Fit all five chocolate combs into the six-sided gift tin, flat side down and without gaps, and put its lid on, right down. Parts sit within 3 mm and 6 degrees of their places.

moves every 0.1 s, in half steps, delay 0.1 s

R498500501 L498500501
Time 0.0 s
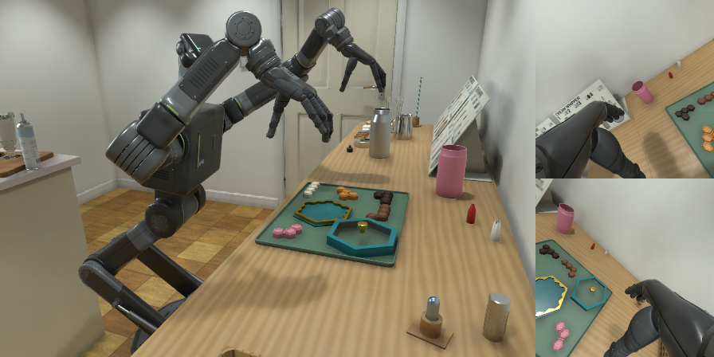C519 R515543449500600500596500472096t515488623i521606624m504606625r487607622l472604602e437546436 L573534564500600500404500527096t515512623i521394624m504394625r487393622l472396602e523528632

B500498499
B500491498
B499482496
B499473493
B499465490
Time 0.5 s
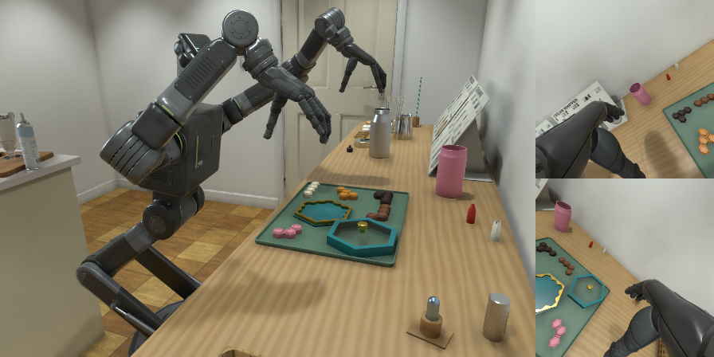C519 R513543444500600500596500472096t515488623i521606624m504606625r487607622l472604602e435546432 L571534558500600500404500528096t515512623i521394624m504394625r487393622l472396602e522528628

B498458489
B497452488
B497447486
B498443485
B498439484
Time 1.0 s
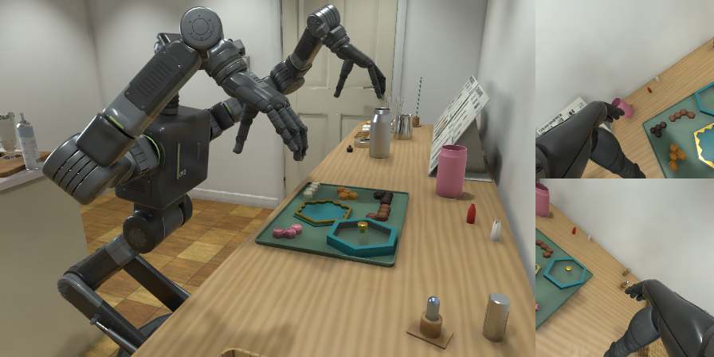C519 R499543416500600500594500467096t515488623i521606624m504606625r487607622l472604602e422546410 L562534527500600500406500533096t515512623i521394624m504394625r487393622l472396602e517528602

B497437484
B497436483
B497437484
B497441485
L501502507 B497443485
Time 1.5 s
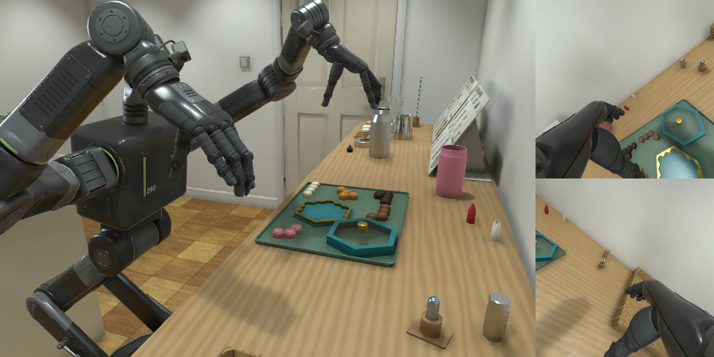C519 R478543379500600500592500461096t515488623i521606624m504606625r487607622l472604602e400546378 L548534486500600500408500538096t515512623i521394624m504394625r487393622l472396602e507528564

R498500504 B498449486
B498453488
B498460490
B499468492
B499476493
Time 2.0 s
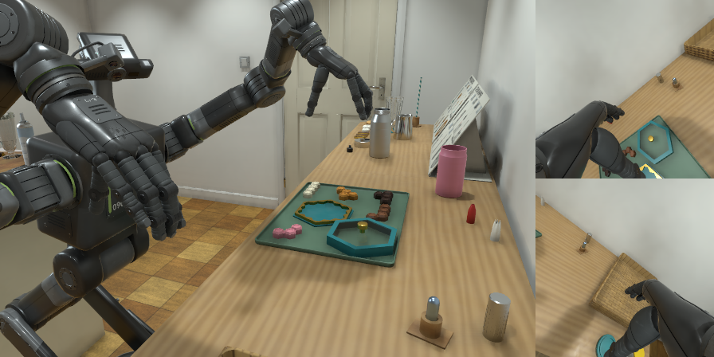C519 R460543353500600501590500457096t515488623i521606624m504606625r487607622l472604602e382546354 L535534456500600500410500543096t515512623i521394624m504394625r487393622l472396602e498528535

B499484496
hold
hold
hold
hold
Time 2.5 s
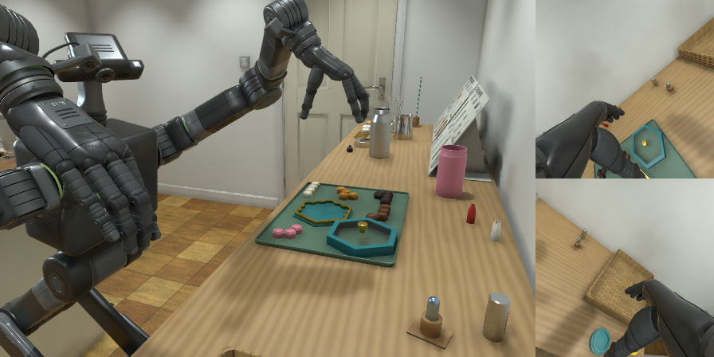C519 R457543348500600500590500456096t515488623i521606624m504606625r487607622l472604602e377546348 L533534451500600500410500543096t515512623i521394624m504394625r487393622l472396602e495528527

hold
hold
hold
hold
E506498
E527493
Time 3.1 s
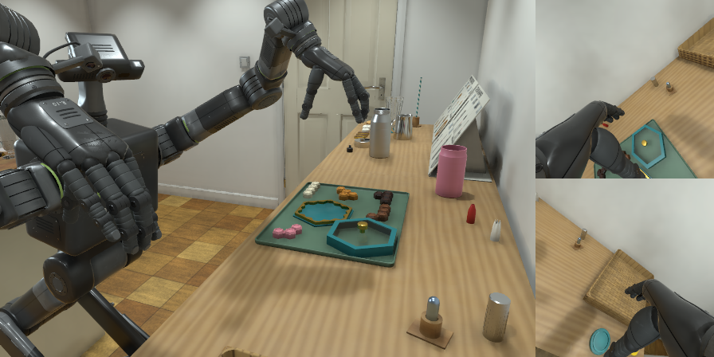C519 R457543348500600500590500456096t515488623i521606624m504606625r487607622l472604602e377546348 L533534451500600500410500543096t515512623i521394624m504394625r487393622l472396602e495528527

E558484
E592475
E619468
E634465
E634464
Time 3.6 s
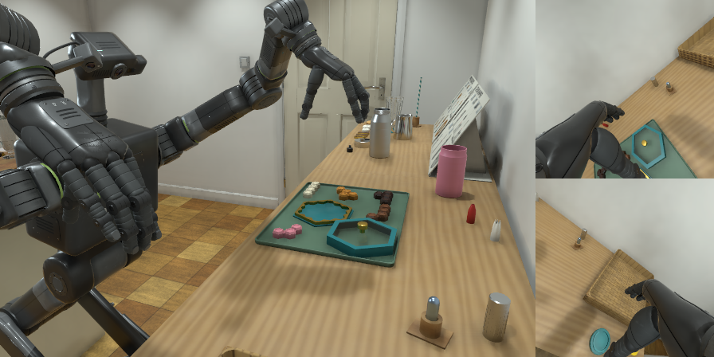C519 R457543348500600500590500456096t515488623i521606624m504606625r487607622l472604602e377546348 L533534451500600500410500543096t515512623i521394624m504394625r487393622l472396602e495528527

E620468
E592475
E556485
hold
hold
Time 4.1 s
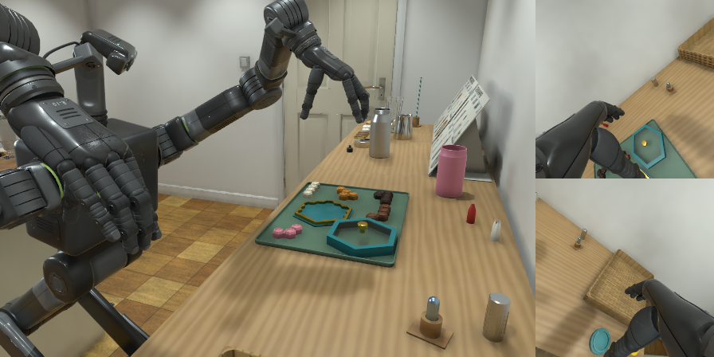C519 R457543348500600500590500456096t515488623i521606624m504606625r487607622l472604602e377546348 L533534451500600500410500543096t515512623i521394624m504394625r487393622l472396602e495528527

hold
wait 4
Li499500500m500507500r500502500
Li497500500m500533494r500520501l501508504
Li495500500m501556473r501552487l503537506
Li495500500m502551457r502562458l507561486
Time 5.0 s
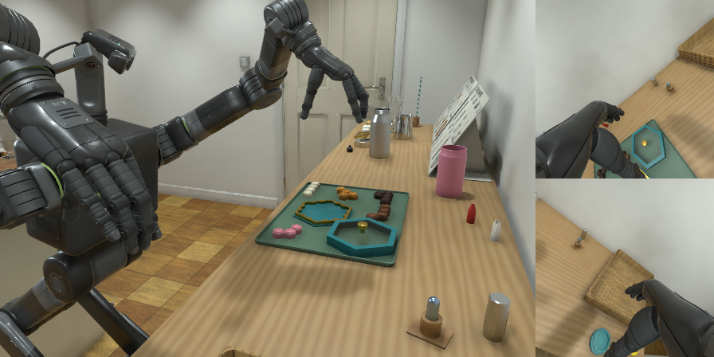C519 R457543348500600500590500456096t515488623i521606624m504606625r487607622l472604602e377546348 L533534451500600500410500543096t515512623i520394624m504405625r488399622l472397603e495528527

Lm502528460r502543447l506555457
Lr502515460l504527453
Lm500503492r501502486l501504472
Lm500501495r500500498l500499493
Lm500500496r500500497l501499497
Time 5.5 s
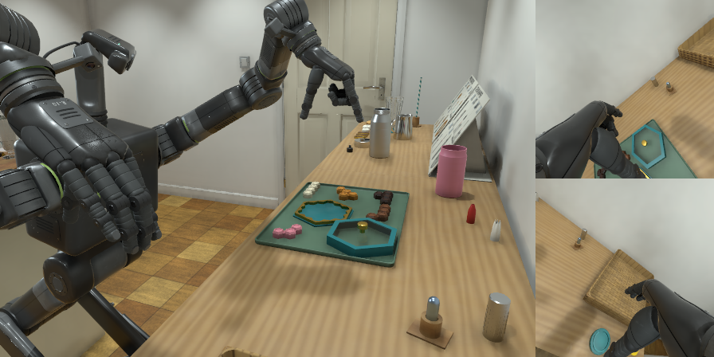C519 R457543348500600500590500456096t515488623i521606624m504606625r487607622l472604602e377546348 L533534451500600500410500543072t515512623i515395624m506456578r490460569l478462563e495528527

L503504517500504500500t500495502i500507502
L512510545500510500500
L521522575500516500500t500496501
L527534595500520500500t500497501i500503501
L528548601500522500500t500493501i500506501m500500499r500499499l500500499
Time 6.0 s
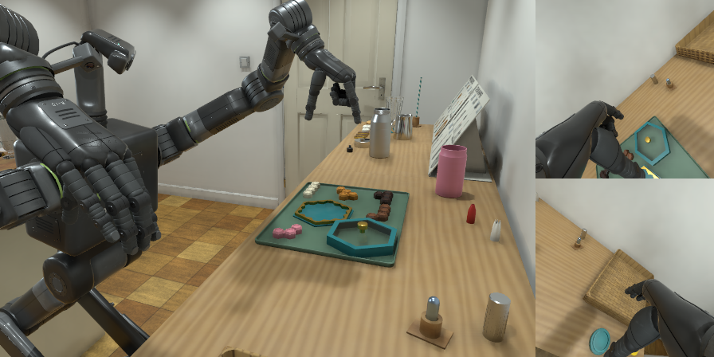C519 R457543348500600500590500456096t515488623i521606624m504606625r487607622l472604602e377546348 L535536459500600500413500549064t515508624i515401626m506456574r490460566l479461560e497531535

L530560603500524500500t500498500i500501500m500500499r500499500l500501500e496556601
L530570603500524502500t500494501i500505501m500500499r500499499l500500499
L530576603500524502500t500502499i500496499m500500501r500500501l500500501
L530586601500522500500m500500501
L530592603500522500500
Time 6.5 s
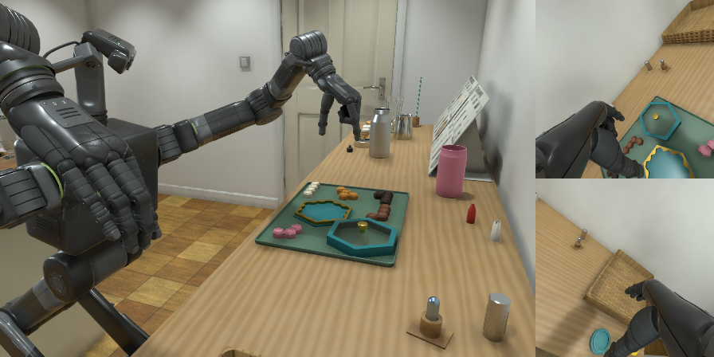C519 R457543348500600500590500456096t515488623i521606624m504606625r487607622l472604602e377546348 L544553486500600500426500567056t515502625i515406627m506456574r490459566l479461559e496547560

L528598601500524500500
L530606601500524500500r500500499e459548570
L530614601500524500500e456542563
L530620603500522500500e460538552
L526610590500520500500
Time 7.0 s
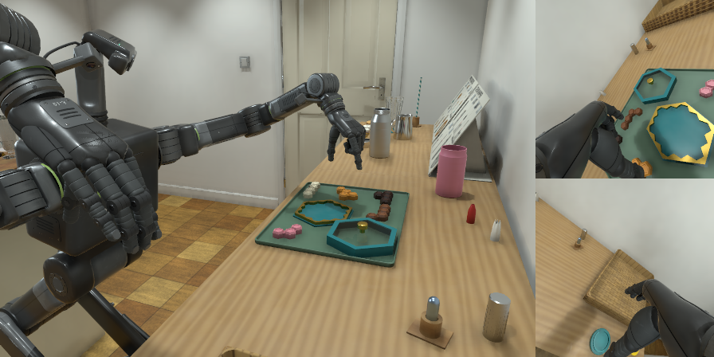C519 R457543348500600500590500456096t515488623i521606624m504606625r487607622l472604602e377547348 L552580513500600500442500581061t515505624i515401625m506456574r490460566l479461560e486561580

L519590571500516500500
L512556543500510500500
L505524519
hold
hold
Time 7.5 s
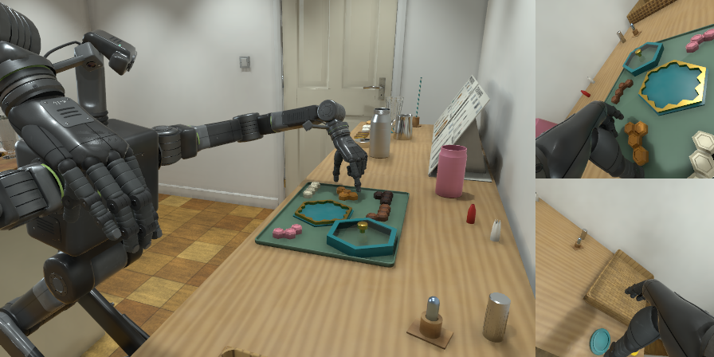C519 R457543348500600500590500456096t515488623i521606624m504606625r487607622l472604602e377547348 L557599529500600500452500588061t515505624i515401625m506456574r490460566l479461560e481567585

hold
hold
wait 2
L500512498500502498500
L500524498
L500530498
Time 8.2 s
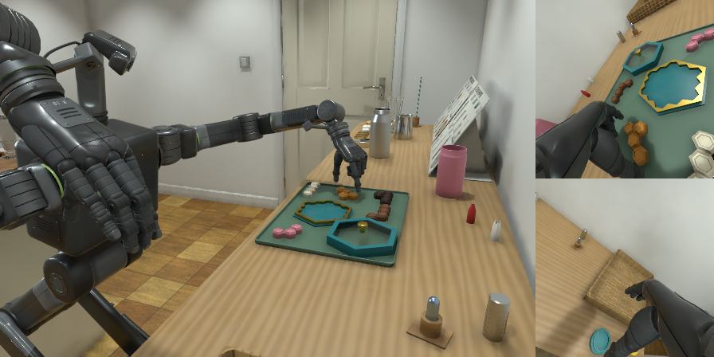C519 R457543348500600500590500456096t515488623i521606624m504606625r487607622l472604602e377547348 L557600528500600500452500588061t515505624i515401625m506456574r490460566l479461560e481567586

L500530500
L498524500
L498520500
hold
hold
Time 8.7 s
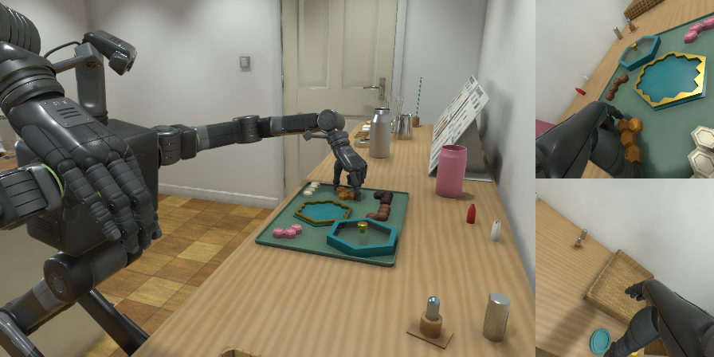C519 R457543348500600500590500456096t515488623i521606624m504606625r487607622l472604602e377547348 L558607528500600500453500588061t515505624i515401625m506456574r490460566l479461560e481569586

hold
L500500502
L500496502t500496500i500503500
L500496500t500494500i500505500
Li500505500
L498498500t500494500i500505500
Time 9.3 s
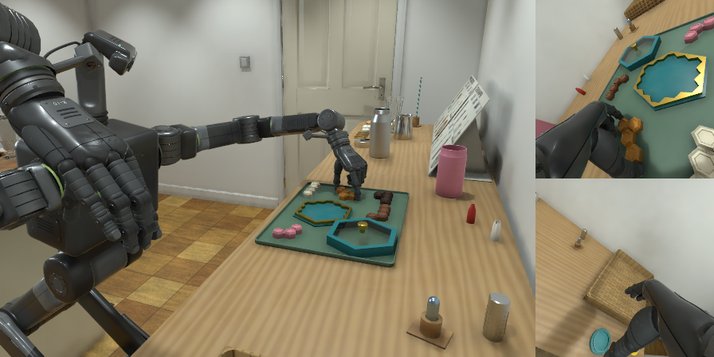C519 R457543348500600500590500456096t515488623i521606624m504606625r487607622l472604602e377547348 L558606528500600500453500588055t516501624i515405625m506456574r490460566l479461560e481569586

Lt500496501i500503501
Lt500492501i500507501m500500497r500500498l500500498
Li500508501r500500497l501500497
Lm500500497
Lm500500497r500500497l501500497
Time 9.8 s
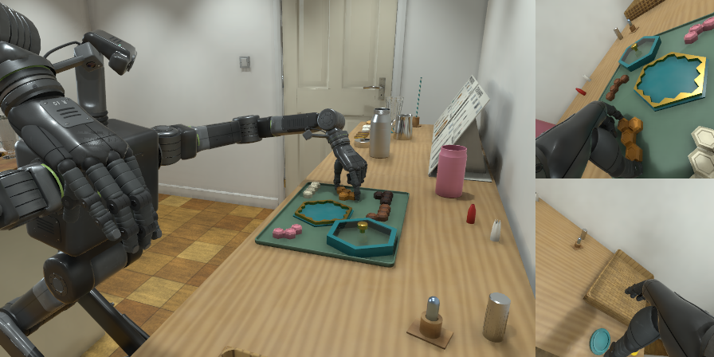C519 R457543348500600500590500456096t515488623i521606624m504606625r487607622l472604602e377547348 L558606528500600500453500588053t515499625i515406626m506456572r490460564l479461558e481569586

Lm500500497r500500497
Lm500500497l500500498
Lm500500497r500500497l500500498
hold
Lm500500497r500499498l500499498
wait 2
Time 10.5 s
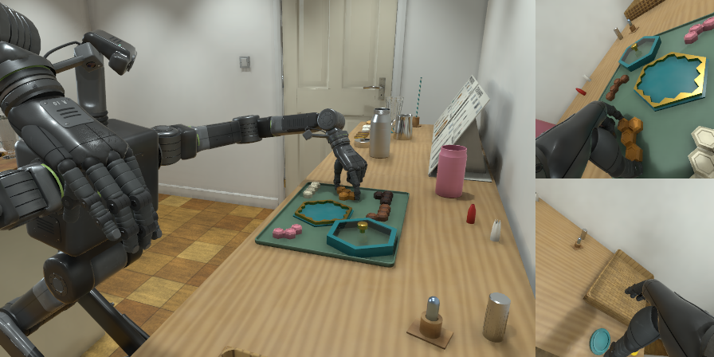C519 R457543348500600500590500456096t515488623i521606624m504606625r487607622l472604602e377547348 L558606528500600500453500588053t516499625i515406626m506456566r491460559l479460553e481569586

L498488500m500499499r499499499l500499499
L498476500
L497466495500494500500
L494466487500488500500
L487476473500476500500
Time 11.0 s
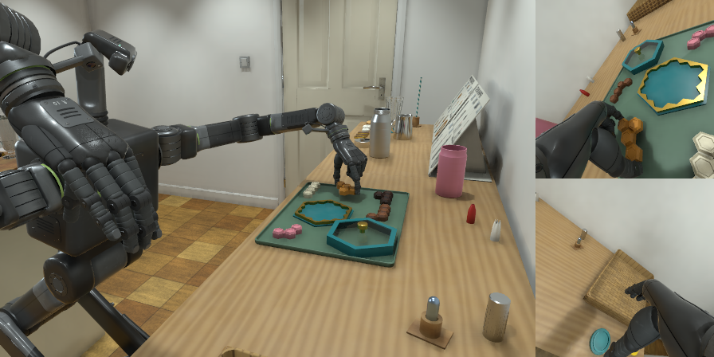C519 R457543348500600500590500456096t515488623i521606624m504606625r487607622l472604602e377547348 L557601528500600500450500587054t515499625i515406626m506455564r490459558l478459552e481568586

L479490460500464500500
L473498448500452500500
L470500440500444500500
L469500435498440500500e510490490
L468500433498438500500
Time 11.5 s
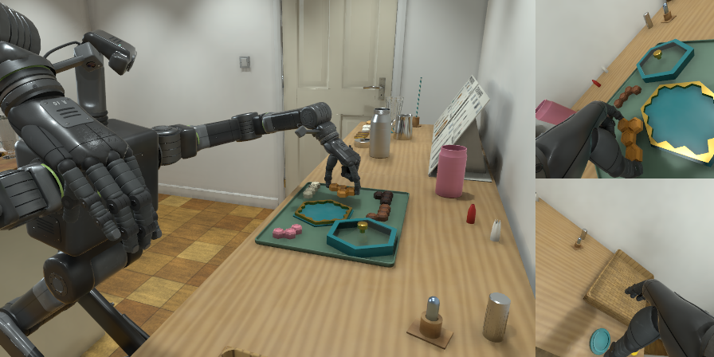C519 R457543348500600500590500456096t515488623i521606624m504606625r487607622l472604602e377547348 L551598515500600501420500560054t515499625i515406626m506455564r490459558l478459552e480567586

L469500435500438500500
L469502435500438500500
L469500435500438500500
L470500440500442500500
L475504449500452500500
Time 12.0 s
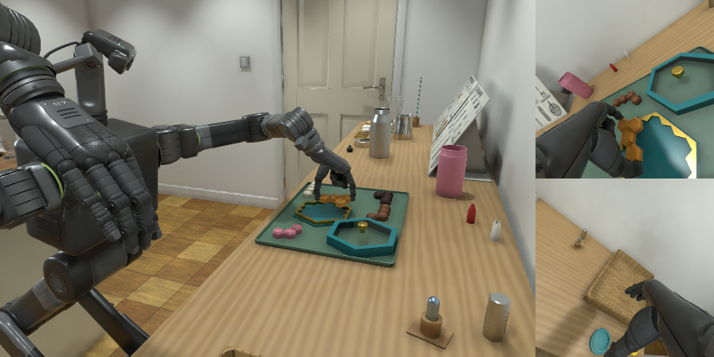C519 R457543348500600500590500456096t515488623i521606624m504606625r487607622l472604602e377546348 L543598498500600500400500508054t515499625i515406626m506455564r490459558l478459552e490565575

L481508462500464500500
L489508482500480500500
L497504495
hold
hold
hold
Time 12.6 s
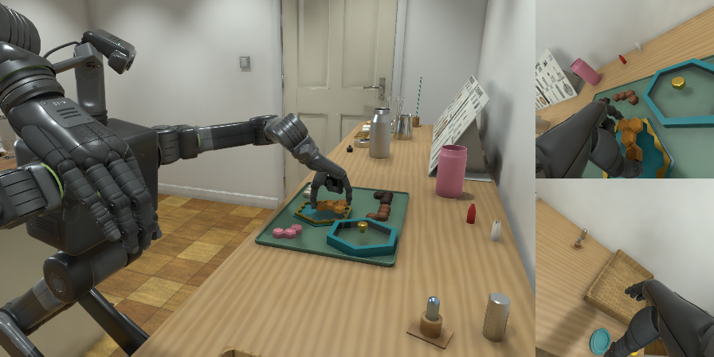C519 R457543348500600500590500456096t515488623i521606624m504606625r487607622l472604602e377546348 L540599491501600500401501486054t515499625i515406626m506455564r490459558l478459552e496565564

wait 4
L498502502
hold
hold
hold
L498504502500500502500
L496508501
L496512501e497498508
L498514502498500500500
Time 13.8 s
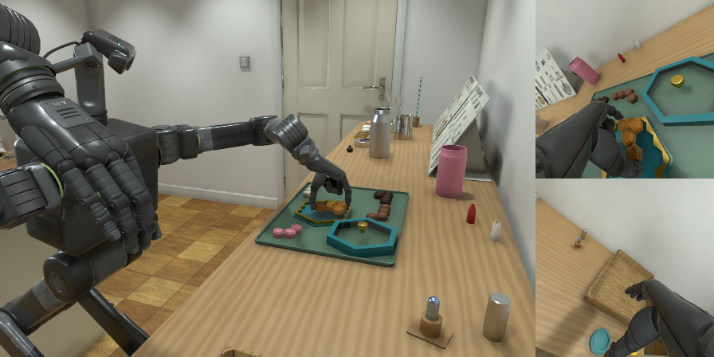C519 R457543348500600500590500456096t515488623i521606624m504606625r487607622l472604602e377546348 L539601491500600500401500486054t515499625i515406626m506455564r490459558l478459552e496565564

L500514500
L498514500t499494501i500505501r500499500
L500508500t500498500i500502500
L500504500500502500500t500501500i500499500r500501500
Li500499500r500501500
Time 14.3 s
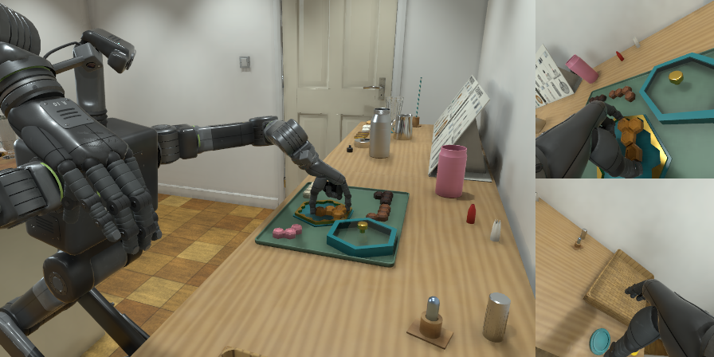C519 R457543348500600500590500456096t515488623i521606624m504606625r487607622l472604602e377546348 L539603491500600499401499487054t515500625i515406625m506455564r490458558l478459552e496566565

Lt500502500i500498500
L500500500t500502500
Lt500502500
Lm500501505r500501504l500501502
Lt500501500m500501507l501503503
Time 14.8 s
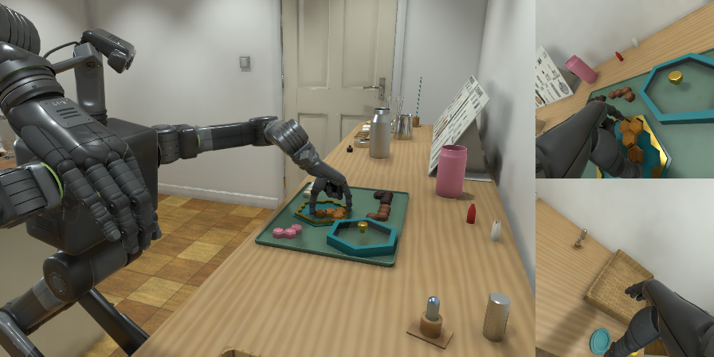C519 R457543348500600500590500456096t515488623i521606624m504606625r487607622l472604602e377546348 L539603491499600499401499487059t515503624i515404625m506455564r490459558l478459552e496566565

Li500499500m500501507l500501505
Lm500500505r500500502
Lm500500503r500500502l500500503
Lm500500502r500500502
Lr500500502l501500502
Lt500498500i500502500r500500503
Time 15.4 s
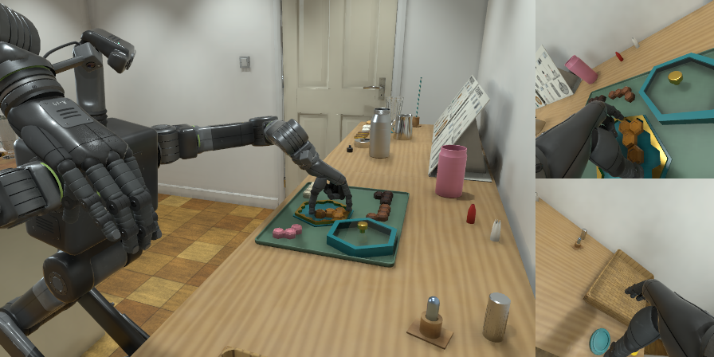C519 R457543348500600500590500456096t515488623i521606624m504606625r487607622l472604602e377546348 L539603491500600499401499487059t515504624i515403625m506457574r490460564l479461558e496566565

Lt500495500i500505500
L500500502i500505500
Lt500495500i500505500
Lt500499500i500501500
L500502500t500495501i500504501m500500499r500500499
Lt500492501i501507501m500500497r500500497l500500497
hold
Lm500500497r500500497
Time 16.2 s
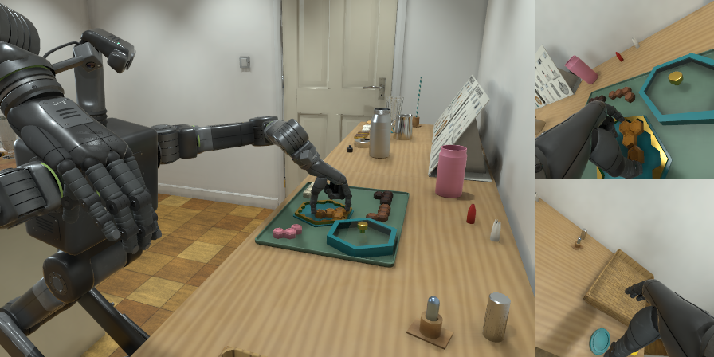C519 R457543348500600500590500456096t515488623i521606624m504606625r487607622l472604602e377546348 L540603491500600499401499487051t515499625i515409626m506456572r490460564l479461558e496566565

L500502500i500506500m500500497r500500497l501499498
L500502498m500500497l501499498
L503502496500502500500m500500497r500500497l500499498
L503502496500504500500
Lm500500497r500499498l500500498
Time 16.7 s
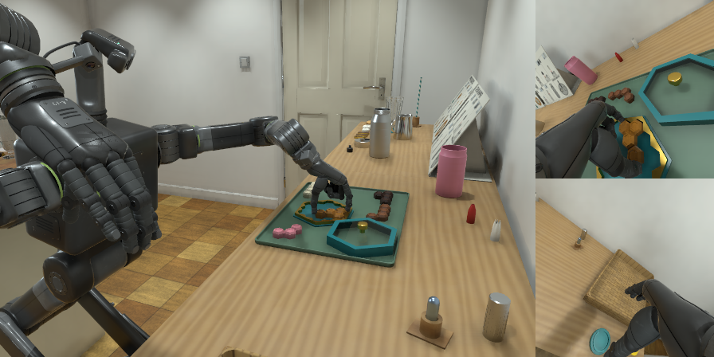C519 R457543348500600500590500456096t515488623i521606624m504606625r487607622l472604602e377546348 L540603490499600500401499488051t514499625i515409625m506456568r490460560l479459554e496566564

Lt501494500i500504500
L500500502t500498500i500502500m500499500r500499500l501500500
Lt500501500i500499500m500500502r500501501l500500501
Lt500502500r500501501
Lt500502500i500498500
Lt500502500i500498500
Lt500503500i500497500
L498500500t500502500i500496500m500500503r500500502l500500502
Lm500500505
Lm500500505
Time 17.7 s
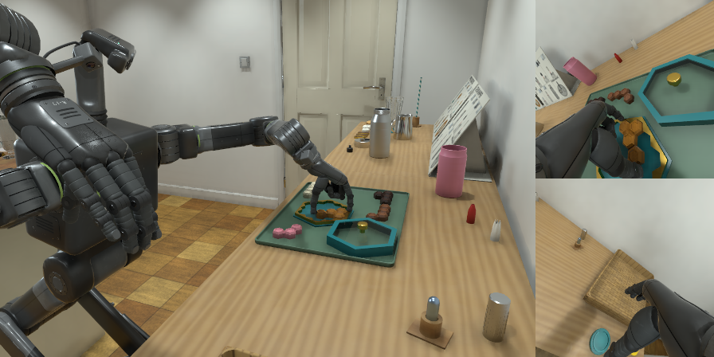C519 R457543348500600500590500456096t515488623i521606624m504606625r487607622l472604602e377546348 L540603490499600500401499489058t514503624i514404625m506456568r490460560l478460555e496566564

Lm500500504r500500502l500500502
L496494499t501501500r500500502
L489478494500502498500r500500502
L475472483500506498500t501495500i501506500r500499503l501501502
L455482467500510500500t500489500i501511500
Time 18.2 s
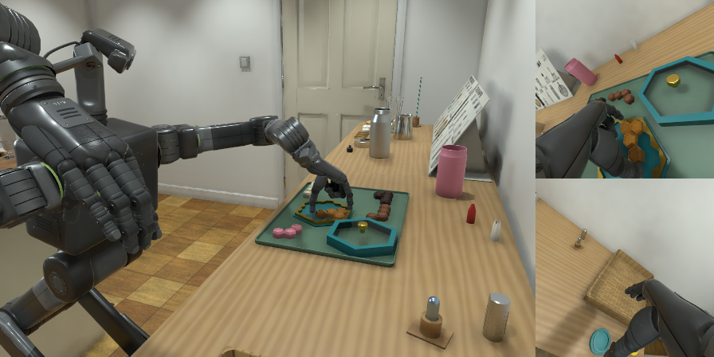C519 R457543348500600500590500456096t515488623i521606624m504606625r487607622l472604602e377546348 L539601490500600500401500489059t515504624i514403625m506457574r490460564l478460557e496565564

L438496452500514500500t500488500i501511500l501501502
L421500441500518500500t500496500i500504500e515490464
L412502435500518500500i500502500
L410500435500518500500t499500500i500502500
L419504440500518502500t500494500i500507500m500500499r500500499l500500499
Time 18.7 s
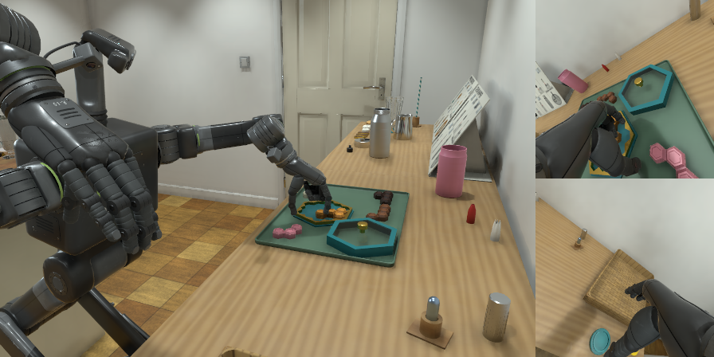C519 R457543348500600500590500456096t515488623i521606624m504606625r487607622l472604602e377546348 L522598477501600500400501503044t515494625i515414625m506457574r490459566l479461560e500563556

L435508454500514502500t500497500i500501500m500500501r500501500l500501500
L458510472500508500500t500497500i500503500m500500499l500500499
L482506489500504500500t500501500i500497500m500500501r500500501l500500501
hold
hold
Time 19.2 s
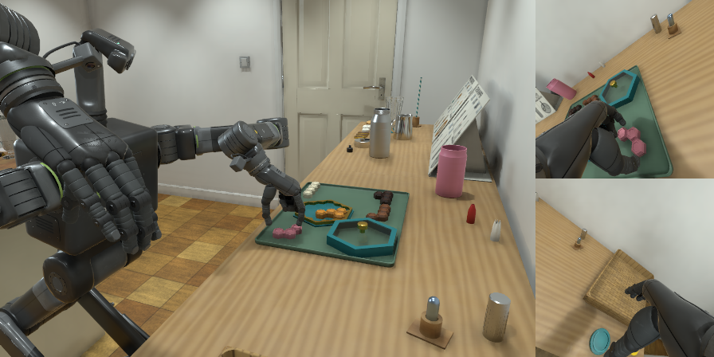C519 R457543348500600500590500456096t515488623i521606624m504606625r487607622l472604602e377546348 L508600466501600500401501513038t515490625i515418625m506457574r490460566l479461559e503564545

hold
hold
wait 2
L500512500
L500524500
L500528500
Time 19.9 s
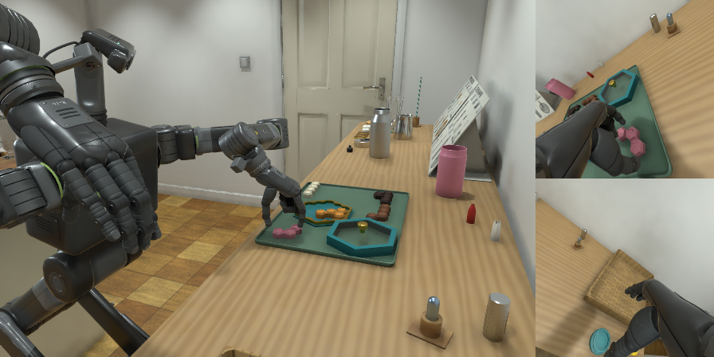C519 R457543348500600500590500456096t515488623i521606624m504606625r487607622l472604602e377546348 L508601466500600500401500513040t515491625i515415625m506457575r490460567l479461560e503564545

L500524500t500498500i500503500
L498518502t500496500i500505500
L498510502i500505500e500498500
L500504502t500496500i500505500
Lt500497500i500505500
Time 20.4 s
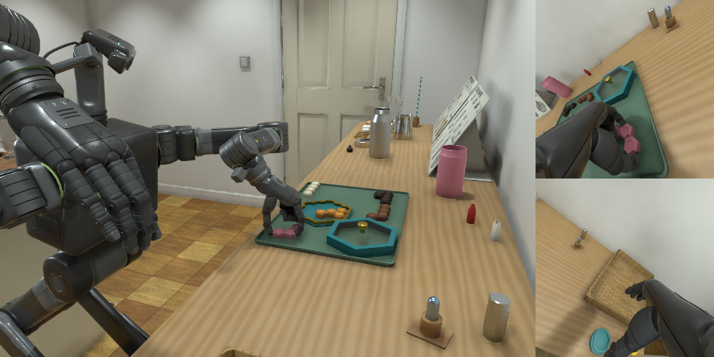C519 R457543348500600500590500456096t515488623i521606624m504606625r487607622l472604602e377546348 L508606466500600500401500513035t515488625i515420625m506457575r490460567l479461560e503567546

Lt500501500i500501500
Lt500496500i500504500m500500499r500500498l500500499
Lt500493499i500506499m500500497r500500497l501500497
hold
Lt500492499i500508499m500500497r500500497l501500497
Lm500500497r500500497l500500497
Lm500500497
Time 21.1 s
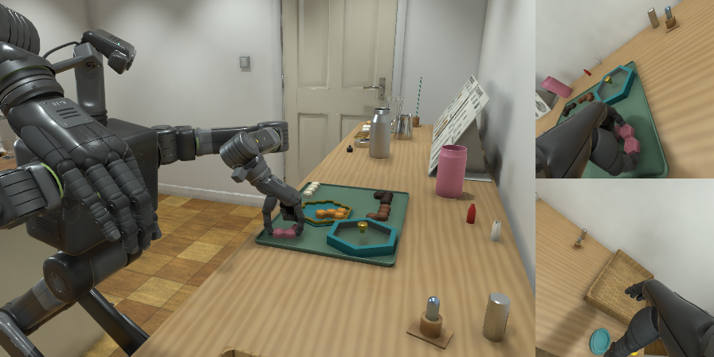C519 R457543348500600500590500456096t515488623i521606624m504606625r487607622l472604602e377546348 L508606466500600500401500513033t515487624i515422625m506457572r491460563l479461557e503567546

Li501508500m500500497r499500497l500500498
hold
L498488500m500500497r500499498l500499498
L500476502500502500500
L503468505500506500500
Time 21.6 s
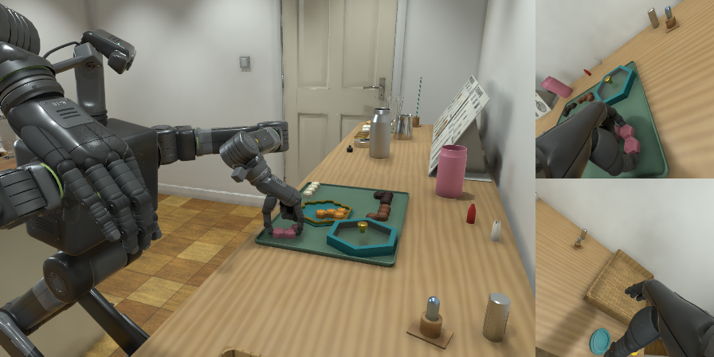C519 R457543348500600500590500456096t515488623i521606624m504606625r487607622l472604602e377546348 L508605466500600500401500513033t515487624i515422626m506456567r490460560l479461554e503566546

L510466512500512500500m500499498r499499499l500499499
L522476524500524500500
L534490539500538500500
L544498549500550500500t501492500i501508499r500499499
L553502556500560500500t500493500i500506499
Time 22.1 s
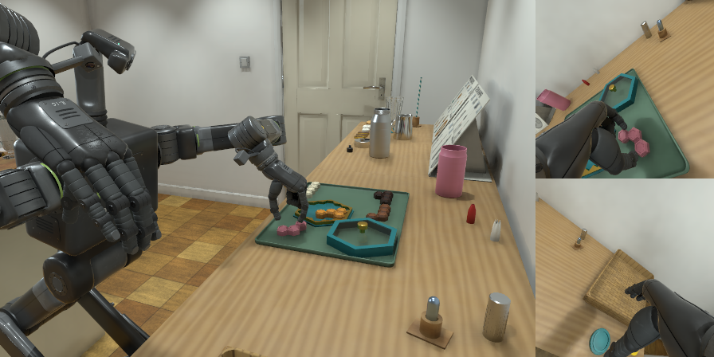C519 R457543348500600500590500456096t515488623i521606624m504606625r487607622l472604602e377546348 L513598470500600500405500531025t515482624i515429625m506455564r490458558l478459552e500564556

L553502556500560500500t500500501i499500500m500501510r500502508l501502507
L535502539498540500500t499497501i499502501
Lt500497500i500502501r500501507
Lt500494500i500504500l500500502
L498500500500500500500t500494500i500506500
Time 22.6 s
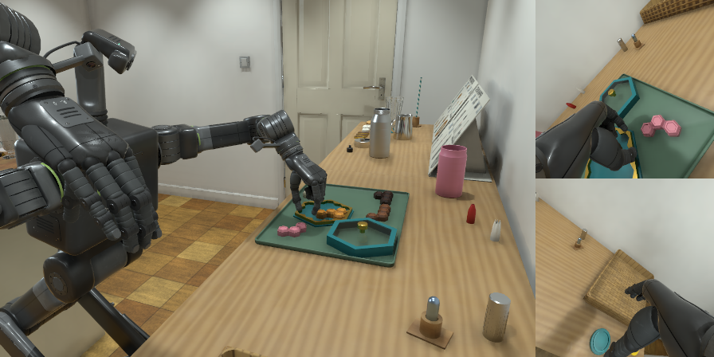C519 R457543348500600500590500456096t515488623i521606624m504606625r487607622l472604602e377546348 L523598481500600500424500565017t515476625i515432626m506457574r490460565l479461559e491567573

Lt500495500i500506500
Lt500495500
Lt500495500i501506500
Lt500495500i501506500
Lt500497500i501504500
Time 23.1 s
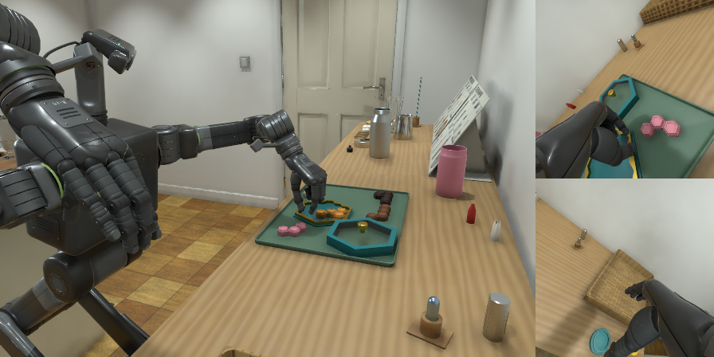C519 R457543348500600500590500456096t515488623i521606624m504606625r487607622l472604602e377546348 L523598481500600500424500565005t515468625i516440626m506456574r490460566l479461560e491567573

L491502492500488500500t500506500i499491500
L476502475500468500500t500513500i499484500
L461502460500450500500t500518500i499480500
L454502451500438498500t500518500i500481500
L458502454500442498500t500514500i500486500
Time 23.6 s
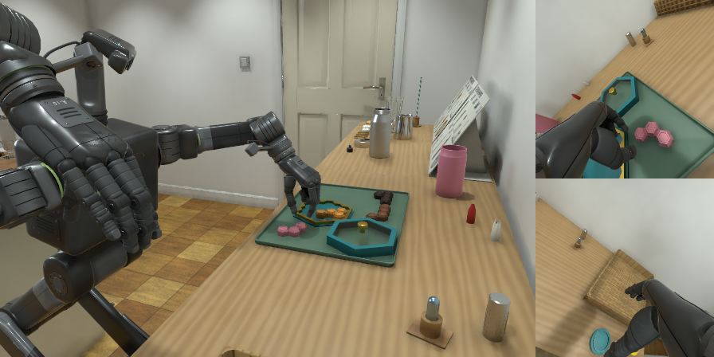C519 R457543348500600500590500456096t515488623i521606624m504606625r487607622l472604602e377546348 L518598476499600500412500548019t515477625i515429626m506456574r490460566l479461560e495566566

L466508463500454500500
L477508480502472500500
L491504492502488500500
L498502500
hold
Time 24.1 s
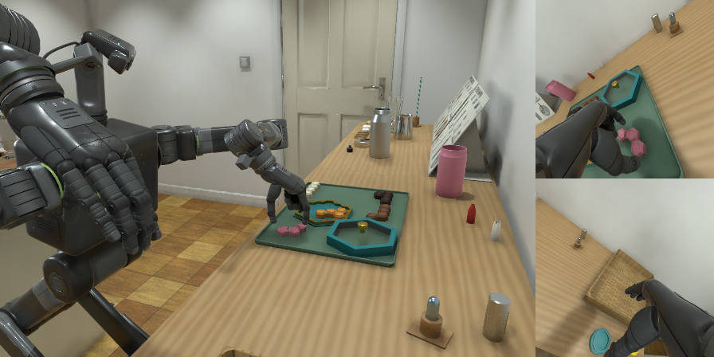C519 R457543348500600500590500456096t515488623i521606624m504606625r487607622l472604602e377546348 L511599468500600500401500514040t515491625i515415626m506456574r490460566l479461560e502566548

hold
hold
L500512502e499498504
L500524502
L500528502
L498526502t500498500i500501500
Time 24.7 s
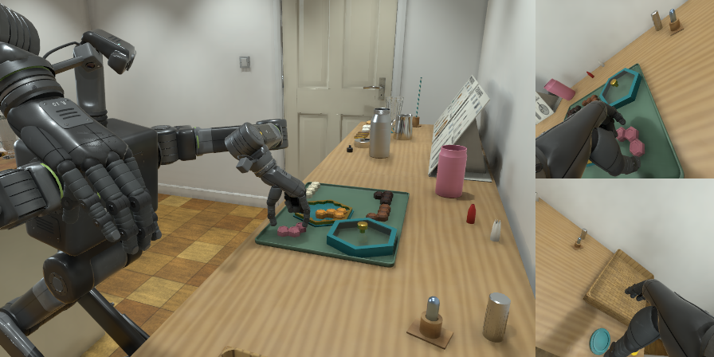C519 R457543348500600500590500456096t515488623i521606624m504606625r487607622l472604602e377547348 L511602468500600500401500514040t515491625i515415626m506456574r490460566l479461560e502566549

L498518502t500496500i500503500
L500510502
Lt500497500i500503500
Lt500497500i500504500
L498502500
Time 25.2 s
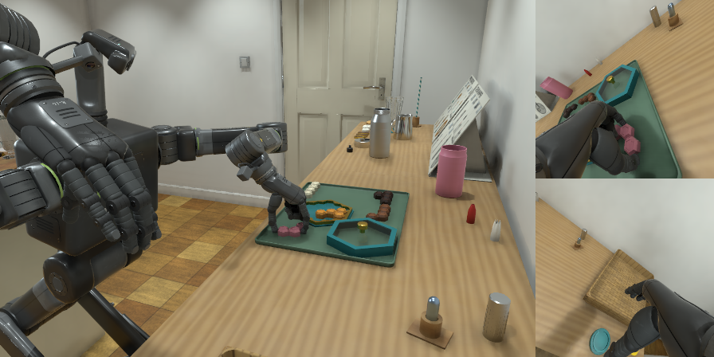C519 R457543348500600500590500456096t515488623i521606624m504606625r487607622l472604602e377546348 L511606468500600500401500515036t515488625i515418626m506456574r490460566l479461560e502568549

Lt500502500i500501500
Lt500497499i500504499m500500499r500500499
Lt500494499i500507499m500500497r500500497l500500497
Ll501500497
Lt500492499i500508499m500500497r500500497
Li501508499m500500497r500500497l501499497
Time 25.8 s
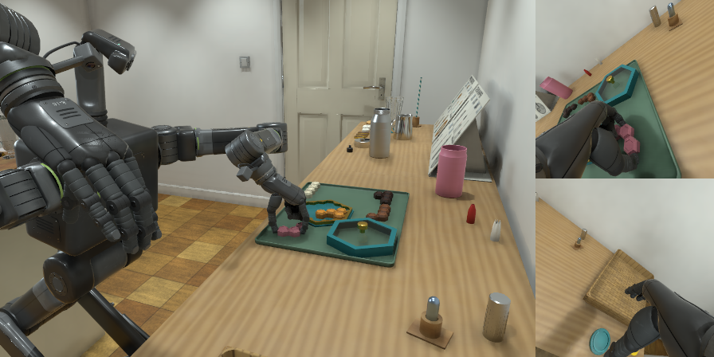C519 R457543348500600500590500456096t515488623i521606624m504606625r487607622l472604602e377546348 L511606468500600500401500515033t515487624i515421625m506456572r490460563l479461557e502568549

Lm500500497
L500498502m500500497r500500497l500500498
L500488502m500500497r500499497l500500498
L500476502
L503468505500504500500m500500497l500499499
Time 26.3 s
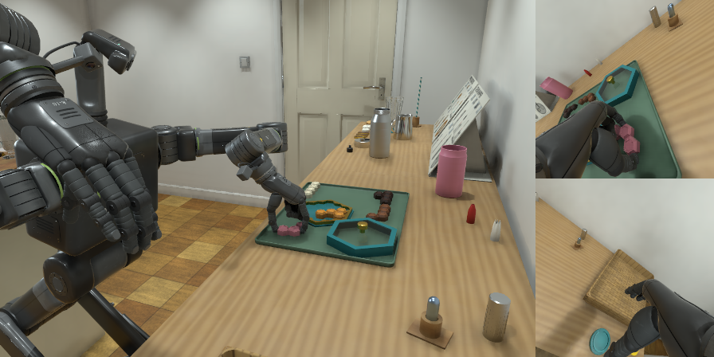C519 R457543348500600500590500456096t515488623i521606624m504606625r487607622l472604602e377547348 L511604468500600500401500515033t515487624i515422625m506456567r490459559l479460554e502567549

L508466512500512500500
L518476522500526500500m500499498r500499499l500499499
L529488532500538500500
L539496544498550500500
L546500549498558500500
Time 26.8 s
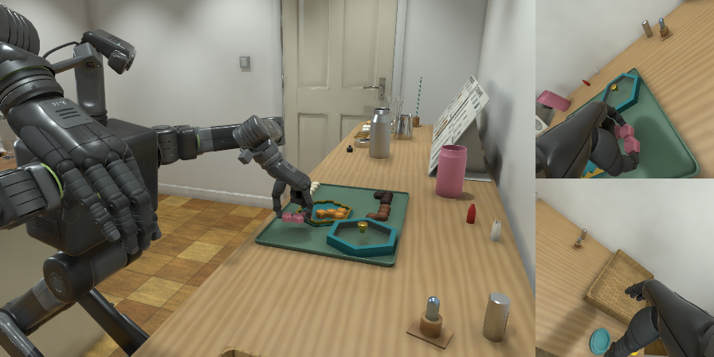C519 R457543348500600500590500456096t515488623i521606624m504606625r487607622l472604602e377547348 L515598472500600501405500532033t515487624i515422625m506455564r490458558l478459552e499566557

L547502551500562500500e455504581
L546502549500560500500e460500564
L537504541498550500500
L527510531498538500500
L513508517498520498500
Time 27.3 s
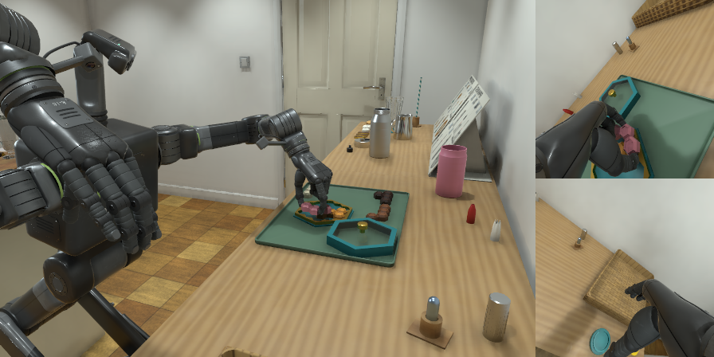C519 R457543348500600500590500456096t515488623i521606624m504606625r487607622l472604602e377547348 L527598484500600500434500575033t515487624i515422625m506455564r490458558l478459552e489567576

hold
L500502500500500500500
hold
L498502500
hold
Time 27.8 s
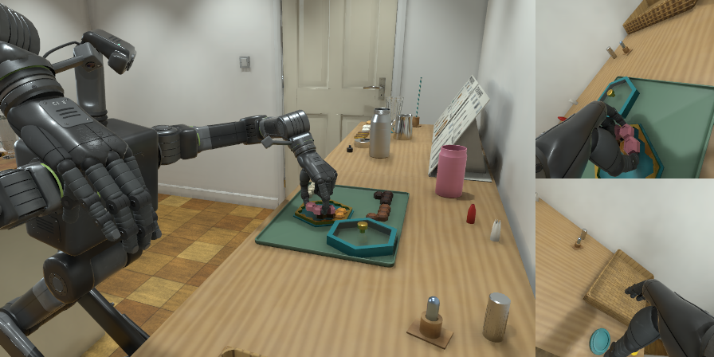C519 R457543348500600500590500456096t515488623i521606624m504606625r487607622l472604602e377547348 L529599486500600500441500580033t515487624i515422625m506455564r490458558l478459552e488568578

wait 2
L498504502
L498508502
L498514502
L498514500
L498514500
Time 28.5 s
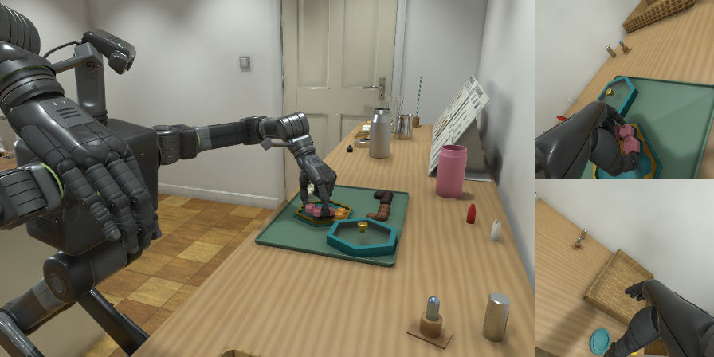C519 R457543348500600500590500456096t515488623i521606624m504606625r487607622l472604602e377547348 L529601486500600500440500580033t515487624i515422625m506455564r490458558l478459552e487568578

L500512500t501494500i500505500
L500508500t500498500i500502500
Lt500501500i500499500
Lt500502500i500499500
L498500500t500502500i500498500
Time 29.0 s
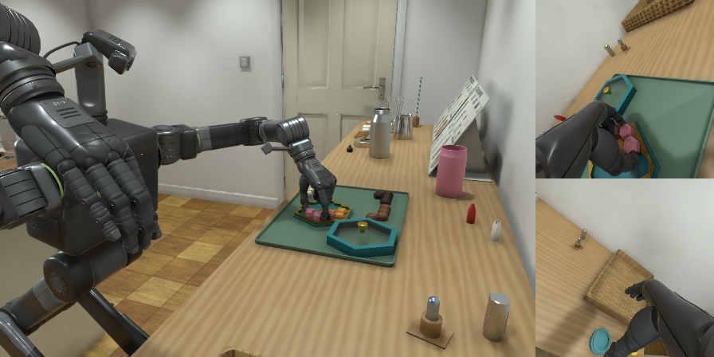C519 R457543348500600500590500456096t515488623i521606624m504606625r487607622l472604602e377547348 L529603486500600500440500580035t515487624i515421625m506455564r490458558l478459552e487569578

Lt500502500i500498500
Lt500502500
Lt500501500i500498500m500501505r500500502l500501503
Lm500501507l500501504
L498500500m500501507r500501506l500501503
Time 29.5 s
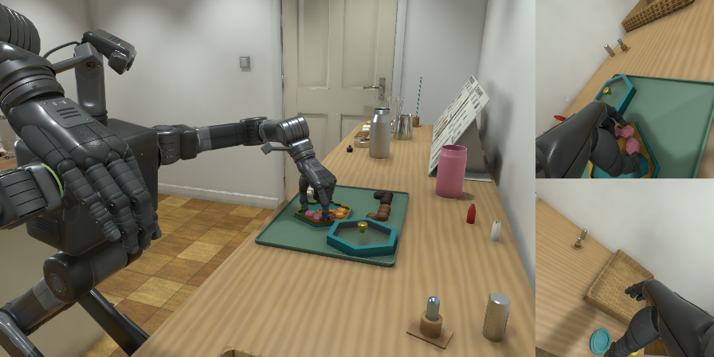C519 R457543348500600500590500456096t515488623i521606624m504606625r487607622l472604602e377547348 L529603486500600500440500580038t515490624i515418625m506456565r490458558l478459553e487569578

L498488500m500500505
L500478502502498500500t500497500i500503500m500500504r500501506l501501504
L507480505502494500500t500491500i500508500
L518488511500490500500t500488500i500512500
L538494523500480498500t500498500i500502500
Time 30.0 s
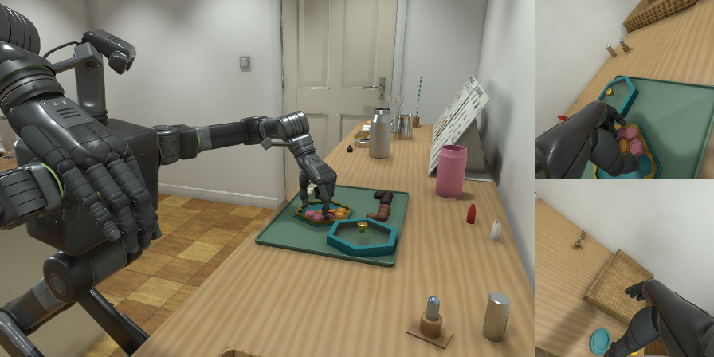C519 R457543348500600500590500456096t515488623i521606624m504606625r487607622l472604602e377547348 L529600486500600500439500579034t515487624i515420625m506457574r490460566l479461559e488568578

L559496535500468498500t501494499i501506499m500500498r500500497l500499498
L577498545500458500500t500499500i500503500m500500501r500500499l500500501
L590500551500450500500t500497500m500500501l500500501
L594500554500448500500t500501500i500499500m500500501r500500501e508492489
L595502556500448500500t500496499i500504499m500500499l500500499
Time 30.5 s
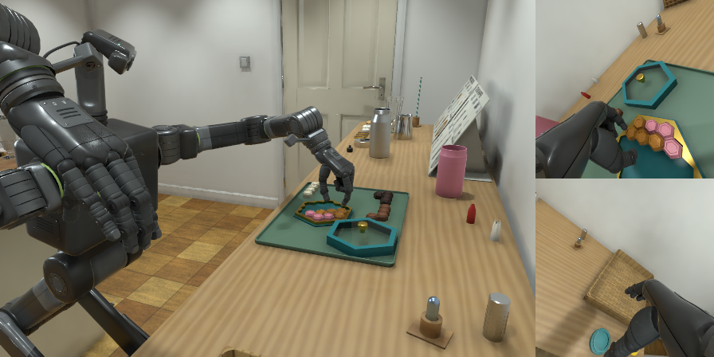C519 R457543348500600500590500456096t515488623i521606624m504606625r487607622l472604602e377547348 L546598496500600500417500557022t515480624i515429625m506457574r490460565l479461560e489568577

L596500554500446498500t500499500i500501500m500499500l501500500
L594502554500448498500t500498500i500502500m500500499
L596500554500446498500t500495500i500505499m500500498r500500498l500500498
L592500554500448498500t500494500i500506499m500500497r500500497l500500497
L576504542500458498500t500500501i499500500m500500501r500500501l500500501
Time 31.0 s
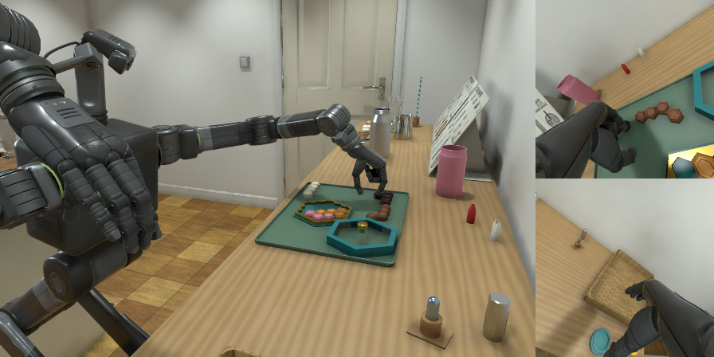C519 R457543348500600500590500456096t515488623i521606624m504606625r487607622l472604602e377547348 L572598510499600500401499511018t515477624i516431625m506456573r490460565l479461559e494567569

L553508530500470498500i500495501l500500502
L527508517502484498500i500495501
hold
hold
hold
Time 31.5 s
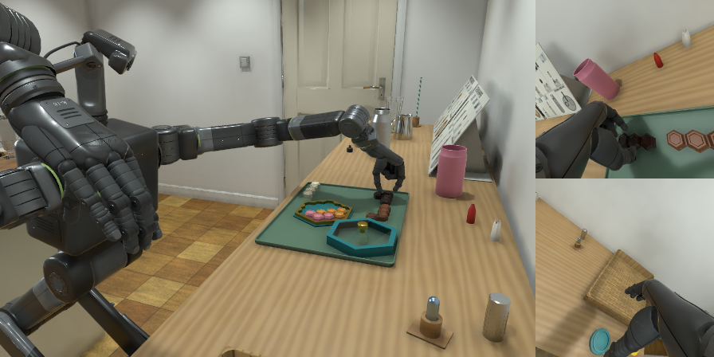C519 R457543348500600500590500456096t515488623i521606624m504606625r487607622l472604602e377546348 L584600517499600500401499488018t515476625i516429625m506456574r490460566l479461560e498566561

hold
L500512500
L500524500e497502504
L498528500
L498522502t500495500i500502500
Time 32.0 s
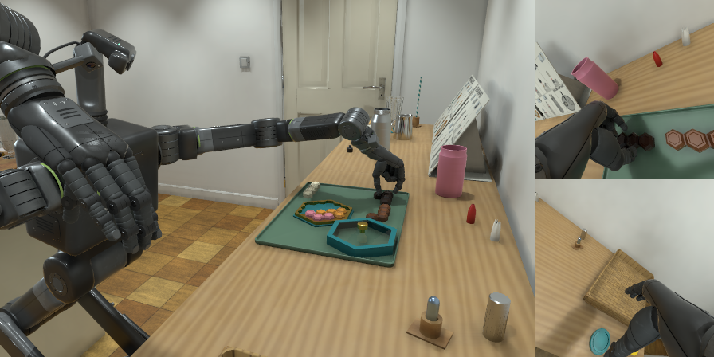C519 R457543348500600500590500456096t515488623i521606624m504606625r487607622l472604602e377546348 L584602517500600500401500488019t515477625i516429625m506456574r490460566l479461560e498567561

L498518502t500493500i500505500
L500510500t500493500
Lt500499500i500505500
Lt500497499i500502500
L498502502t500493498i500506499m500500499r500500498l500500499
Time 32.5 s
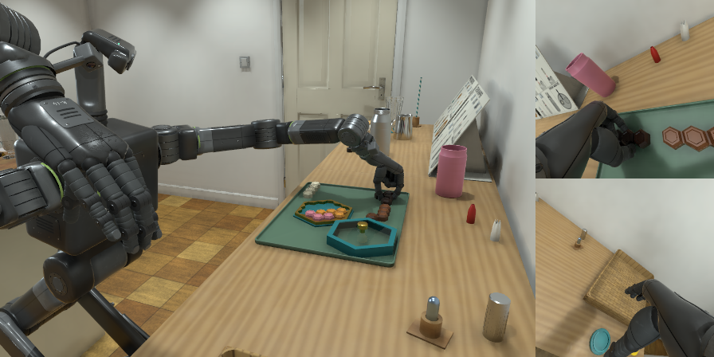C519 R457543348500600500590500456096t515488623i521606624m504606625r487607622l472604602e377546348 L585606517500600500401500488012t515472625i515433626m506456574r490460566l479461560e497568562

Lt501491498i501507498m500500497r500500497l501500497
Lt501491498i501508498
Lm500500497r500500497
Lm500500497r500500497l500500497
Lm500500497
Lm500500497r500500497
Lm500500497l500499498
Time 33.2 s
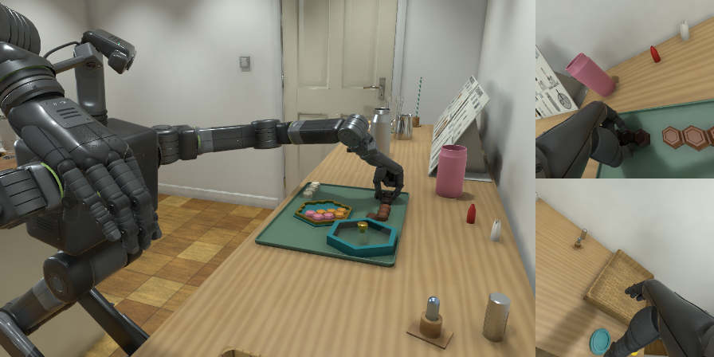C519 R457543348500600500590500456096t515488623i521606624m504606625r487607622l472604602e377546348 L584606517500600500401500488011t515471625i516433626m507456569r491460561l479461555e497568562

hold
L498488500m500499497r499499498
L498476500
L490464498498504500500l500499499
L479464494498512500500
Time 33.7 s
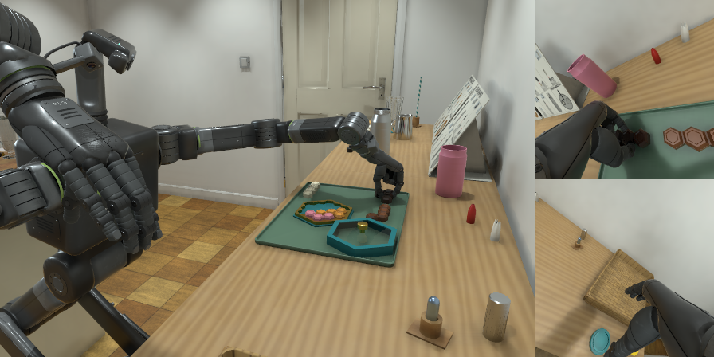C519 R457543348500600500590500456096t515488623i521606624m504606625r487607622l472604602e377546348 L584604517500600500401500488011t515471625i516433626m507455565r490459558l479460553e497567561

L459474488500526500500r500499499
L439488481500540500500
L419498477500552500500
L407500473500560500500
L402500470500564502500
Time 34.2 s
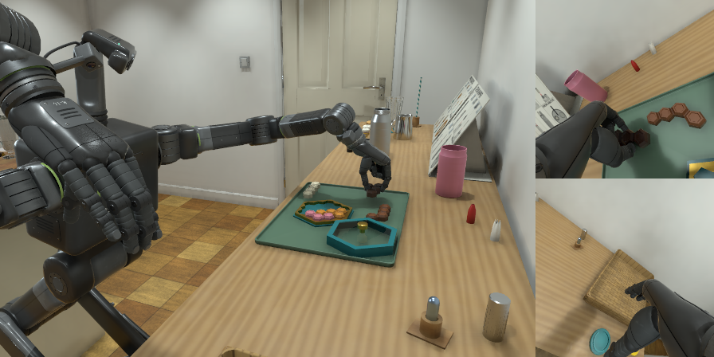C519 R457543348500600500590500456096t515488623i521606624m504606625r487607622l472604602e377546348 L572598513500600500401500516011t515471625i515433626m507455564r490458557l478459552e492567571

L402500470500564502500e463496548
L400502469500566502500
L404502470498564502500
L419506475498552502500
L442508481500536502500
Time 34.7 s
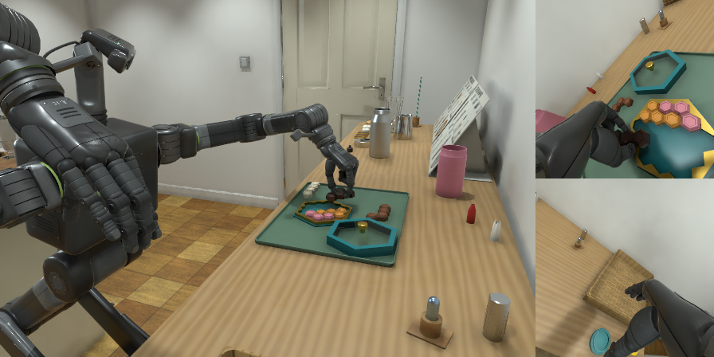C519 R457543348500600500590500456096t515488623i521606624m504606625r487607622l472604602e377546348 L546598505501600500427500568011t515471625i515433626m507455564r490458557l478459552e483567583

L470506488500520502500
hold
L498502502
hold
hold
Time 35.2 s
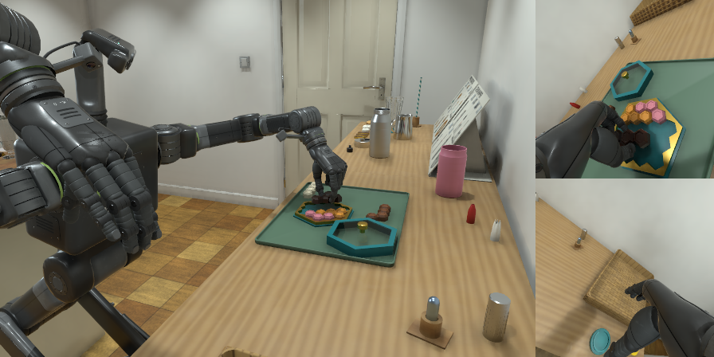C519 R457543348500600500590500456096t515488623i521606624m504606625r487607622l472604602e377546348 L538599503500600500440500580011t515471625i515433626m507455564r490458557l478459552e481567585

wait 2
L498504500500502500500
L498508500
L500514500500502500500
L500518500
L498518500
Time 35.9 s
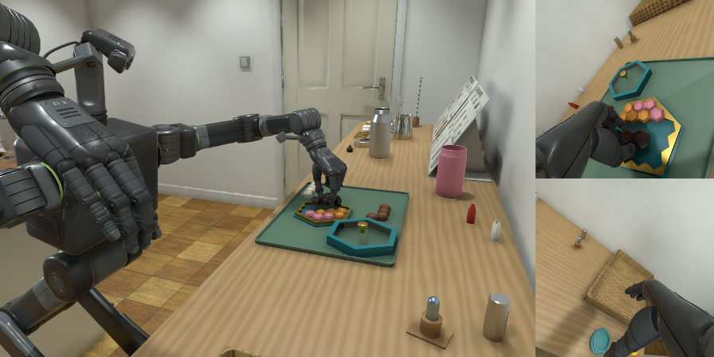C519 R457543348500600500590500456096t515488623i521606624m504606625r487607622l472604602e377546348 L538601503500600500440500580011t515471625i515433626m507455564r490458557l478459552e481568585

L498516502
L500512502
L502510502t500494499i500506499
Lt500498500i500502500
L500504502t500501500i500499500
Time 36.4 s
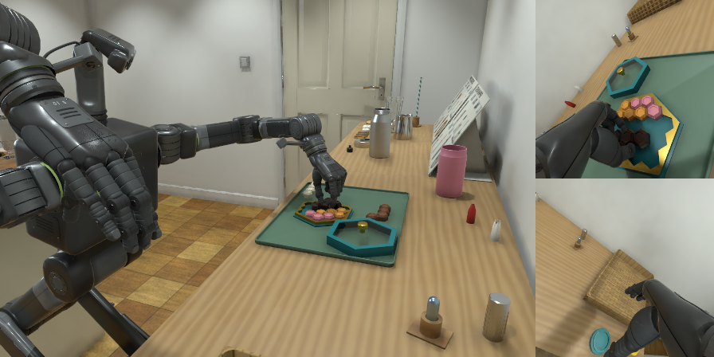C519 R457543348500600500590500456096t515488623i521606624m504606625r487607622l472604602e377546348 L538604503500600500441500580011t515471625i515433626m507455564r490458557l478459552e481569586

Lt500501500
L498502500t500502500i500498500
Lt500503500i500498500
Li500498500
Lt500503500i500499500m500501503r500500502l500500502
Li500501500m500501506r500501504l501502503
L500498500m500500506r500501503l501502503
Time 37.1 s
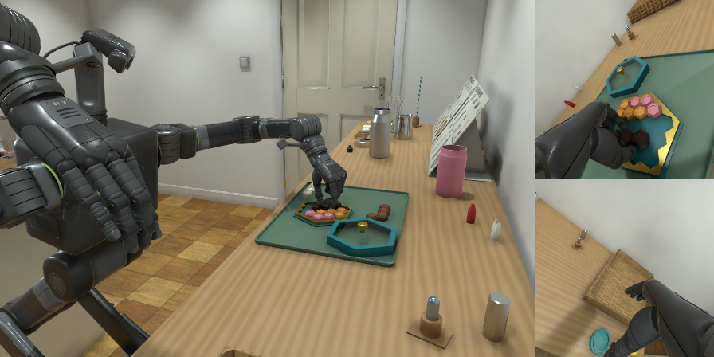C519 R457543348500600500590500456096t515488623i521606624m504606625r487607622l472604602e377546348 L538605503500600500441500580017t515475625i515430626m507456566r490458558l478459553e481569586

L500488500m500500506r500503504l501501503
L500476500500498500500t500501500i500499500m500501503r500502503l500501503
L502472500500494500500t500507500i500493500m500500503r500501503l500500502
L506476499500486500500t500512500i500488500l500500502
L515486497500472500500t500516500i500484500r500499502
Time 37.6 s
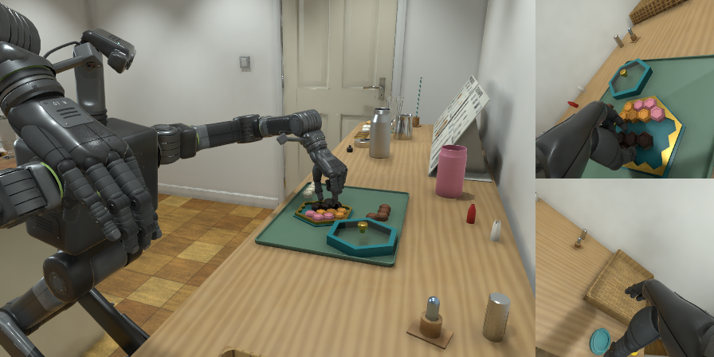C519 R457543348500600500590500456096t515488623i521606624m504606625r487607622l472604602e377546348 L539601503500600500439500579020t515477625i515429626m507457573r490461563l479461557e481568585

L524492492500460500500t500518499i500483499l500500502
L530498489500446500500t500518499i500482499
L537500488500436498500t500513500r500499501e528492469
L539502487500434498500
L539500487500434498500
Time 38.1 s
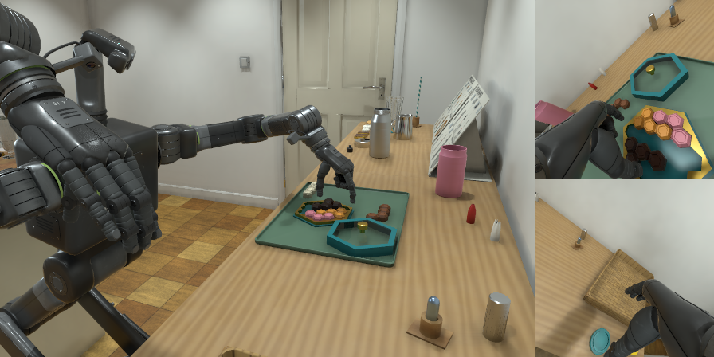C519 R457543348500600500590500456096t515488623i521606624m504606625r487607622l472604602e377546348 L546599501500600500412500548058t515503624i515403625m507456574r490460566l478461560e486567580

L539500489500432500500
L541500489500432500500
L541502489500432500500
L539502489502432498500
L539502487502432498500e533488419
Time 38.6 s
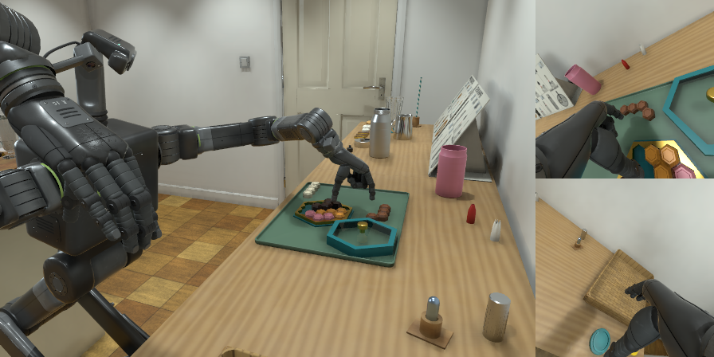C519 R457543348500600500590500456096t515488623i521606624m504606625r487607622l472604602e377547348 L558598497500600499402499482061t515505625i515401625m507456574r490459566l478461560e498566560

L537502487502434500500
L539500489500432500500
L539502489500432500500
L539500489500434500500
L539500489502436498500
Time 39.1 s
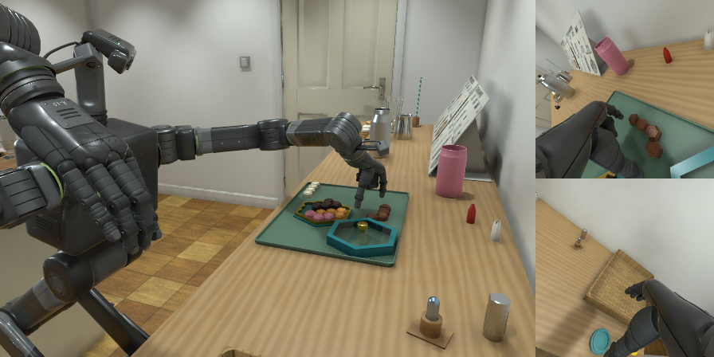C519 R457543348500600500590500456096t515488623i521606624m504606625r487607622l472604602e377546348 L568598494500600499427499432061t515505625i515401625m507456574r490459566l478461560e504564541

L530506491502448498500
L520510493500462498500
L511508498500478498500
L504502501
L500500502500500500500
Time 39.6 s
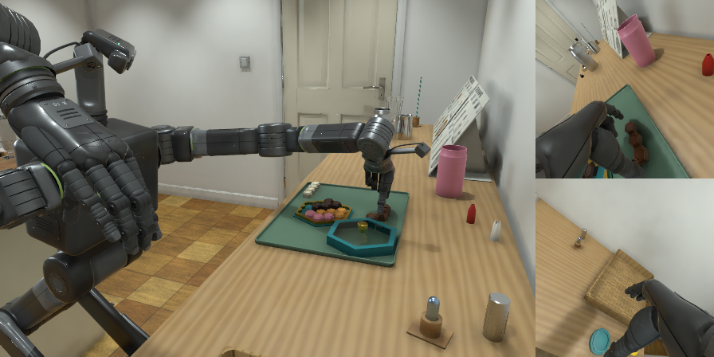C519 R457543348500600500590500456096t515488623i521606624m504606625r487607622l472604602e377546348 L575600492500600500461500408061t515505625i515401625m507456574r490459566l478461560e504563518

hold
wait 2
Lt501501499i500499500
Lt500503499i500497500
Lt500506499i500495499
Lt500506499i500495499
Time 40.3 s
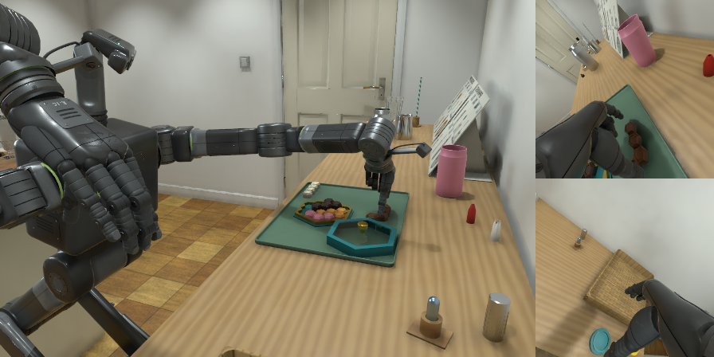C519 R457543348500600500590500456096t515488623i521606624m504606625r487607622l472604602e377546348 L575600492500600500461500408063t515506624i515400625m507456574r490459566l478461560e504562517

Lt500504499
hold
hold
hold
L499512504t500494502i500502501
L499522506i500504501
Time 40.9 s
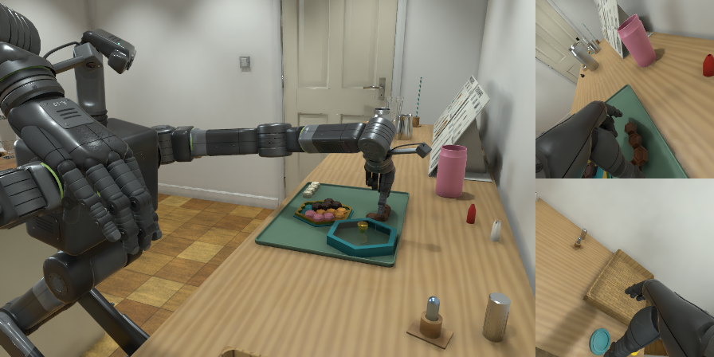C519 R457543348500600500590500456096t515488623i521606624m504606625r487607622l472604602e377546348 L575600492500600500461500408071t515512623i515395624m507456574r490459566l478461560e504562517

L497526504t500494501i500504501
L498524502t500495500i500506501
L498518502i500507501
L500510502t500496499i500506500
Lt500496500i500504500
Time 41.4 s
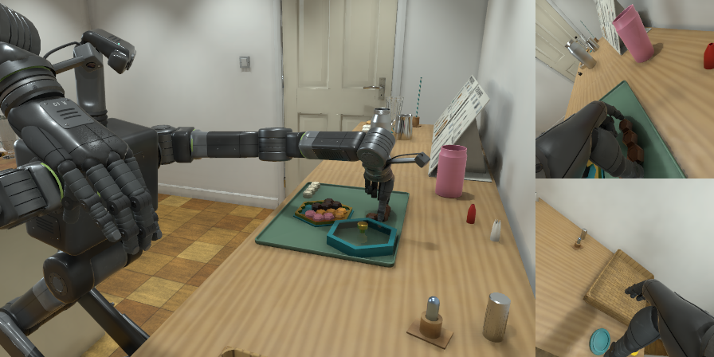C519 R457543348500600500590500456096t515488623i521606624m504606625r487607622l472604602e377546348 L575606492500600500461500408058t515503624i515404626m507456574r490459566l478461560e504566519

Lt500495500i500504500
Lt500497500i500502500
Lt500493501i500506501m500500499r500500499l501500499
L498500502t500491501i500508501m500500497r500500497l501500497
Lt500491501i500509501
Lm500500497r500500497l501500497
Lm500500497r500500497l501500497
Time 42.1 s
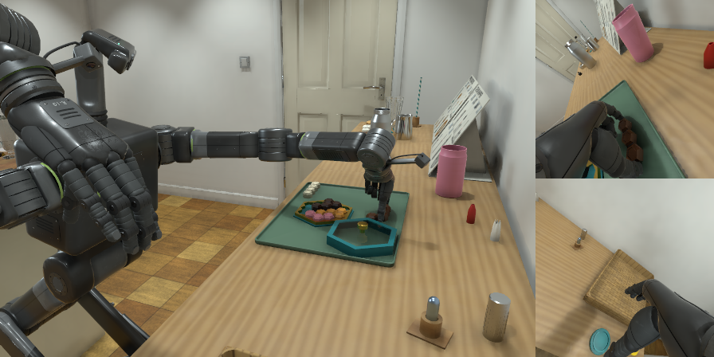C519 R457543348500600500590500456096t515488623i521606624m504606625r487607622l472604602e377546348 L575606492500600500461500408053t515499624i515406625m507456571r490460563l479461557e504566519

Lm500500497
Lm500500497r500500497l500500498
L498498502
L498488502m500500497r500499498l500499498
L498476502
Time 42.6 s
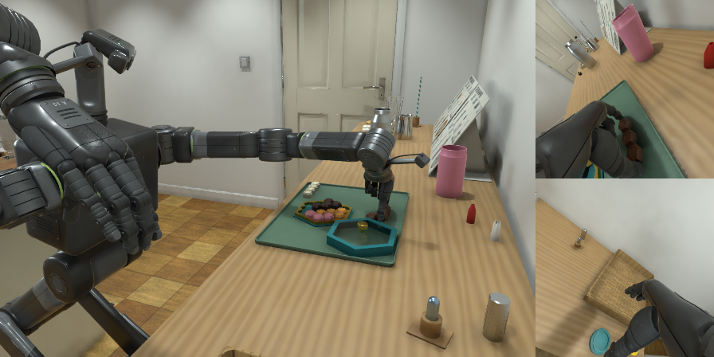C519 R457543348500600500590500456096t515488623i521606624m504606625r487607622l472604602e377546348 L575605492500600500461500408053t515499624i515406625m507456566r490460559l479461554e504566519

L496466501500506500500e500478510
L491466502500514500500r499499499l500499499e501480527
L485478505498528500500e504492556
L477488506498542500500
L468498508500554500500
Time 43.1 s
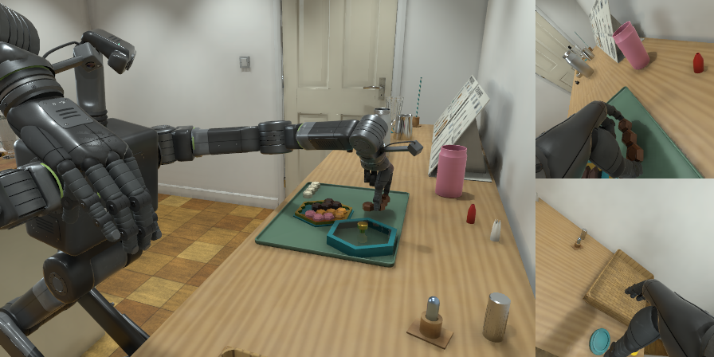C519 R457543348500600500590500456096t515488623i521606624m504606625r487607622l472604602e377546348 L573598492500600500448500415053t515499624i515407625m507456565r490458558l479459552e504562525

L462500507500564500500
L460500507500568500500
L460500507500568502500
L460500507500568502500e477502583
L462500507498568502500e471500582
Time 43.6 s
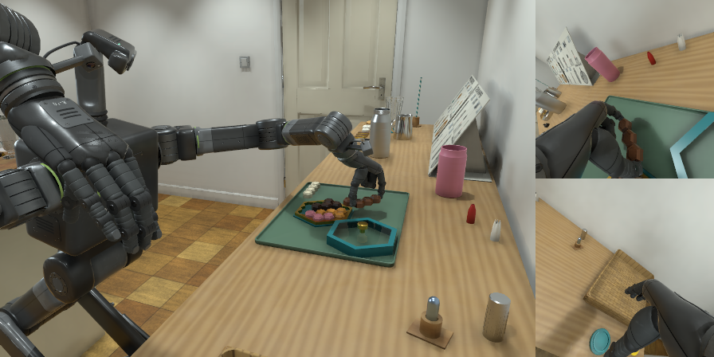C519 R457543348500600500590500456096t515488623i521606624m504606625r487607622l472604602e377546348 L563598494500600501409500458053t515499624i515407625m507456565r490458558l479459552e502565549

L462500507498570500500
L462500507498568500500
L460502507500568502500
L462500507500568502500
L462500507498568500500
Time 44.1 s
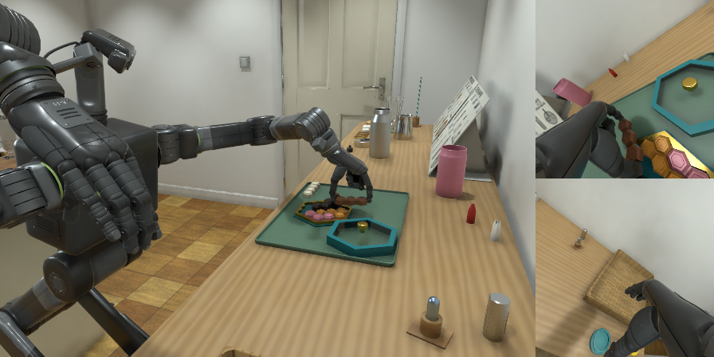C519 R457543348500600500590500456096t515488623i521606624m504606625r487607622l472604602e377546348 L553598496500600501402500521053t515499624i515407625m507456565r490458558l479459552e494567568

L462500507498568500500
L462500507500568500500
L462502505500566502500
L462500505500568502500
L462500507500570502500e487498516
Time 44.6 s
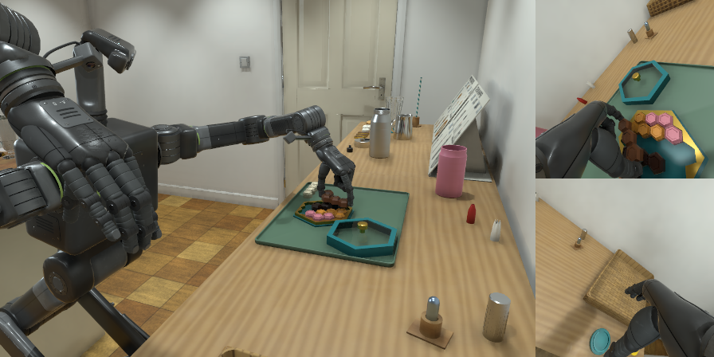C519 R457543348500600500590500456096t515488623i521606624m504606625r487607622l472604602e377546348 L543598497500600500433500575053t515499624i515407625m507456565r490458558l479459552e487568579

L464500508500568502500
L464500508500568500500
L462502507500570500500
L462502507500570500500
L462502505500568502500
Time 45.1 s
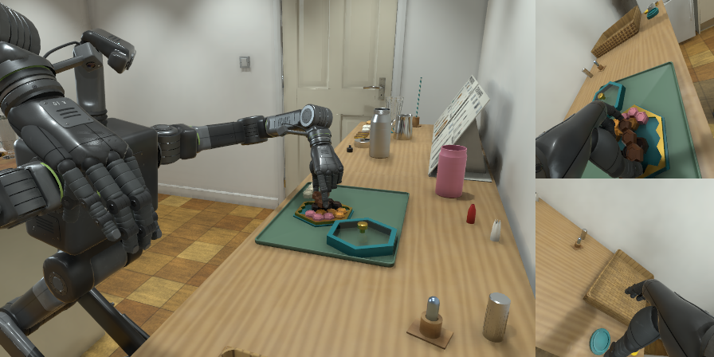C519 R457543348500600500590500456096t515488623i521606624m504606625r487607622l472604602e377546348 L533598499501600500491500600053t515499624i515407625m507456565r490458558l479459552e485569581

L462502505500566502500
L471504505500554500500
L477508504500540500500e510498488
L487506502500520500500
L496502501
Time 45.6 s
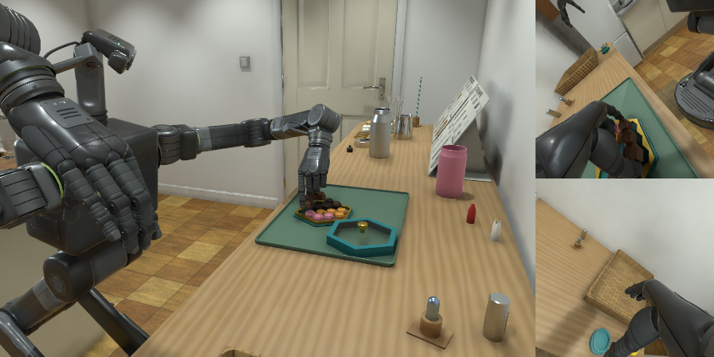C519 R457543348500600500590500456096t515488623i521606624m504606625r487607622l472604602e377546348 L525599500500600500539500592053t515499624i515407625m507456565r490458558l479459552e488570577

hold
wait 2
L498506502500502500500
L498510502
L498514502
L500514500
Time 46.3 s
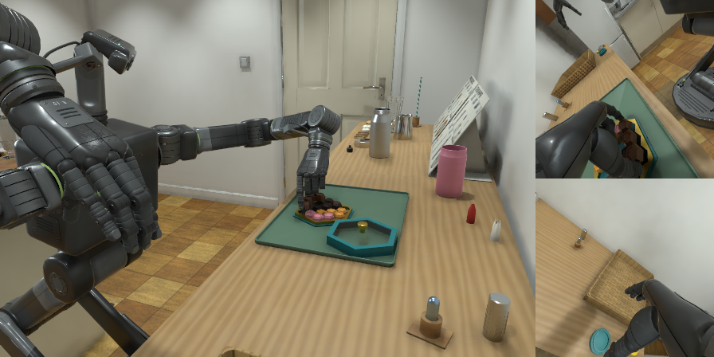C519 R457543348500600500590500456096t515488623i521606624m504606625r487607622l472604602e377546348 L525600500500600500540500592053t515499624i515407625m507456565r490458558l479459552e488570577

L500514500
L498512502t499494501i501507501
L498508502t499498500i500502500
L498504502t500501500i500499500
Li500498500
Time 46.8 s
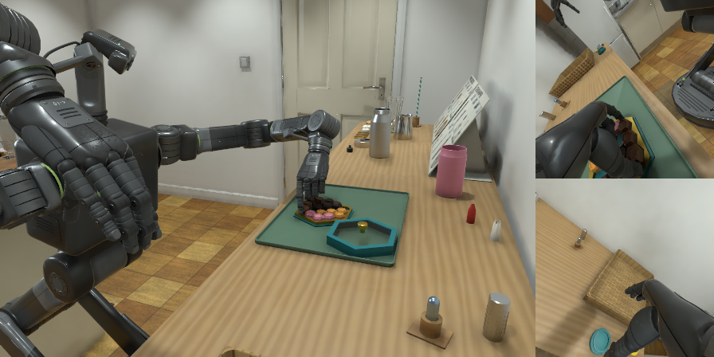C519 R457543348500600500590500456096t515488623i521606624m504606625r487607622l472604602e377546348 L525603501500600500540500592054t514500624i515407626m507456565r490458558l479459552e488571577

Lt501502500i500498500
Lt500502500i500498500
Lt500503500m500500503r500500502l500501502
Lm500500506r500501504
Lm500500506l500501505
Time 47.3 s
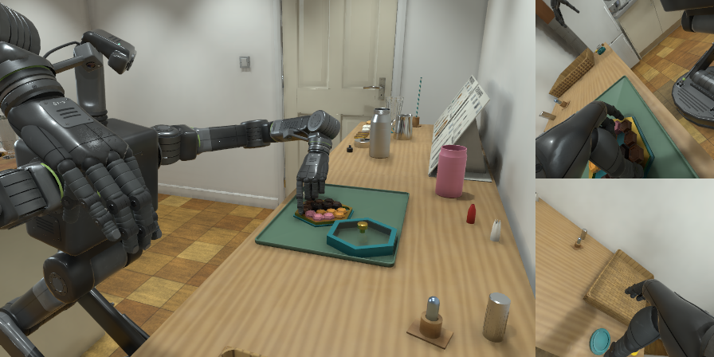C519 R457543348500600500590500456096t515488623i521606624m504606625r487607622l472604602e377546348 L525603501500600500540500592059t515503624i515403625m507456565r490458558l479459552e488571578

Lm500500506
L500488500r500500502l501501504
L500478502t500497500i500503500m500500503r500501504l501501503
L499480504500494498500t500492500i500509498
L500488510500486500500t500489495i500512491l500500501
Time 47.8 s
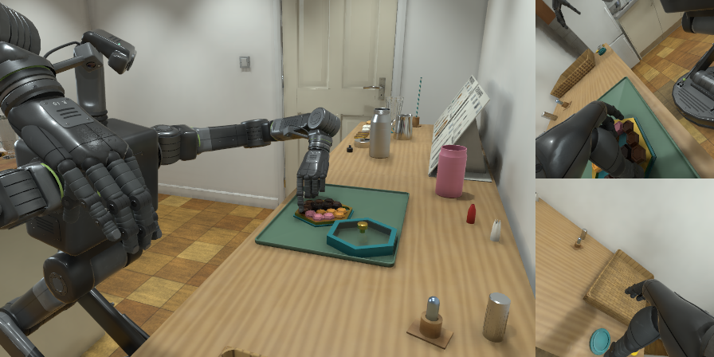C519 R457543348500600500590500456096t515488623i521606624m504606625r487607622l472604602e377546348 L525600501500600499540500592059t515504624i515404625m507456574r490460563l479461558e488571577

L502492523500474500500t500488489i500513486
L506496536500460500500t501488483i501511485
L508498546500446500500t501491486i501510490
L509500552500438500500t501489492i501510496
L508500556500434500500t501489497i501506499
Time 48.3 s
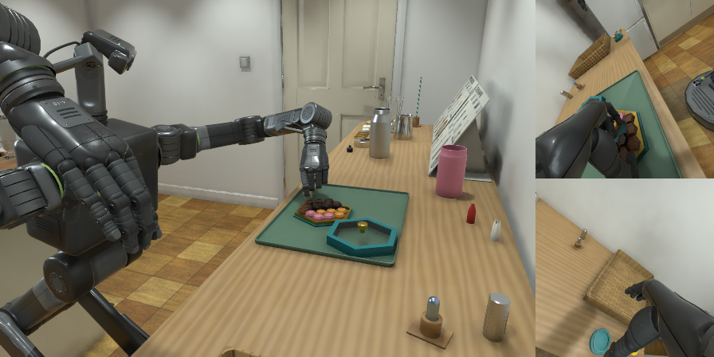C519 R457543348500600500590500456096t515488623i521606624m504606625r487607622l472604602e377546348 L526598508500600500511500599030t516485609i516424609m507456574r490460566l478461560e481569585

L508502556500432500500t501495499i501505500
L510502555500434500500t500499500i500503500
L510502555500434500500t500501500
L510500555500434500500t500499500i500501500
L508500554500434500500t500501500i500501500
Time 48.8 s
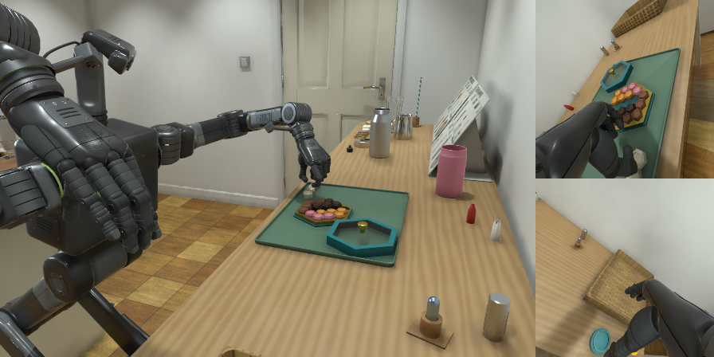C519 R457543348500600500590500456096t515488623i521606624m504606625r487607622l472604602e377546348 L530598524500600500446500584018t517477606i517432608m507456574r490460566l478461560e463565599

L508500554500434500500t500498499i501503499m500500498r500499499l501500499
L509504552500436500500t500498500i500501500m499500500r500500501l501500500
L508514544500446500500i500501500r500499500
L507524530500462500500t500498501i499498501m500500501r500500501
L503520515500480500500
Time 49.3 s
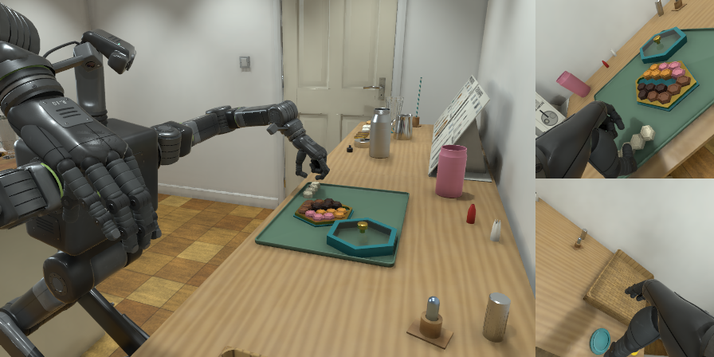C519 R456543348500600500590500456096t515488623i521606624m504606625r487607622l472604602e377546348 L532599536500600500412500547015t517475606i517434607m506456574r490460566l479461559e456563603

Li500499500
hold
hold
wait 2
L500516500
L500528500
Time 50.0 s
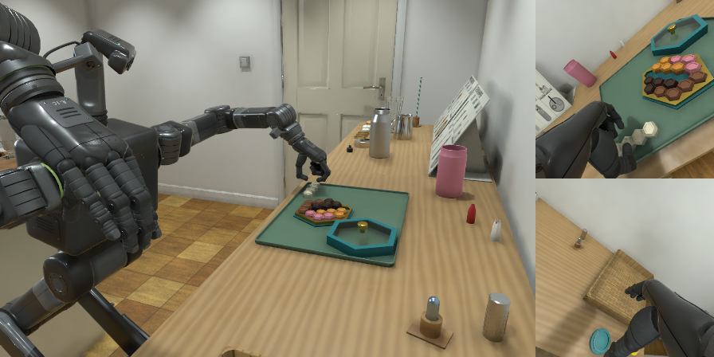C519 R457543348500600500590500456096t515488623i521606624m504606625r487607622l472604602e377546348 L532602538500600500408500539014t517474607i517432608m506456574r490460566l479461560e455563603

L500530502
L500526502t500497500i500503500
L498518500t501495500i501505500
L498510498
Li501505500
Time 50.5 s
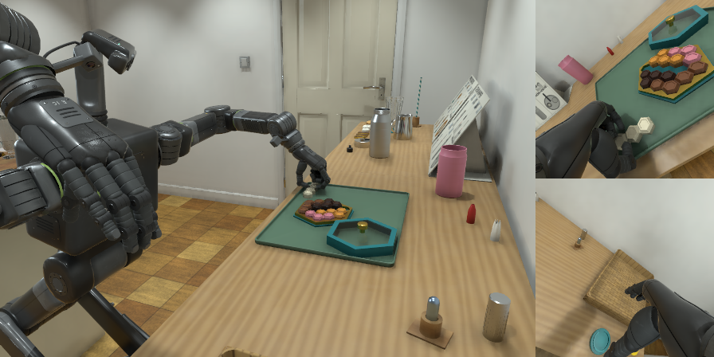C519 R457543348500600500590500456096t515488623i521606624m504606625r487607622l472604602e377546348 L532608538500600500408500539011t517472607i517435608m506456574r490460566l479461560e454563604

Lt500503499i500505500
Li500505500
Li500505500
Lt500499500i500501499
Lt500495499i500503498m500500498r500500498l500499498
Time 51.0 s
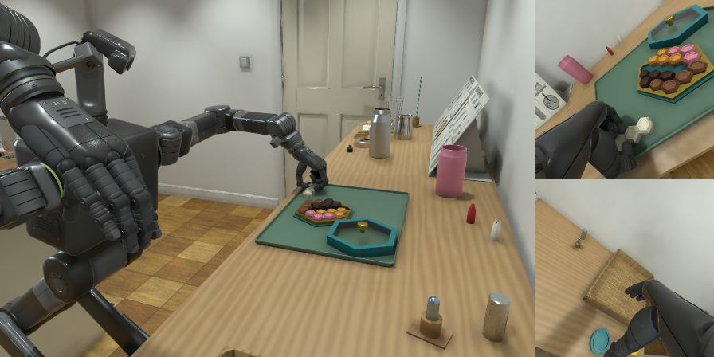C519 R457543348500600500590500456096t515488623i521606624m504606625r487607622l472604602e377546348 L532609538500600500408500539008t517472606i518442608m506456574r490460566l479461560e454563604

Lt501493498i501504497m500500497r500500497l500500497
L500502500m500500497l501500497
Lt500496498m500500497r500500497l501500497
Lm500500497r500500497
Lm500500497l500500498
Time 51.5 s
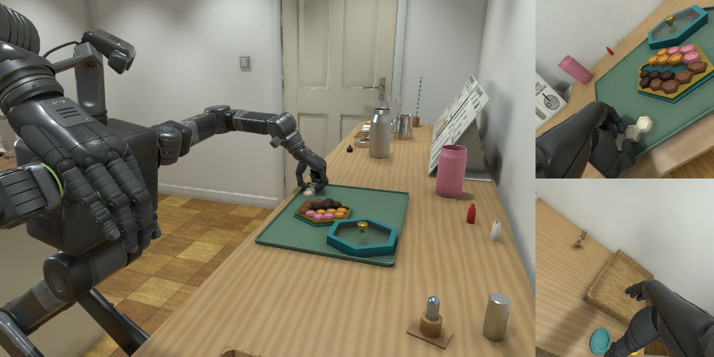C519 R456543348500600500590500456096t515488623i521606624m504606625r487607622l472604602e377546348 L532608538500600500408500539006t518469607i518440608m507456571r490460563l479461556e454563604

Lm500500497r500500497l500500498
L500500500
L500490500m500500497r500499497l500499498
L500478500
L501468492500504498500m500500497l500499498
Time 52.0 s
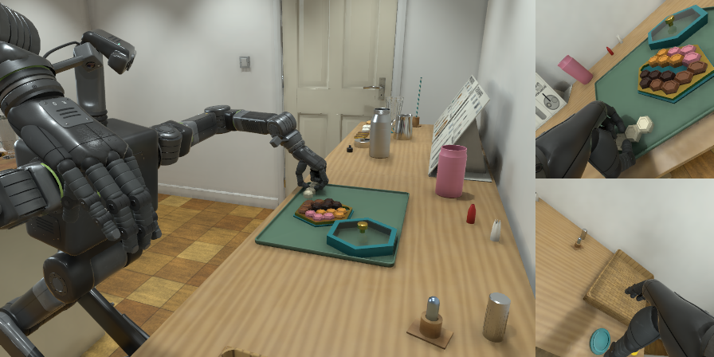C519 R457543348500600500590500456096t515488623i521606624m504606625r487607622l472604602e377547348 L532608538500600500408500539006t518469607i518440608m507456566r490460559l479460553e454563604

L503466482500512500500
L507476465500528500500m500499498r500499499l500499499
L508490445500542500500
L513498427500552500500
L516500415500560500500t499497497i501506497r499499499
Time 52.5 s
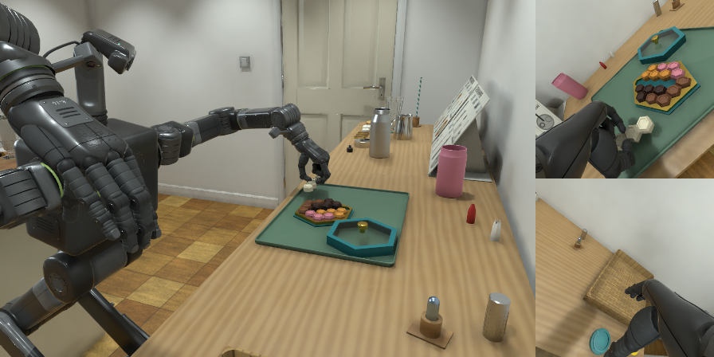C519 R457543348500600500590500456096t515488623i521606624m504606625r487607622l472604602e377546348 L534601531500600500417500556006t518469607i518440608m507455563r490459557l478459551e460564601

L516500411500566500500e574512453
L514500411500566500500e573510444
L517500410498566500500
L514504413500564500500
L511504431500552498500
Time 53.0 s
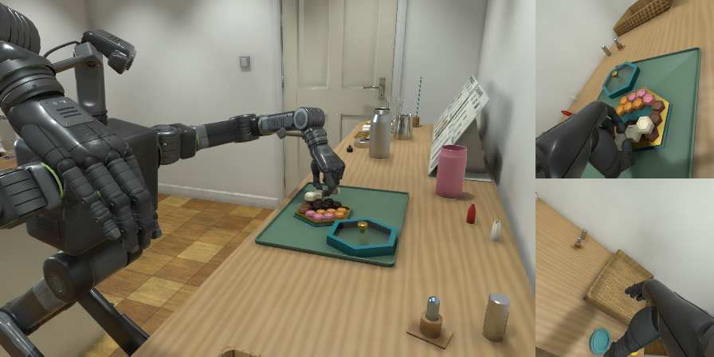C519 R457543348500600500590500456096t515488623i521606624m504606625r487607622l472604602e377546348 L538601507499600500462500592006t518469607i518440609m507455563r490458556l478459551e480569586

L507506450498538498500
L503506474498520500500
hold
hold
hold
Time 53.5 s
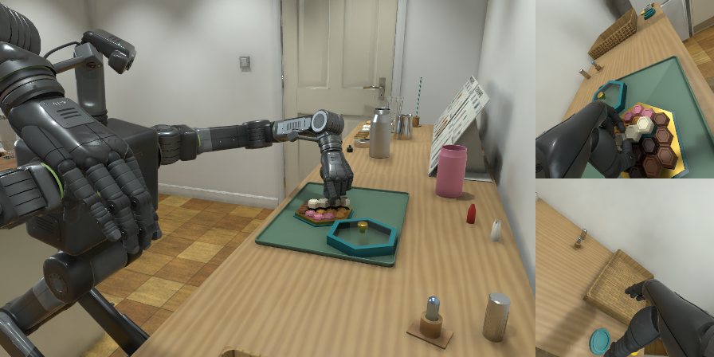C519 R457543348500600500590500456096t515488623i521606624m504606625r487607622l472604602e377546348 L540602496500600500491500600006t518469607i518440609m507455563r490458556l478459551e489571575

hold
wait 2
L500504502
L500508502500498500500
L500514502
L500516500
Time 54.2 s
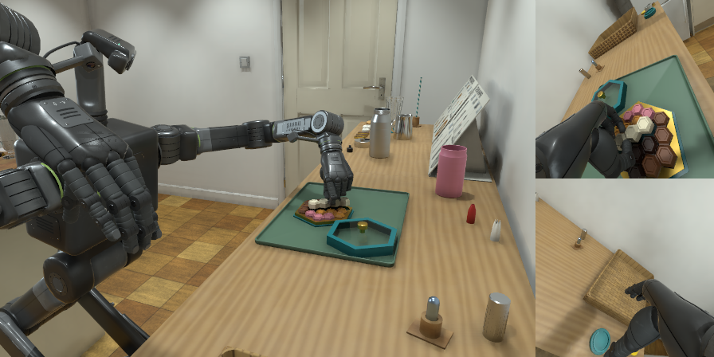C519 R457543348500600500590500456096t515488623i521606624m504606625r487607622l472604602e377546348 L540602496500600500490500599006t518469607i518440609m507455563r490458556l478459551e489571576

L500514500
L498508500t499498499i501504498r500499500
L498504502t500499499i500502499
L500504502t500501500i500499500r500501500
Lt500502500r500501500
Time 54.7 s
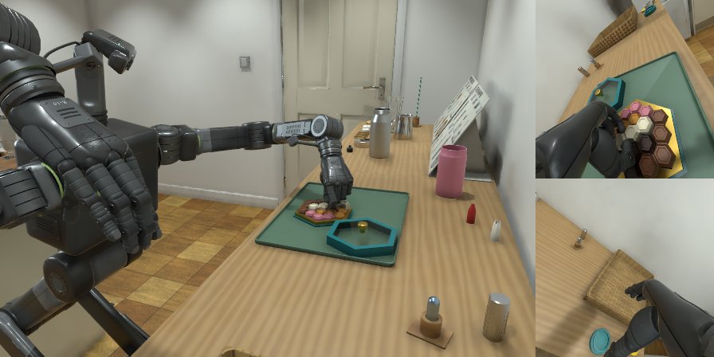C519 R457543348500600500590500456096t515488623i521606624m504606625r487607622l472604602e377546348 L540605496500600500489500599006t518469607i518440609m507455563r490457556l478459551e489572576

Lt500503500i500498500
Lt500503500i499495500m500501503r500501502l500501501
Lt500501499m500501506r500501504l501503503
Li500497499l501502505
Lt500499500m500500506l500500504
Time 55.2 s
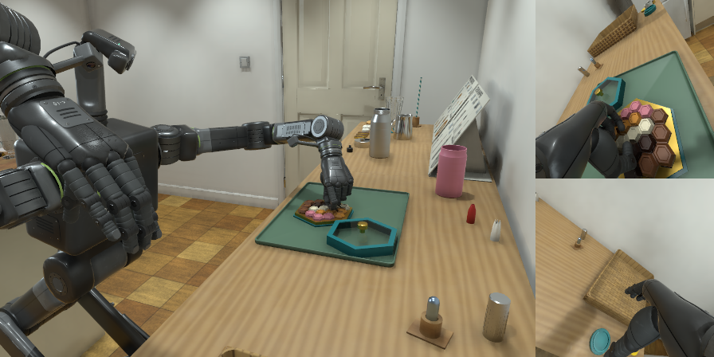C519 R457543348500600500590500456096t515488623i521606624m504606625r487607622l472604602e377546348 L540605496500600500489500599011t518472607i517435608m507456566r490459558l478460552e489572576

L498498500m500500505r500500502l500500502
L498480500m500500504r500500502l500500502
L500464498t499503500i499497500m500500503l501501503
L504462491500496500500t499507501i499494500r500500502l501500502
L506472481500492500500r500500502l501500502
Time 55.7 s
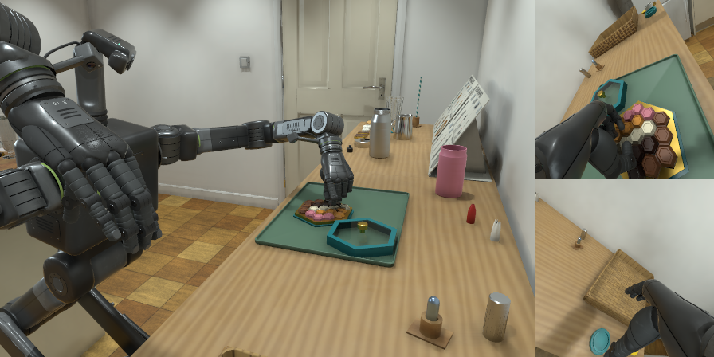C519 R457543348500600500590500456096t515488623i521606624m504606625r487607622l472604602e377546348 L540600496500600500489500599013t517473607i517433608m507456574r490459562l479461558e490571575

L514484458500484500500t500503500r500500502
L523492433500474500500r500500502e528486456
L531498410500466500500t500500499r500500502
L535500399500462498500
L536502393500460498500
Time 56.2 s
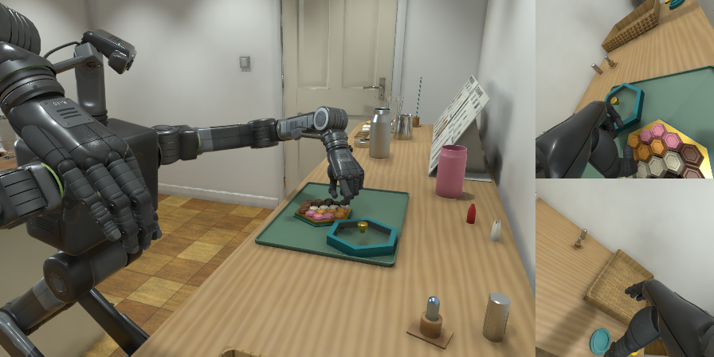C519 R457543348500600500590500456096t515488623i521606624m504606625r487607622l472604602e377546348 L545597482499600500471500596020t517477607i517429608m507456574r490460565l479461559e496569566

L536502395500458498500
L528502414500466498500
L519504439500476498500
L512502470498486498500
hold
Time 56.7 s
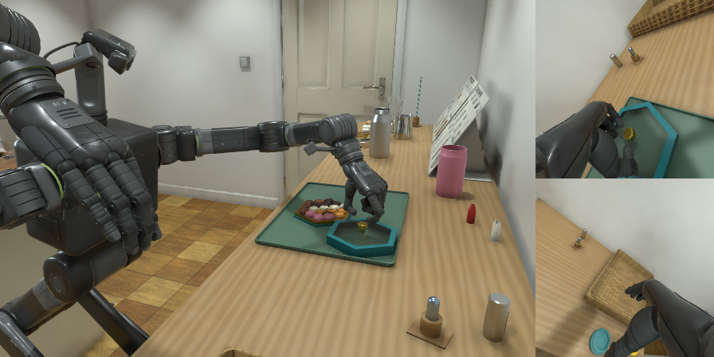C519 R457543348500600500590500456096t515488623i521606624m504606625r487607622l472604602e377546348 L553598458500600501443499582020t517478606i517429608m507456574r490459566l479461559e503567544

hold
hold
hold
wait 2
L498510502
L496518501
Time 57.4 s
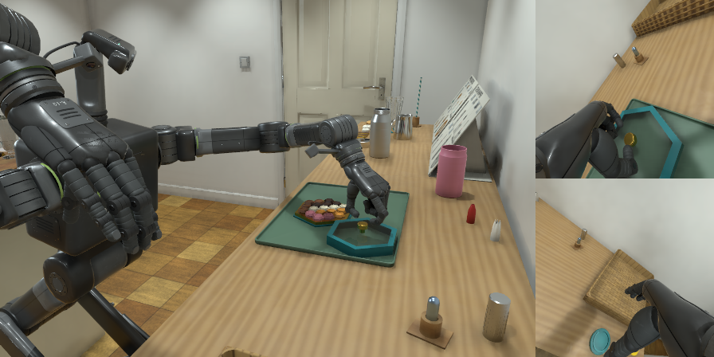C519 R457543348500600500590500456096t515488623i521606624m504606625r487607622l472604602e377546348 L554598457500600500441500581020t517478606i517429608m507456574r490459566l479461559e503567543

L498524502
L500522502t500497500i500503500
L500518502t500495500i500505500
L498510502
L498504502i500505500
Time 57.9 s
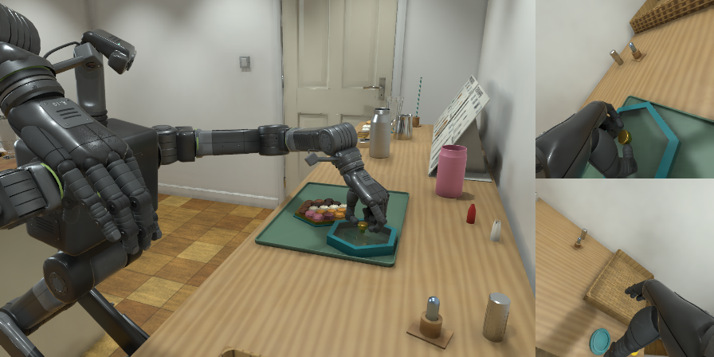C519 R457543348500600500590500456096t515488623i521606624m504606625r487607622l472604602e377546348 L554603457500600500441500581017t517475606i517431608m507456574r490459566l479461559e503569544

Lt500503500i501505500
Li501505500
Li501505500
Li500503500
Lt500497499i500501499
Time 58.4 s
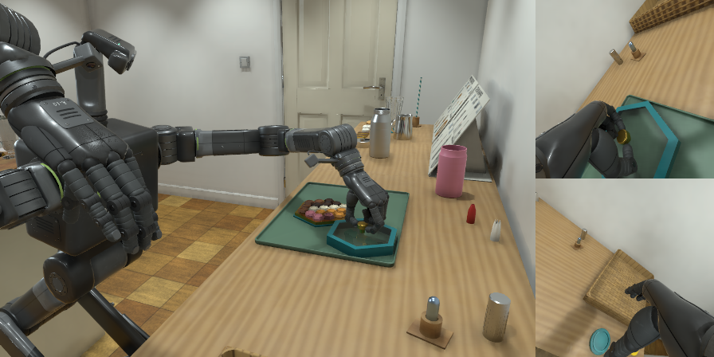C519 R457543348500600500590500456096t515488623i521606624m504606625r487607622l472604602e377546348 L554603457500600500441500581014t517476606i518438608m507456574r490459566l479461559e503569544

Lt500495499i500503498m500500497r500500497l500500498
Lt501494498l501500497
Lt501495499i501505498m500500497r500500497
Lt500495499i501506498m500500497r500500497l501499497
Lm500500497
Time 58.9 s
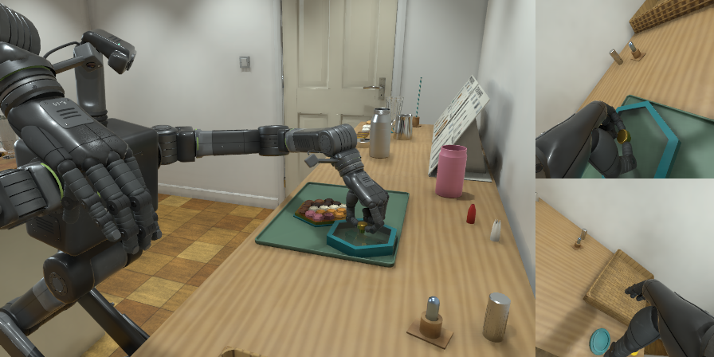C519 R457543348500600500590500456096t515488623i521606624m504606625r487607622l472604602e377546348 L554603457500600500441500581010t518472606i518439607m507456571r490460563l479461557e503569544

Lm500500497r500500497l500500498
L500500502t500497498m500500497r500500497l500500498
L500486502
L500472502m500500497r500499497l500499498
L496464509
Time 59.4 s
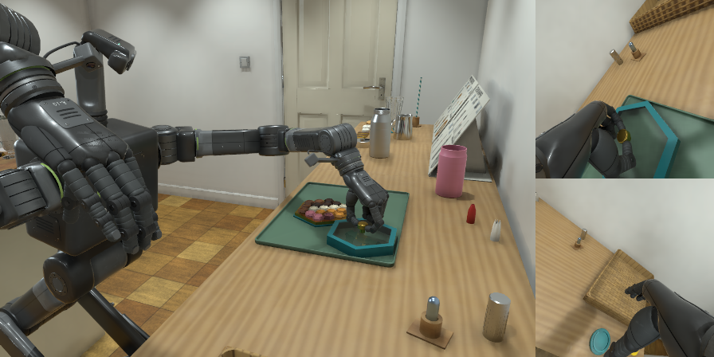C519 R457543348500600500590500456096t515488623i521606624m504606625r487607622l472604602e377547348 L554602457500600500441500581009t518471607i518438608m507456567r490460559l479460554e503569544

L492468521m500500497l500499498e497480516
L486478544e491486539
L480490565m500499498r499499499l500499499e482496562
L474498587500500502500
L469500600
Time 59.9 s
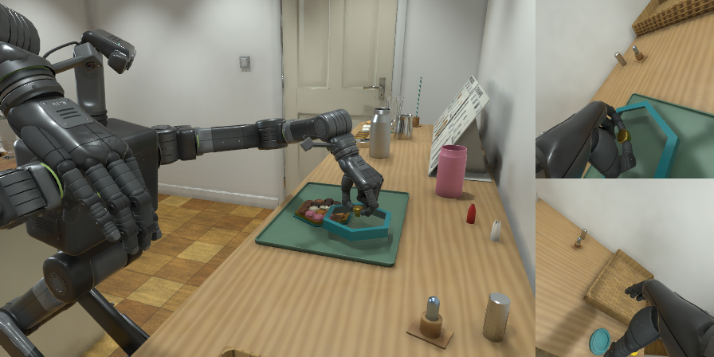C519 R457543348500600500590500456096t515488623i521606624m504606625r487607622l472604602e377546348 L551595465501600500441501581009t518471607i518438608m507456563r490459557l478459551e501566552

L469500604
L469500602
L475504583
L483506560
L490504531
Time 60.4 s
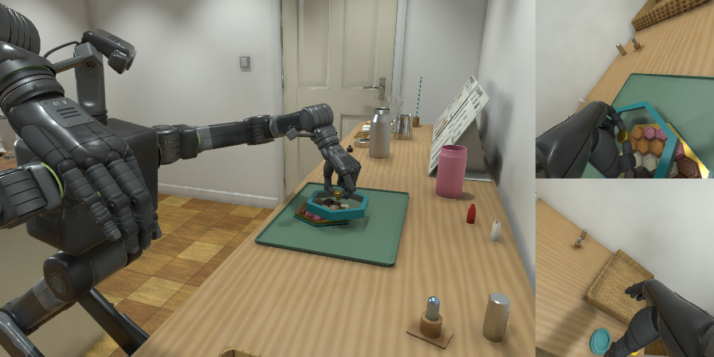C519 R457543348500600500590500456096t515488623i521606624m504606625r487607622l472604602e377546348 L544595491500600500441500581009t518471607i518438608m507455562r490458556l478459551e490567575

L496502509
L500500500502500500500
L500500500
hold
hold
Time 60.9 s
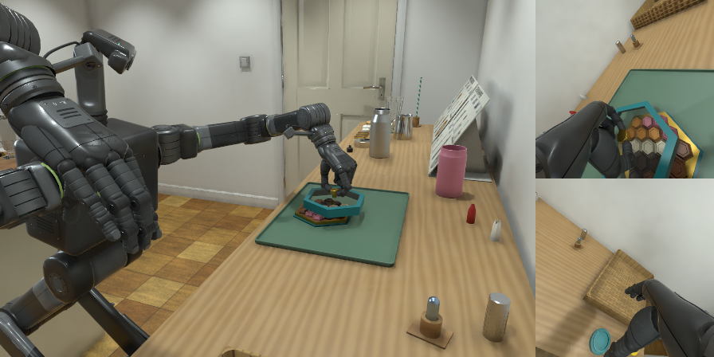C519 R457543348500600500590500456096t515488623i521606624m504606625r487607622l472604602e377546348 L543596495500600500441500581009t518471607i518438608m507455562r490458556l478459551e488567577

L479502504498504500500
L462504505498506500500t498498498r500499499
L464506506498504498500
L479508504
L489512502
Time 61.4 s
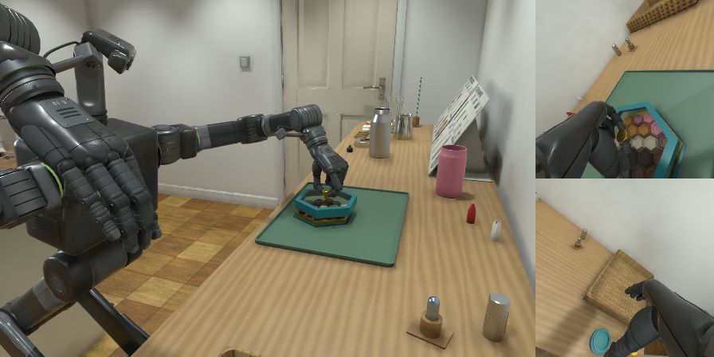C519 R457543348500600500590500456096t515488623i521606624m504606625r487607622l472604602e377546348 L537597496501600499443501582009t517471607i518438608m507455562r490457556l478459551e485568581

L496516499
L500516500
L500516500
L500516502
L498516502
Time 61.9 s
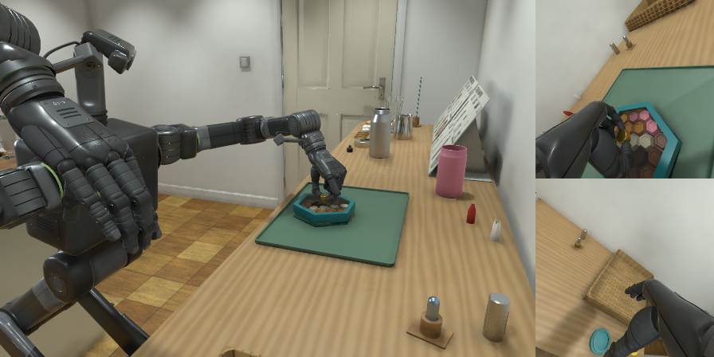C519 R457543348500600500590500456096t515488623i521606624m504606625r487607622l472604602e377546348 L537601496501600499443501582009t516471607i518438608m507455562r490457556l478459551e484569582

L498510500
Lt500498499i501506498
Lt500499499i500502499
Lt500501500i500499500
Li500499500
L500500500t499502500i500498500
Lt499503500i500498500
Lt499506501i499493500m500500502r500501501l500501501
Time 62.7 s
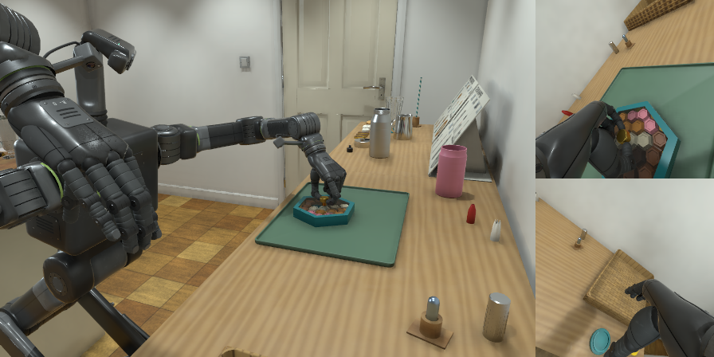C519 R457543348500600500590500456096t515488623i521606624m504606625r487607622l472604602e377546348 L537602496501600499443501582013t517473607i518436608m507455562r490457556l478459551e484569582

Lt499506500m500501506r500501502l501502503
Lt500502499i499495499m500502507r500500505l501502505
Lt501498499i500499499m500501507r500501504
L498488502m500500506r500501507
L498472502t500502500i499496500l500500502e502486498
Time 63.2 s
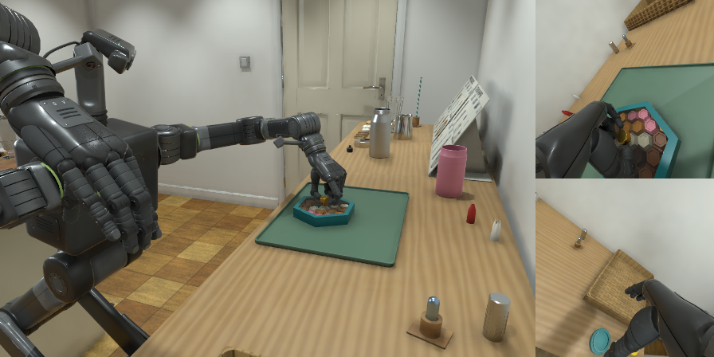C519 R457543348500600500590500456096t515488623i521606624m504606625r487607622l472604602e377546348 L537602496501600499443501582019t516477606i517430608m507457570r490459561l479461556e484569582

L494454501t499506500i499494500r500501504
L485442503t500503500i500497500r500500502l500500502
L466430510t499506502i499495501m499500501
L444424516t500503501i500497500l501500502
L425432521t499508507i499492507
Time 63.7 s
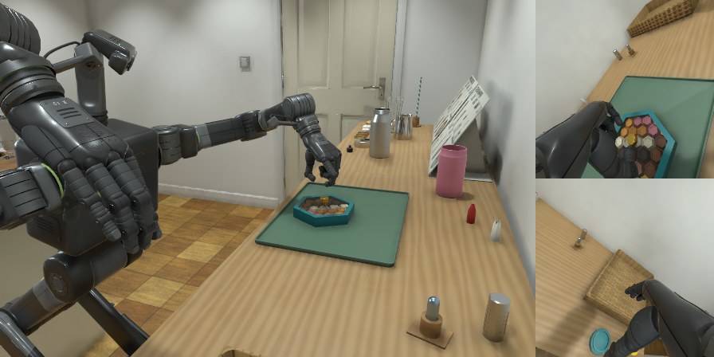C519 R457543348500600500590500456096t515488623i521606624m504606625r487607622l472604602e377547348 L532587497501600499443501582027t516483607i516424608m506456574r490460566l478461558e484565583

L416444523t499507507i499494507
L427460521i499495507
L444476516t500503503
L468490508
hold
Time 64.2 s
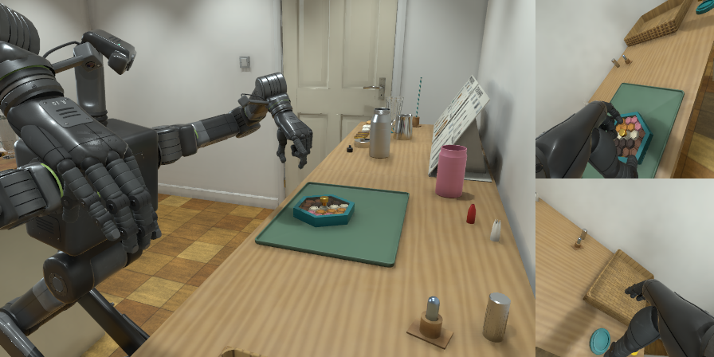C519 R457543348500600500590500456096t515488623i521606624m504606625r487607622l472604602e377547348 L514575502501600499443502582040t515491615i515416616m506456574r490460566l479461559e478562589

hold
hold
hold
hold
hold
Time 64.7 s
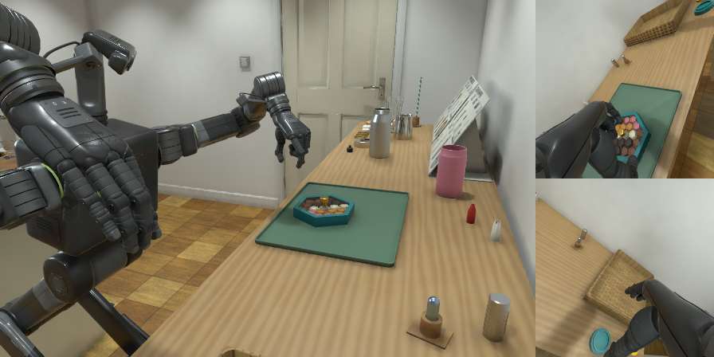C519 R457543348500600500590500456096t515488623i521606624m504606625r487607622l472604602e377547348 L513575502501600499443501582040t515491616i515416617m506456574r490460566l479461559e477562589

hold
hold
hold
hold
hold
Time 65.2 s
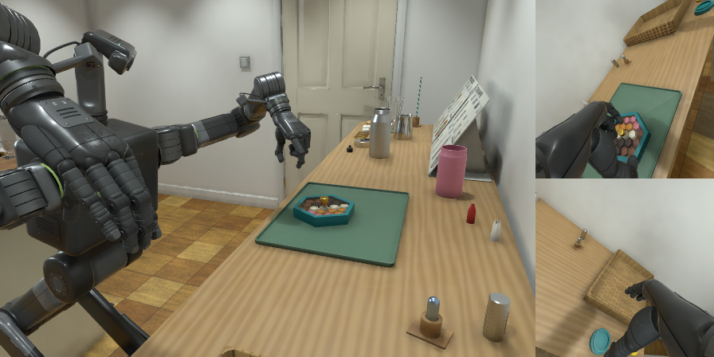C519 R457543348500600500590500456096t515488623i521606624m504606625r487607622l472604602e377547348 L513575502501600499443501582040t515491616i515416617m506456574r490460566l479461559e477562589

done
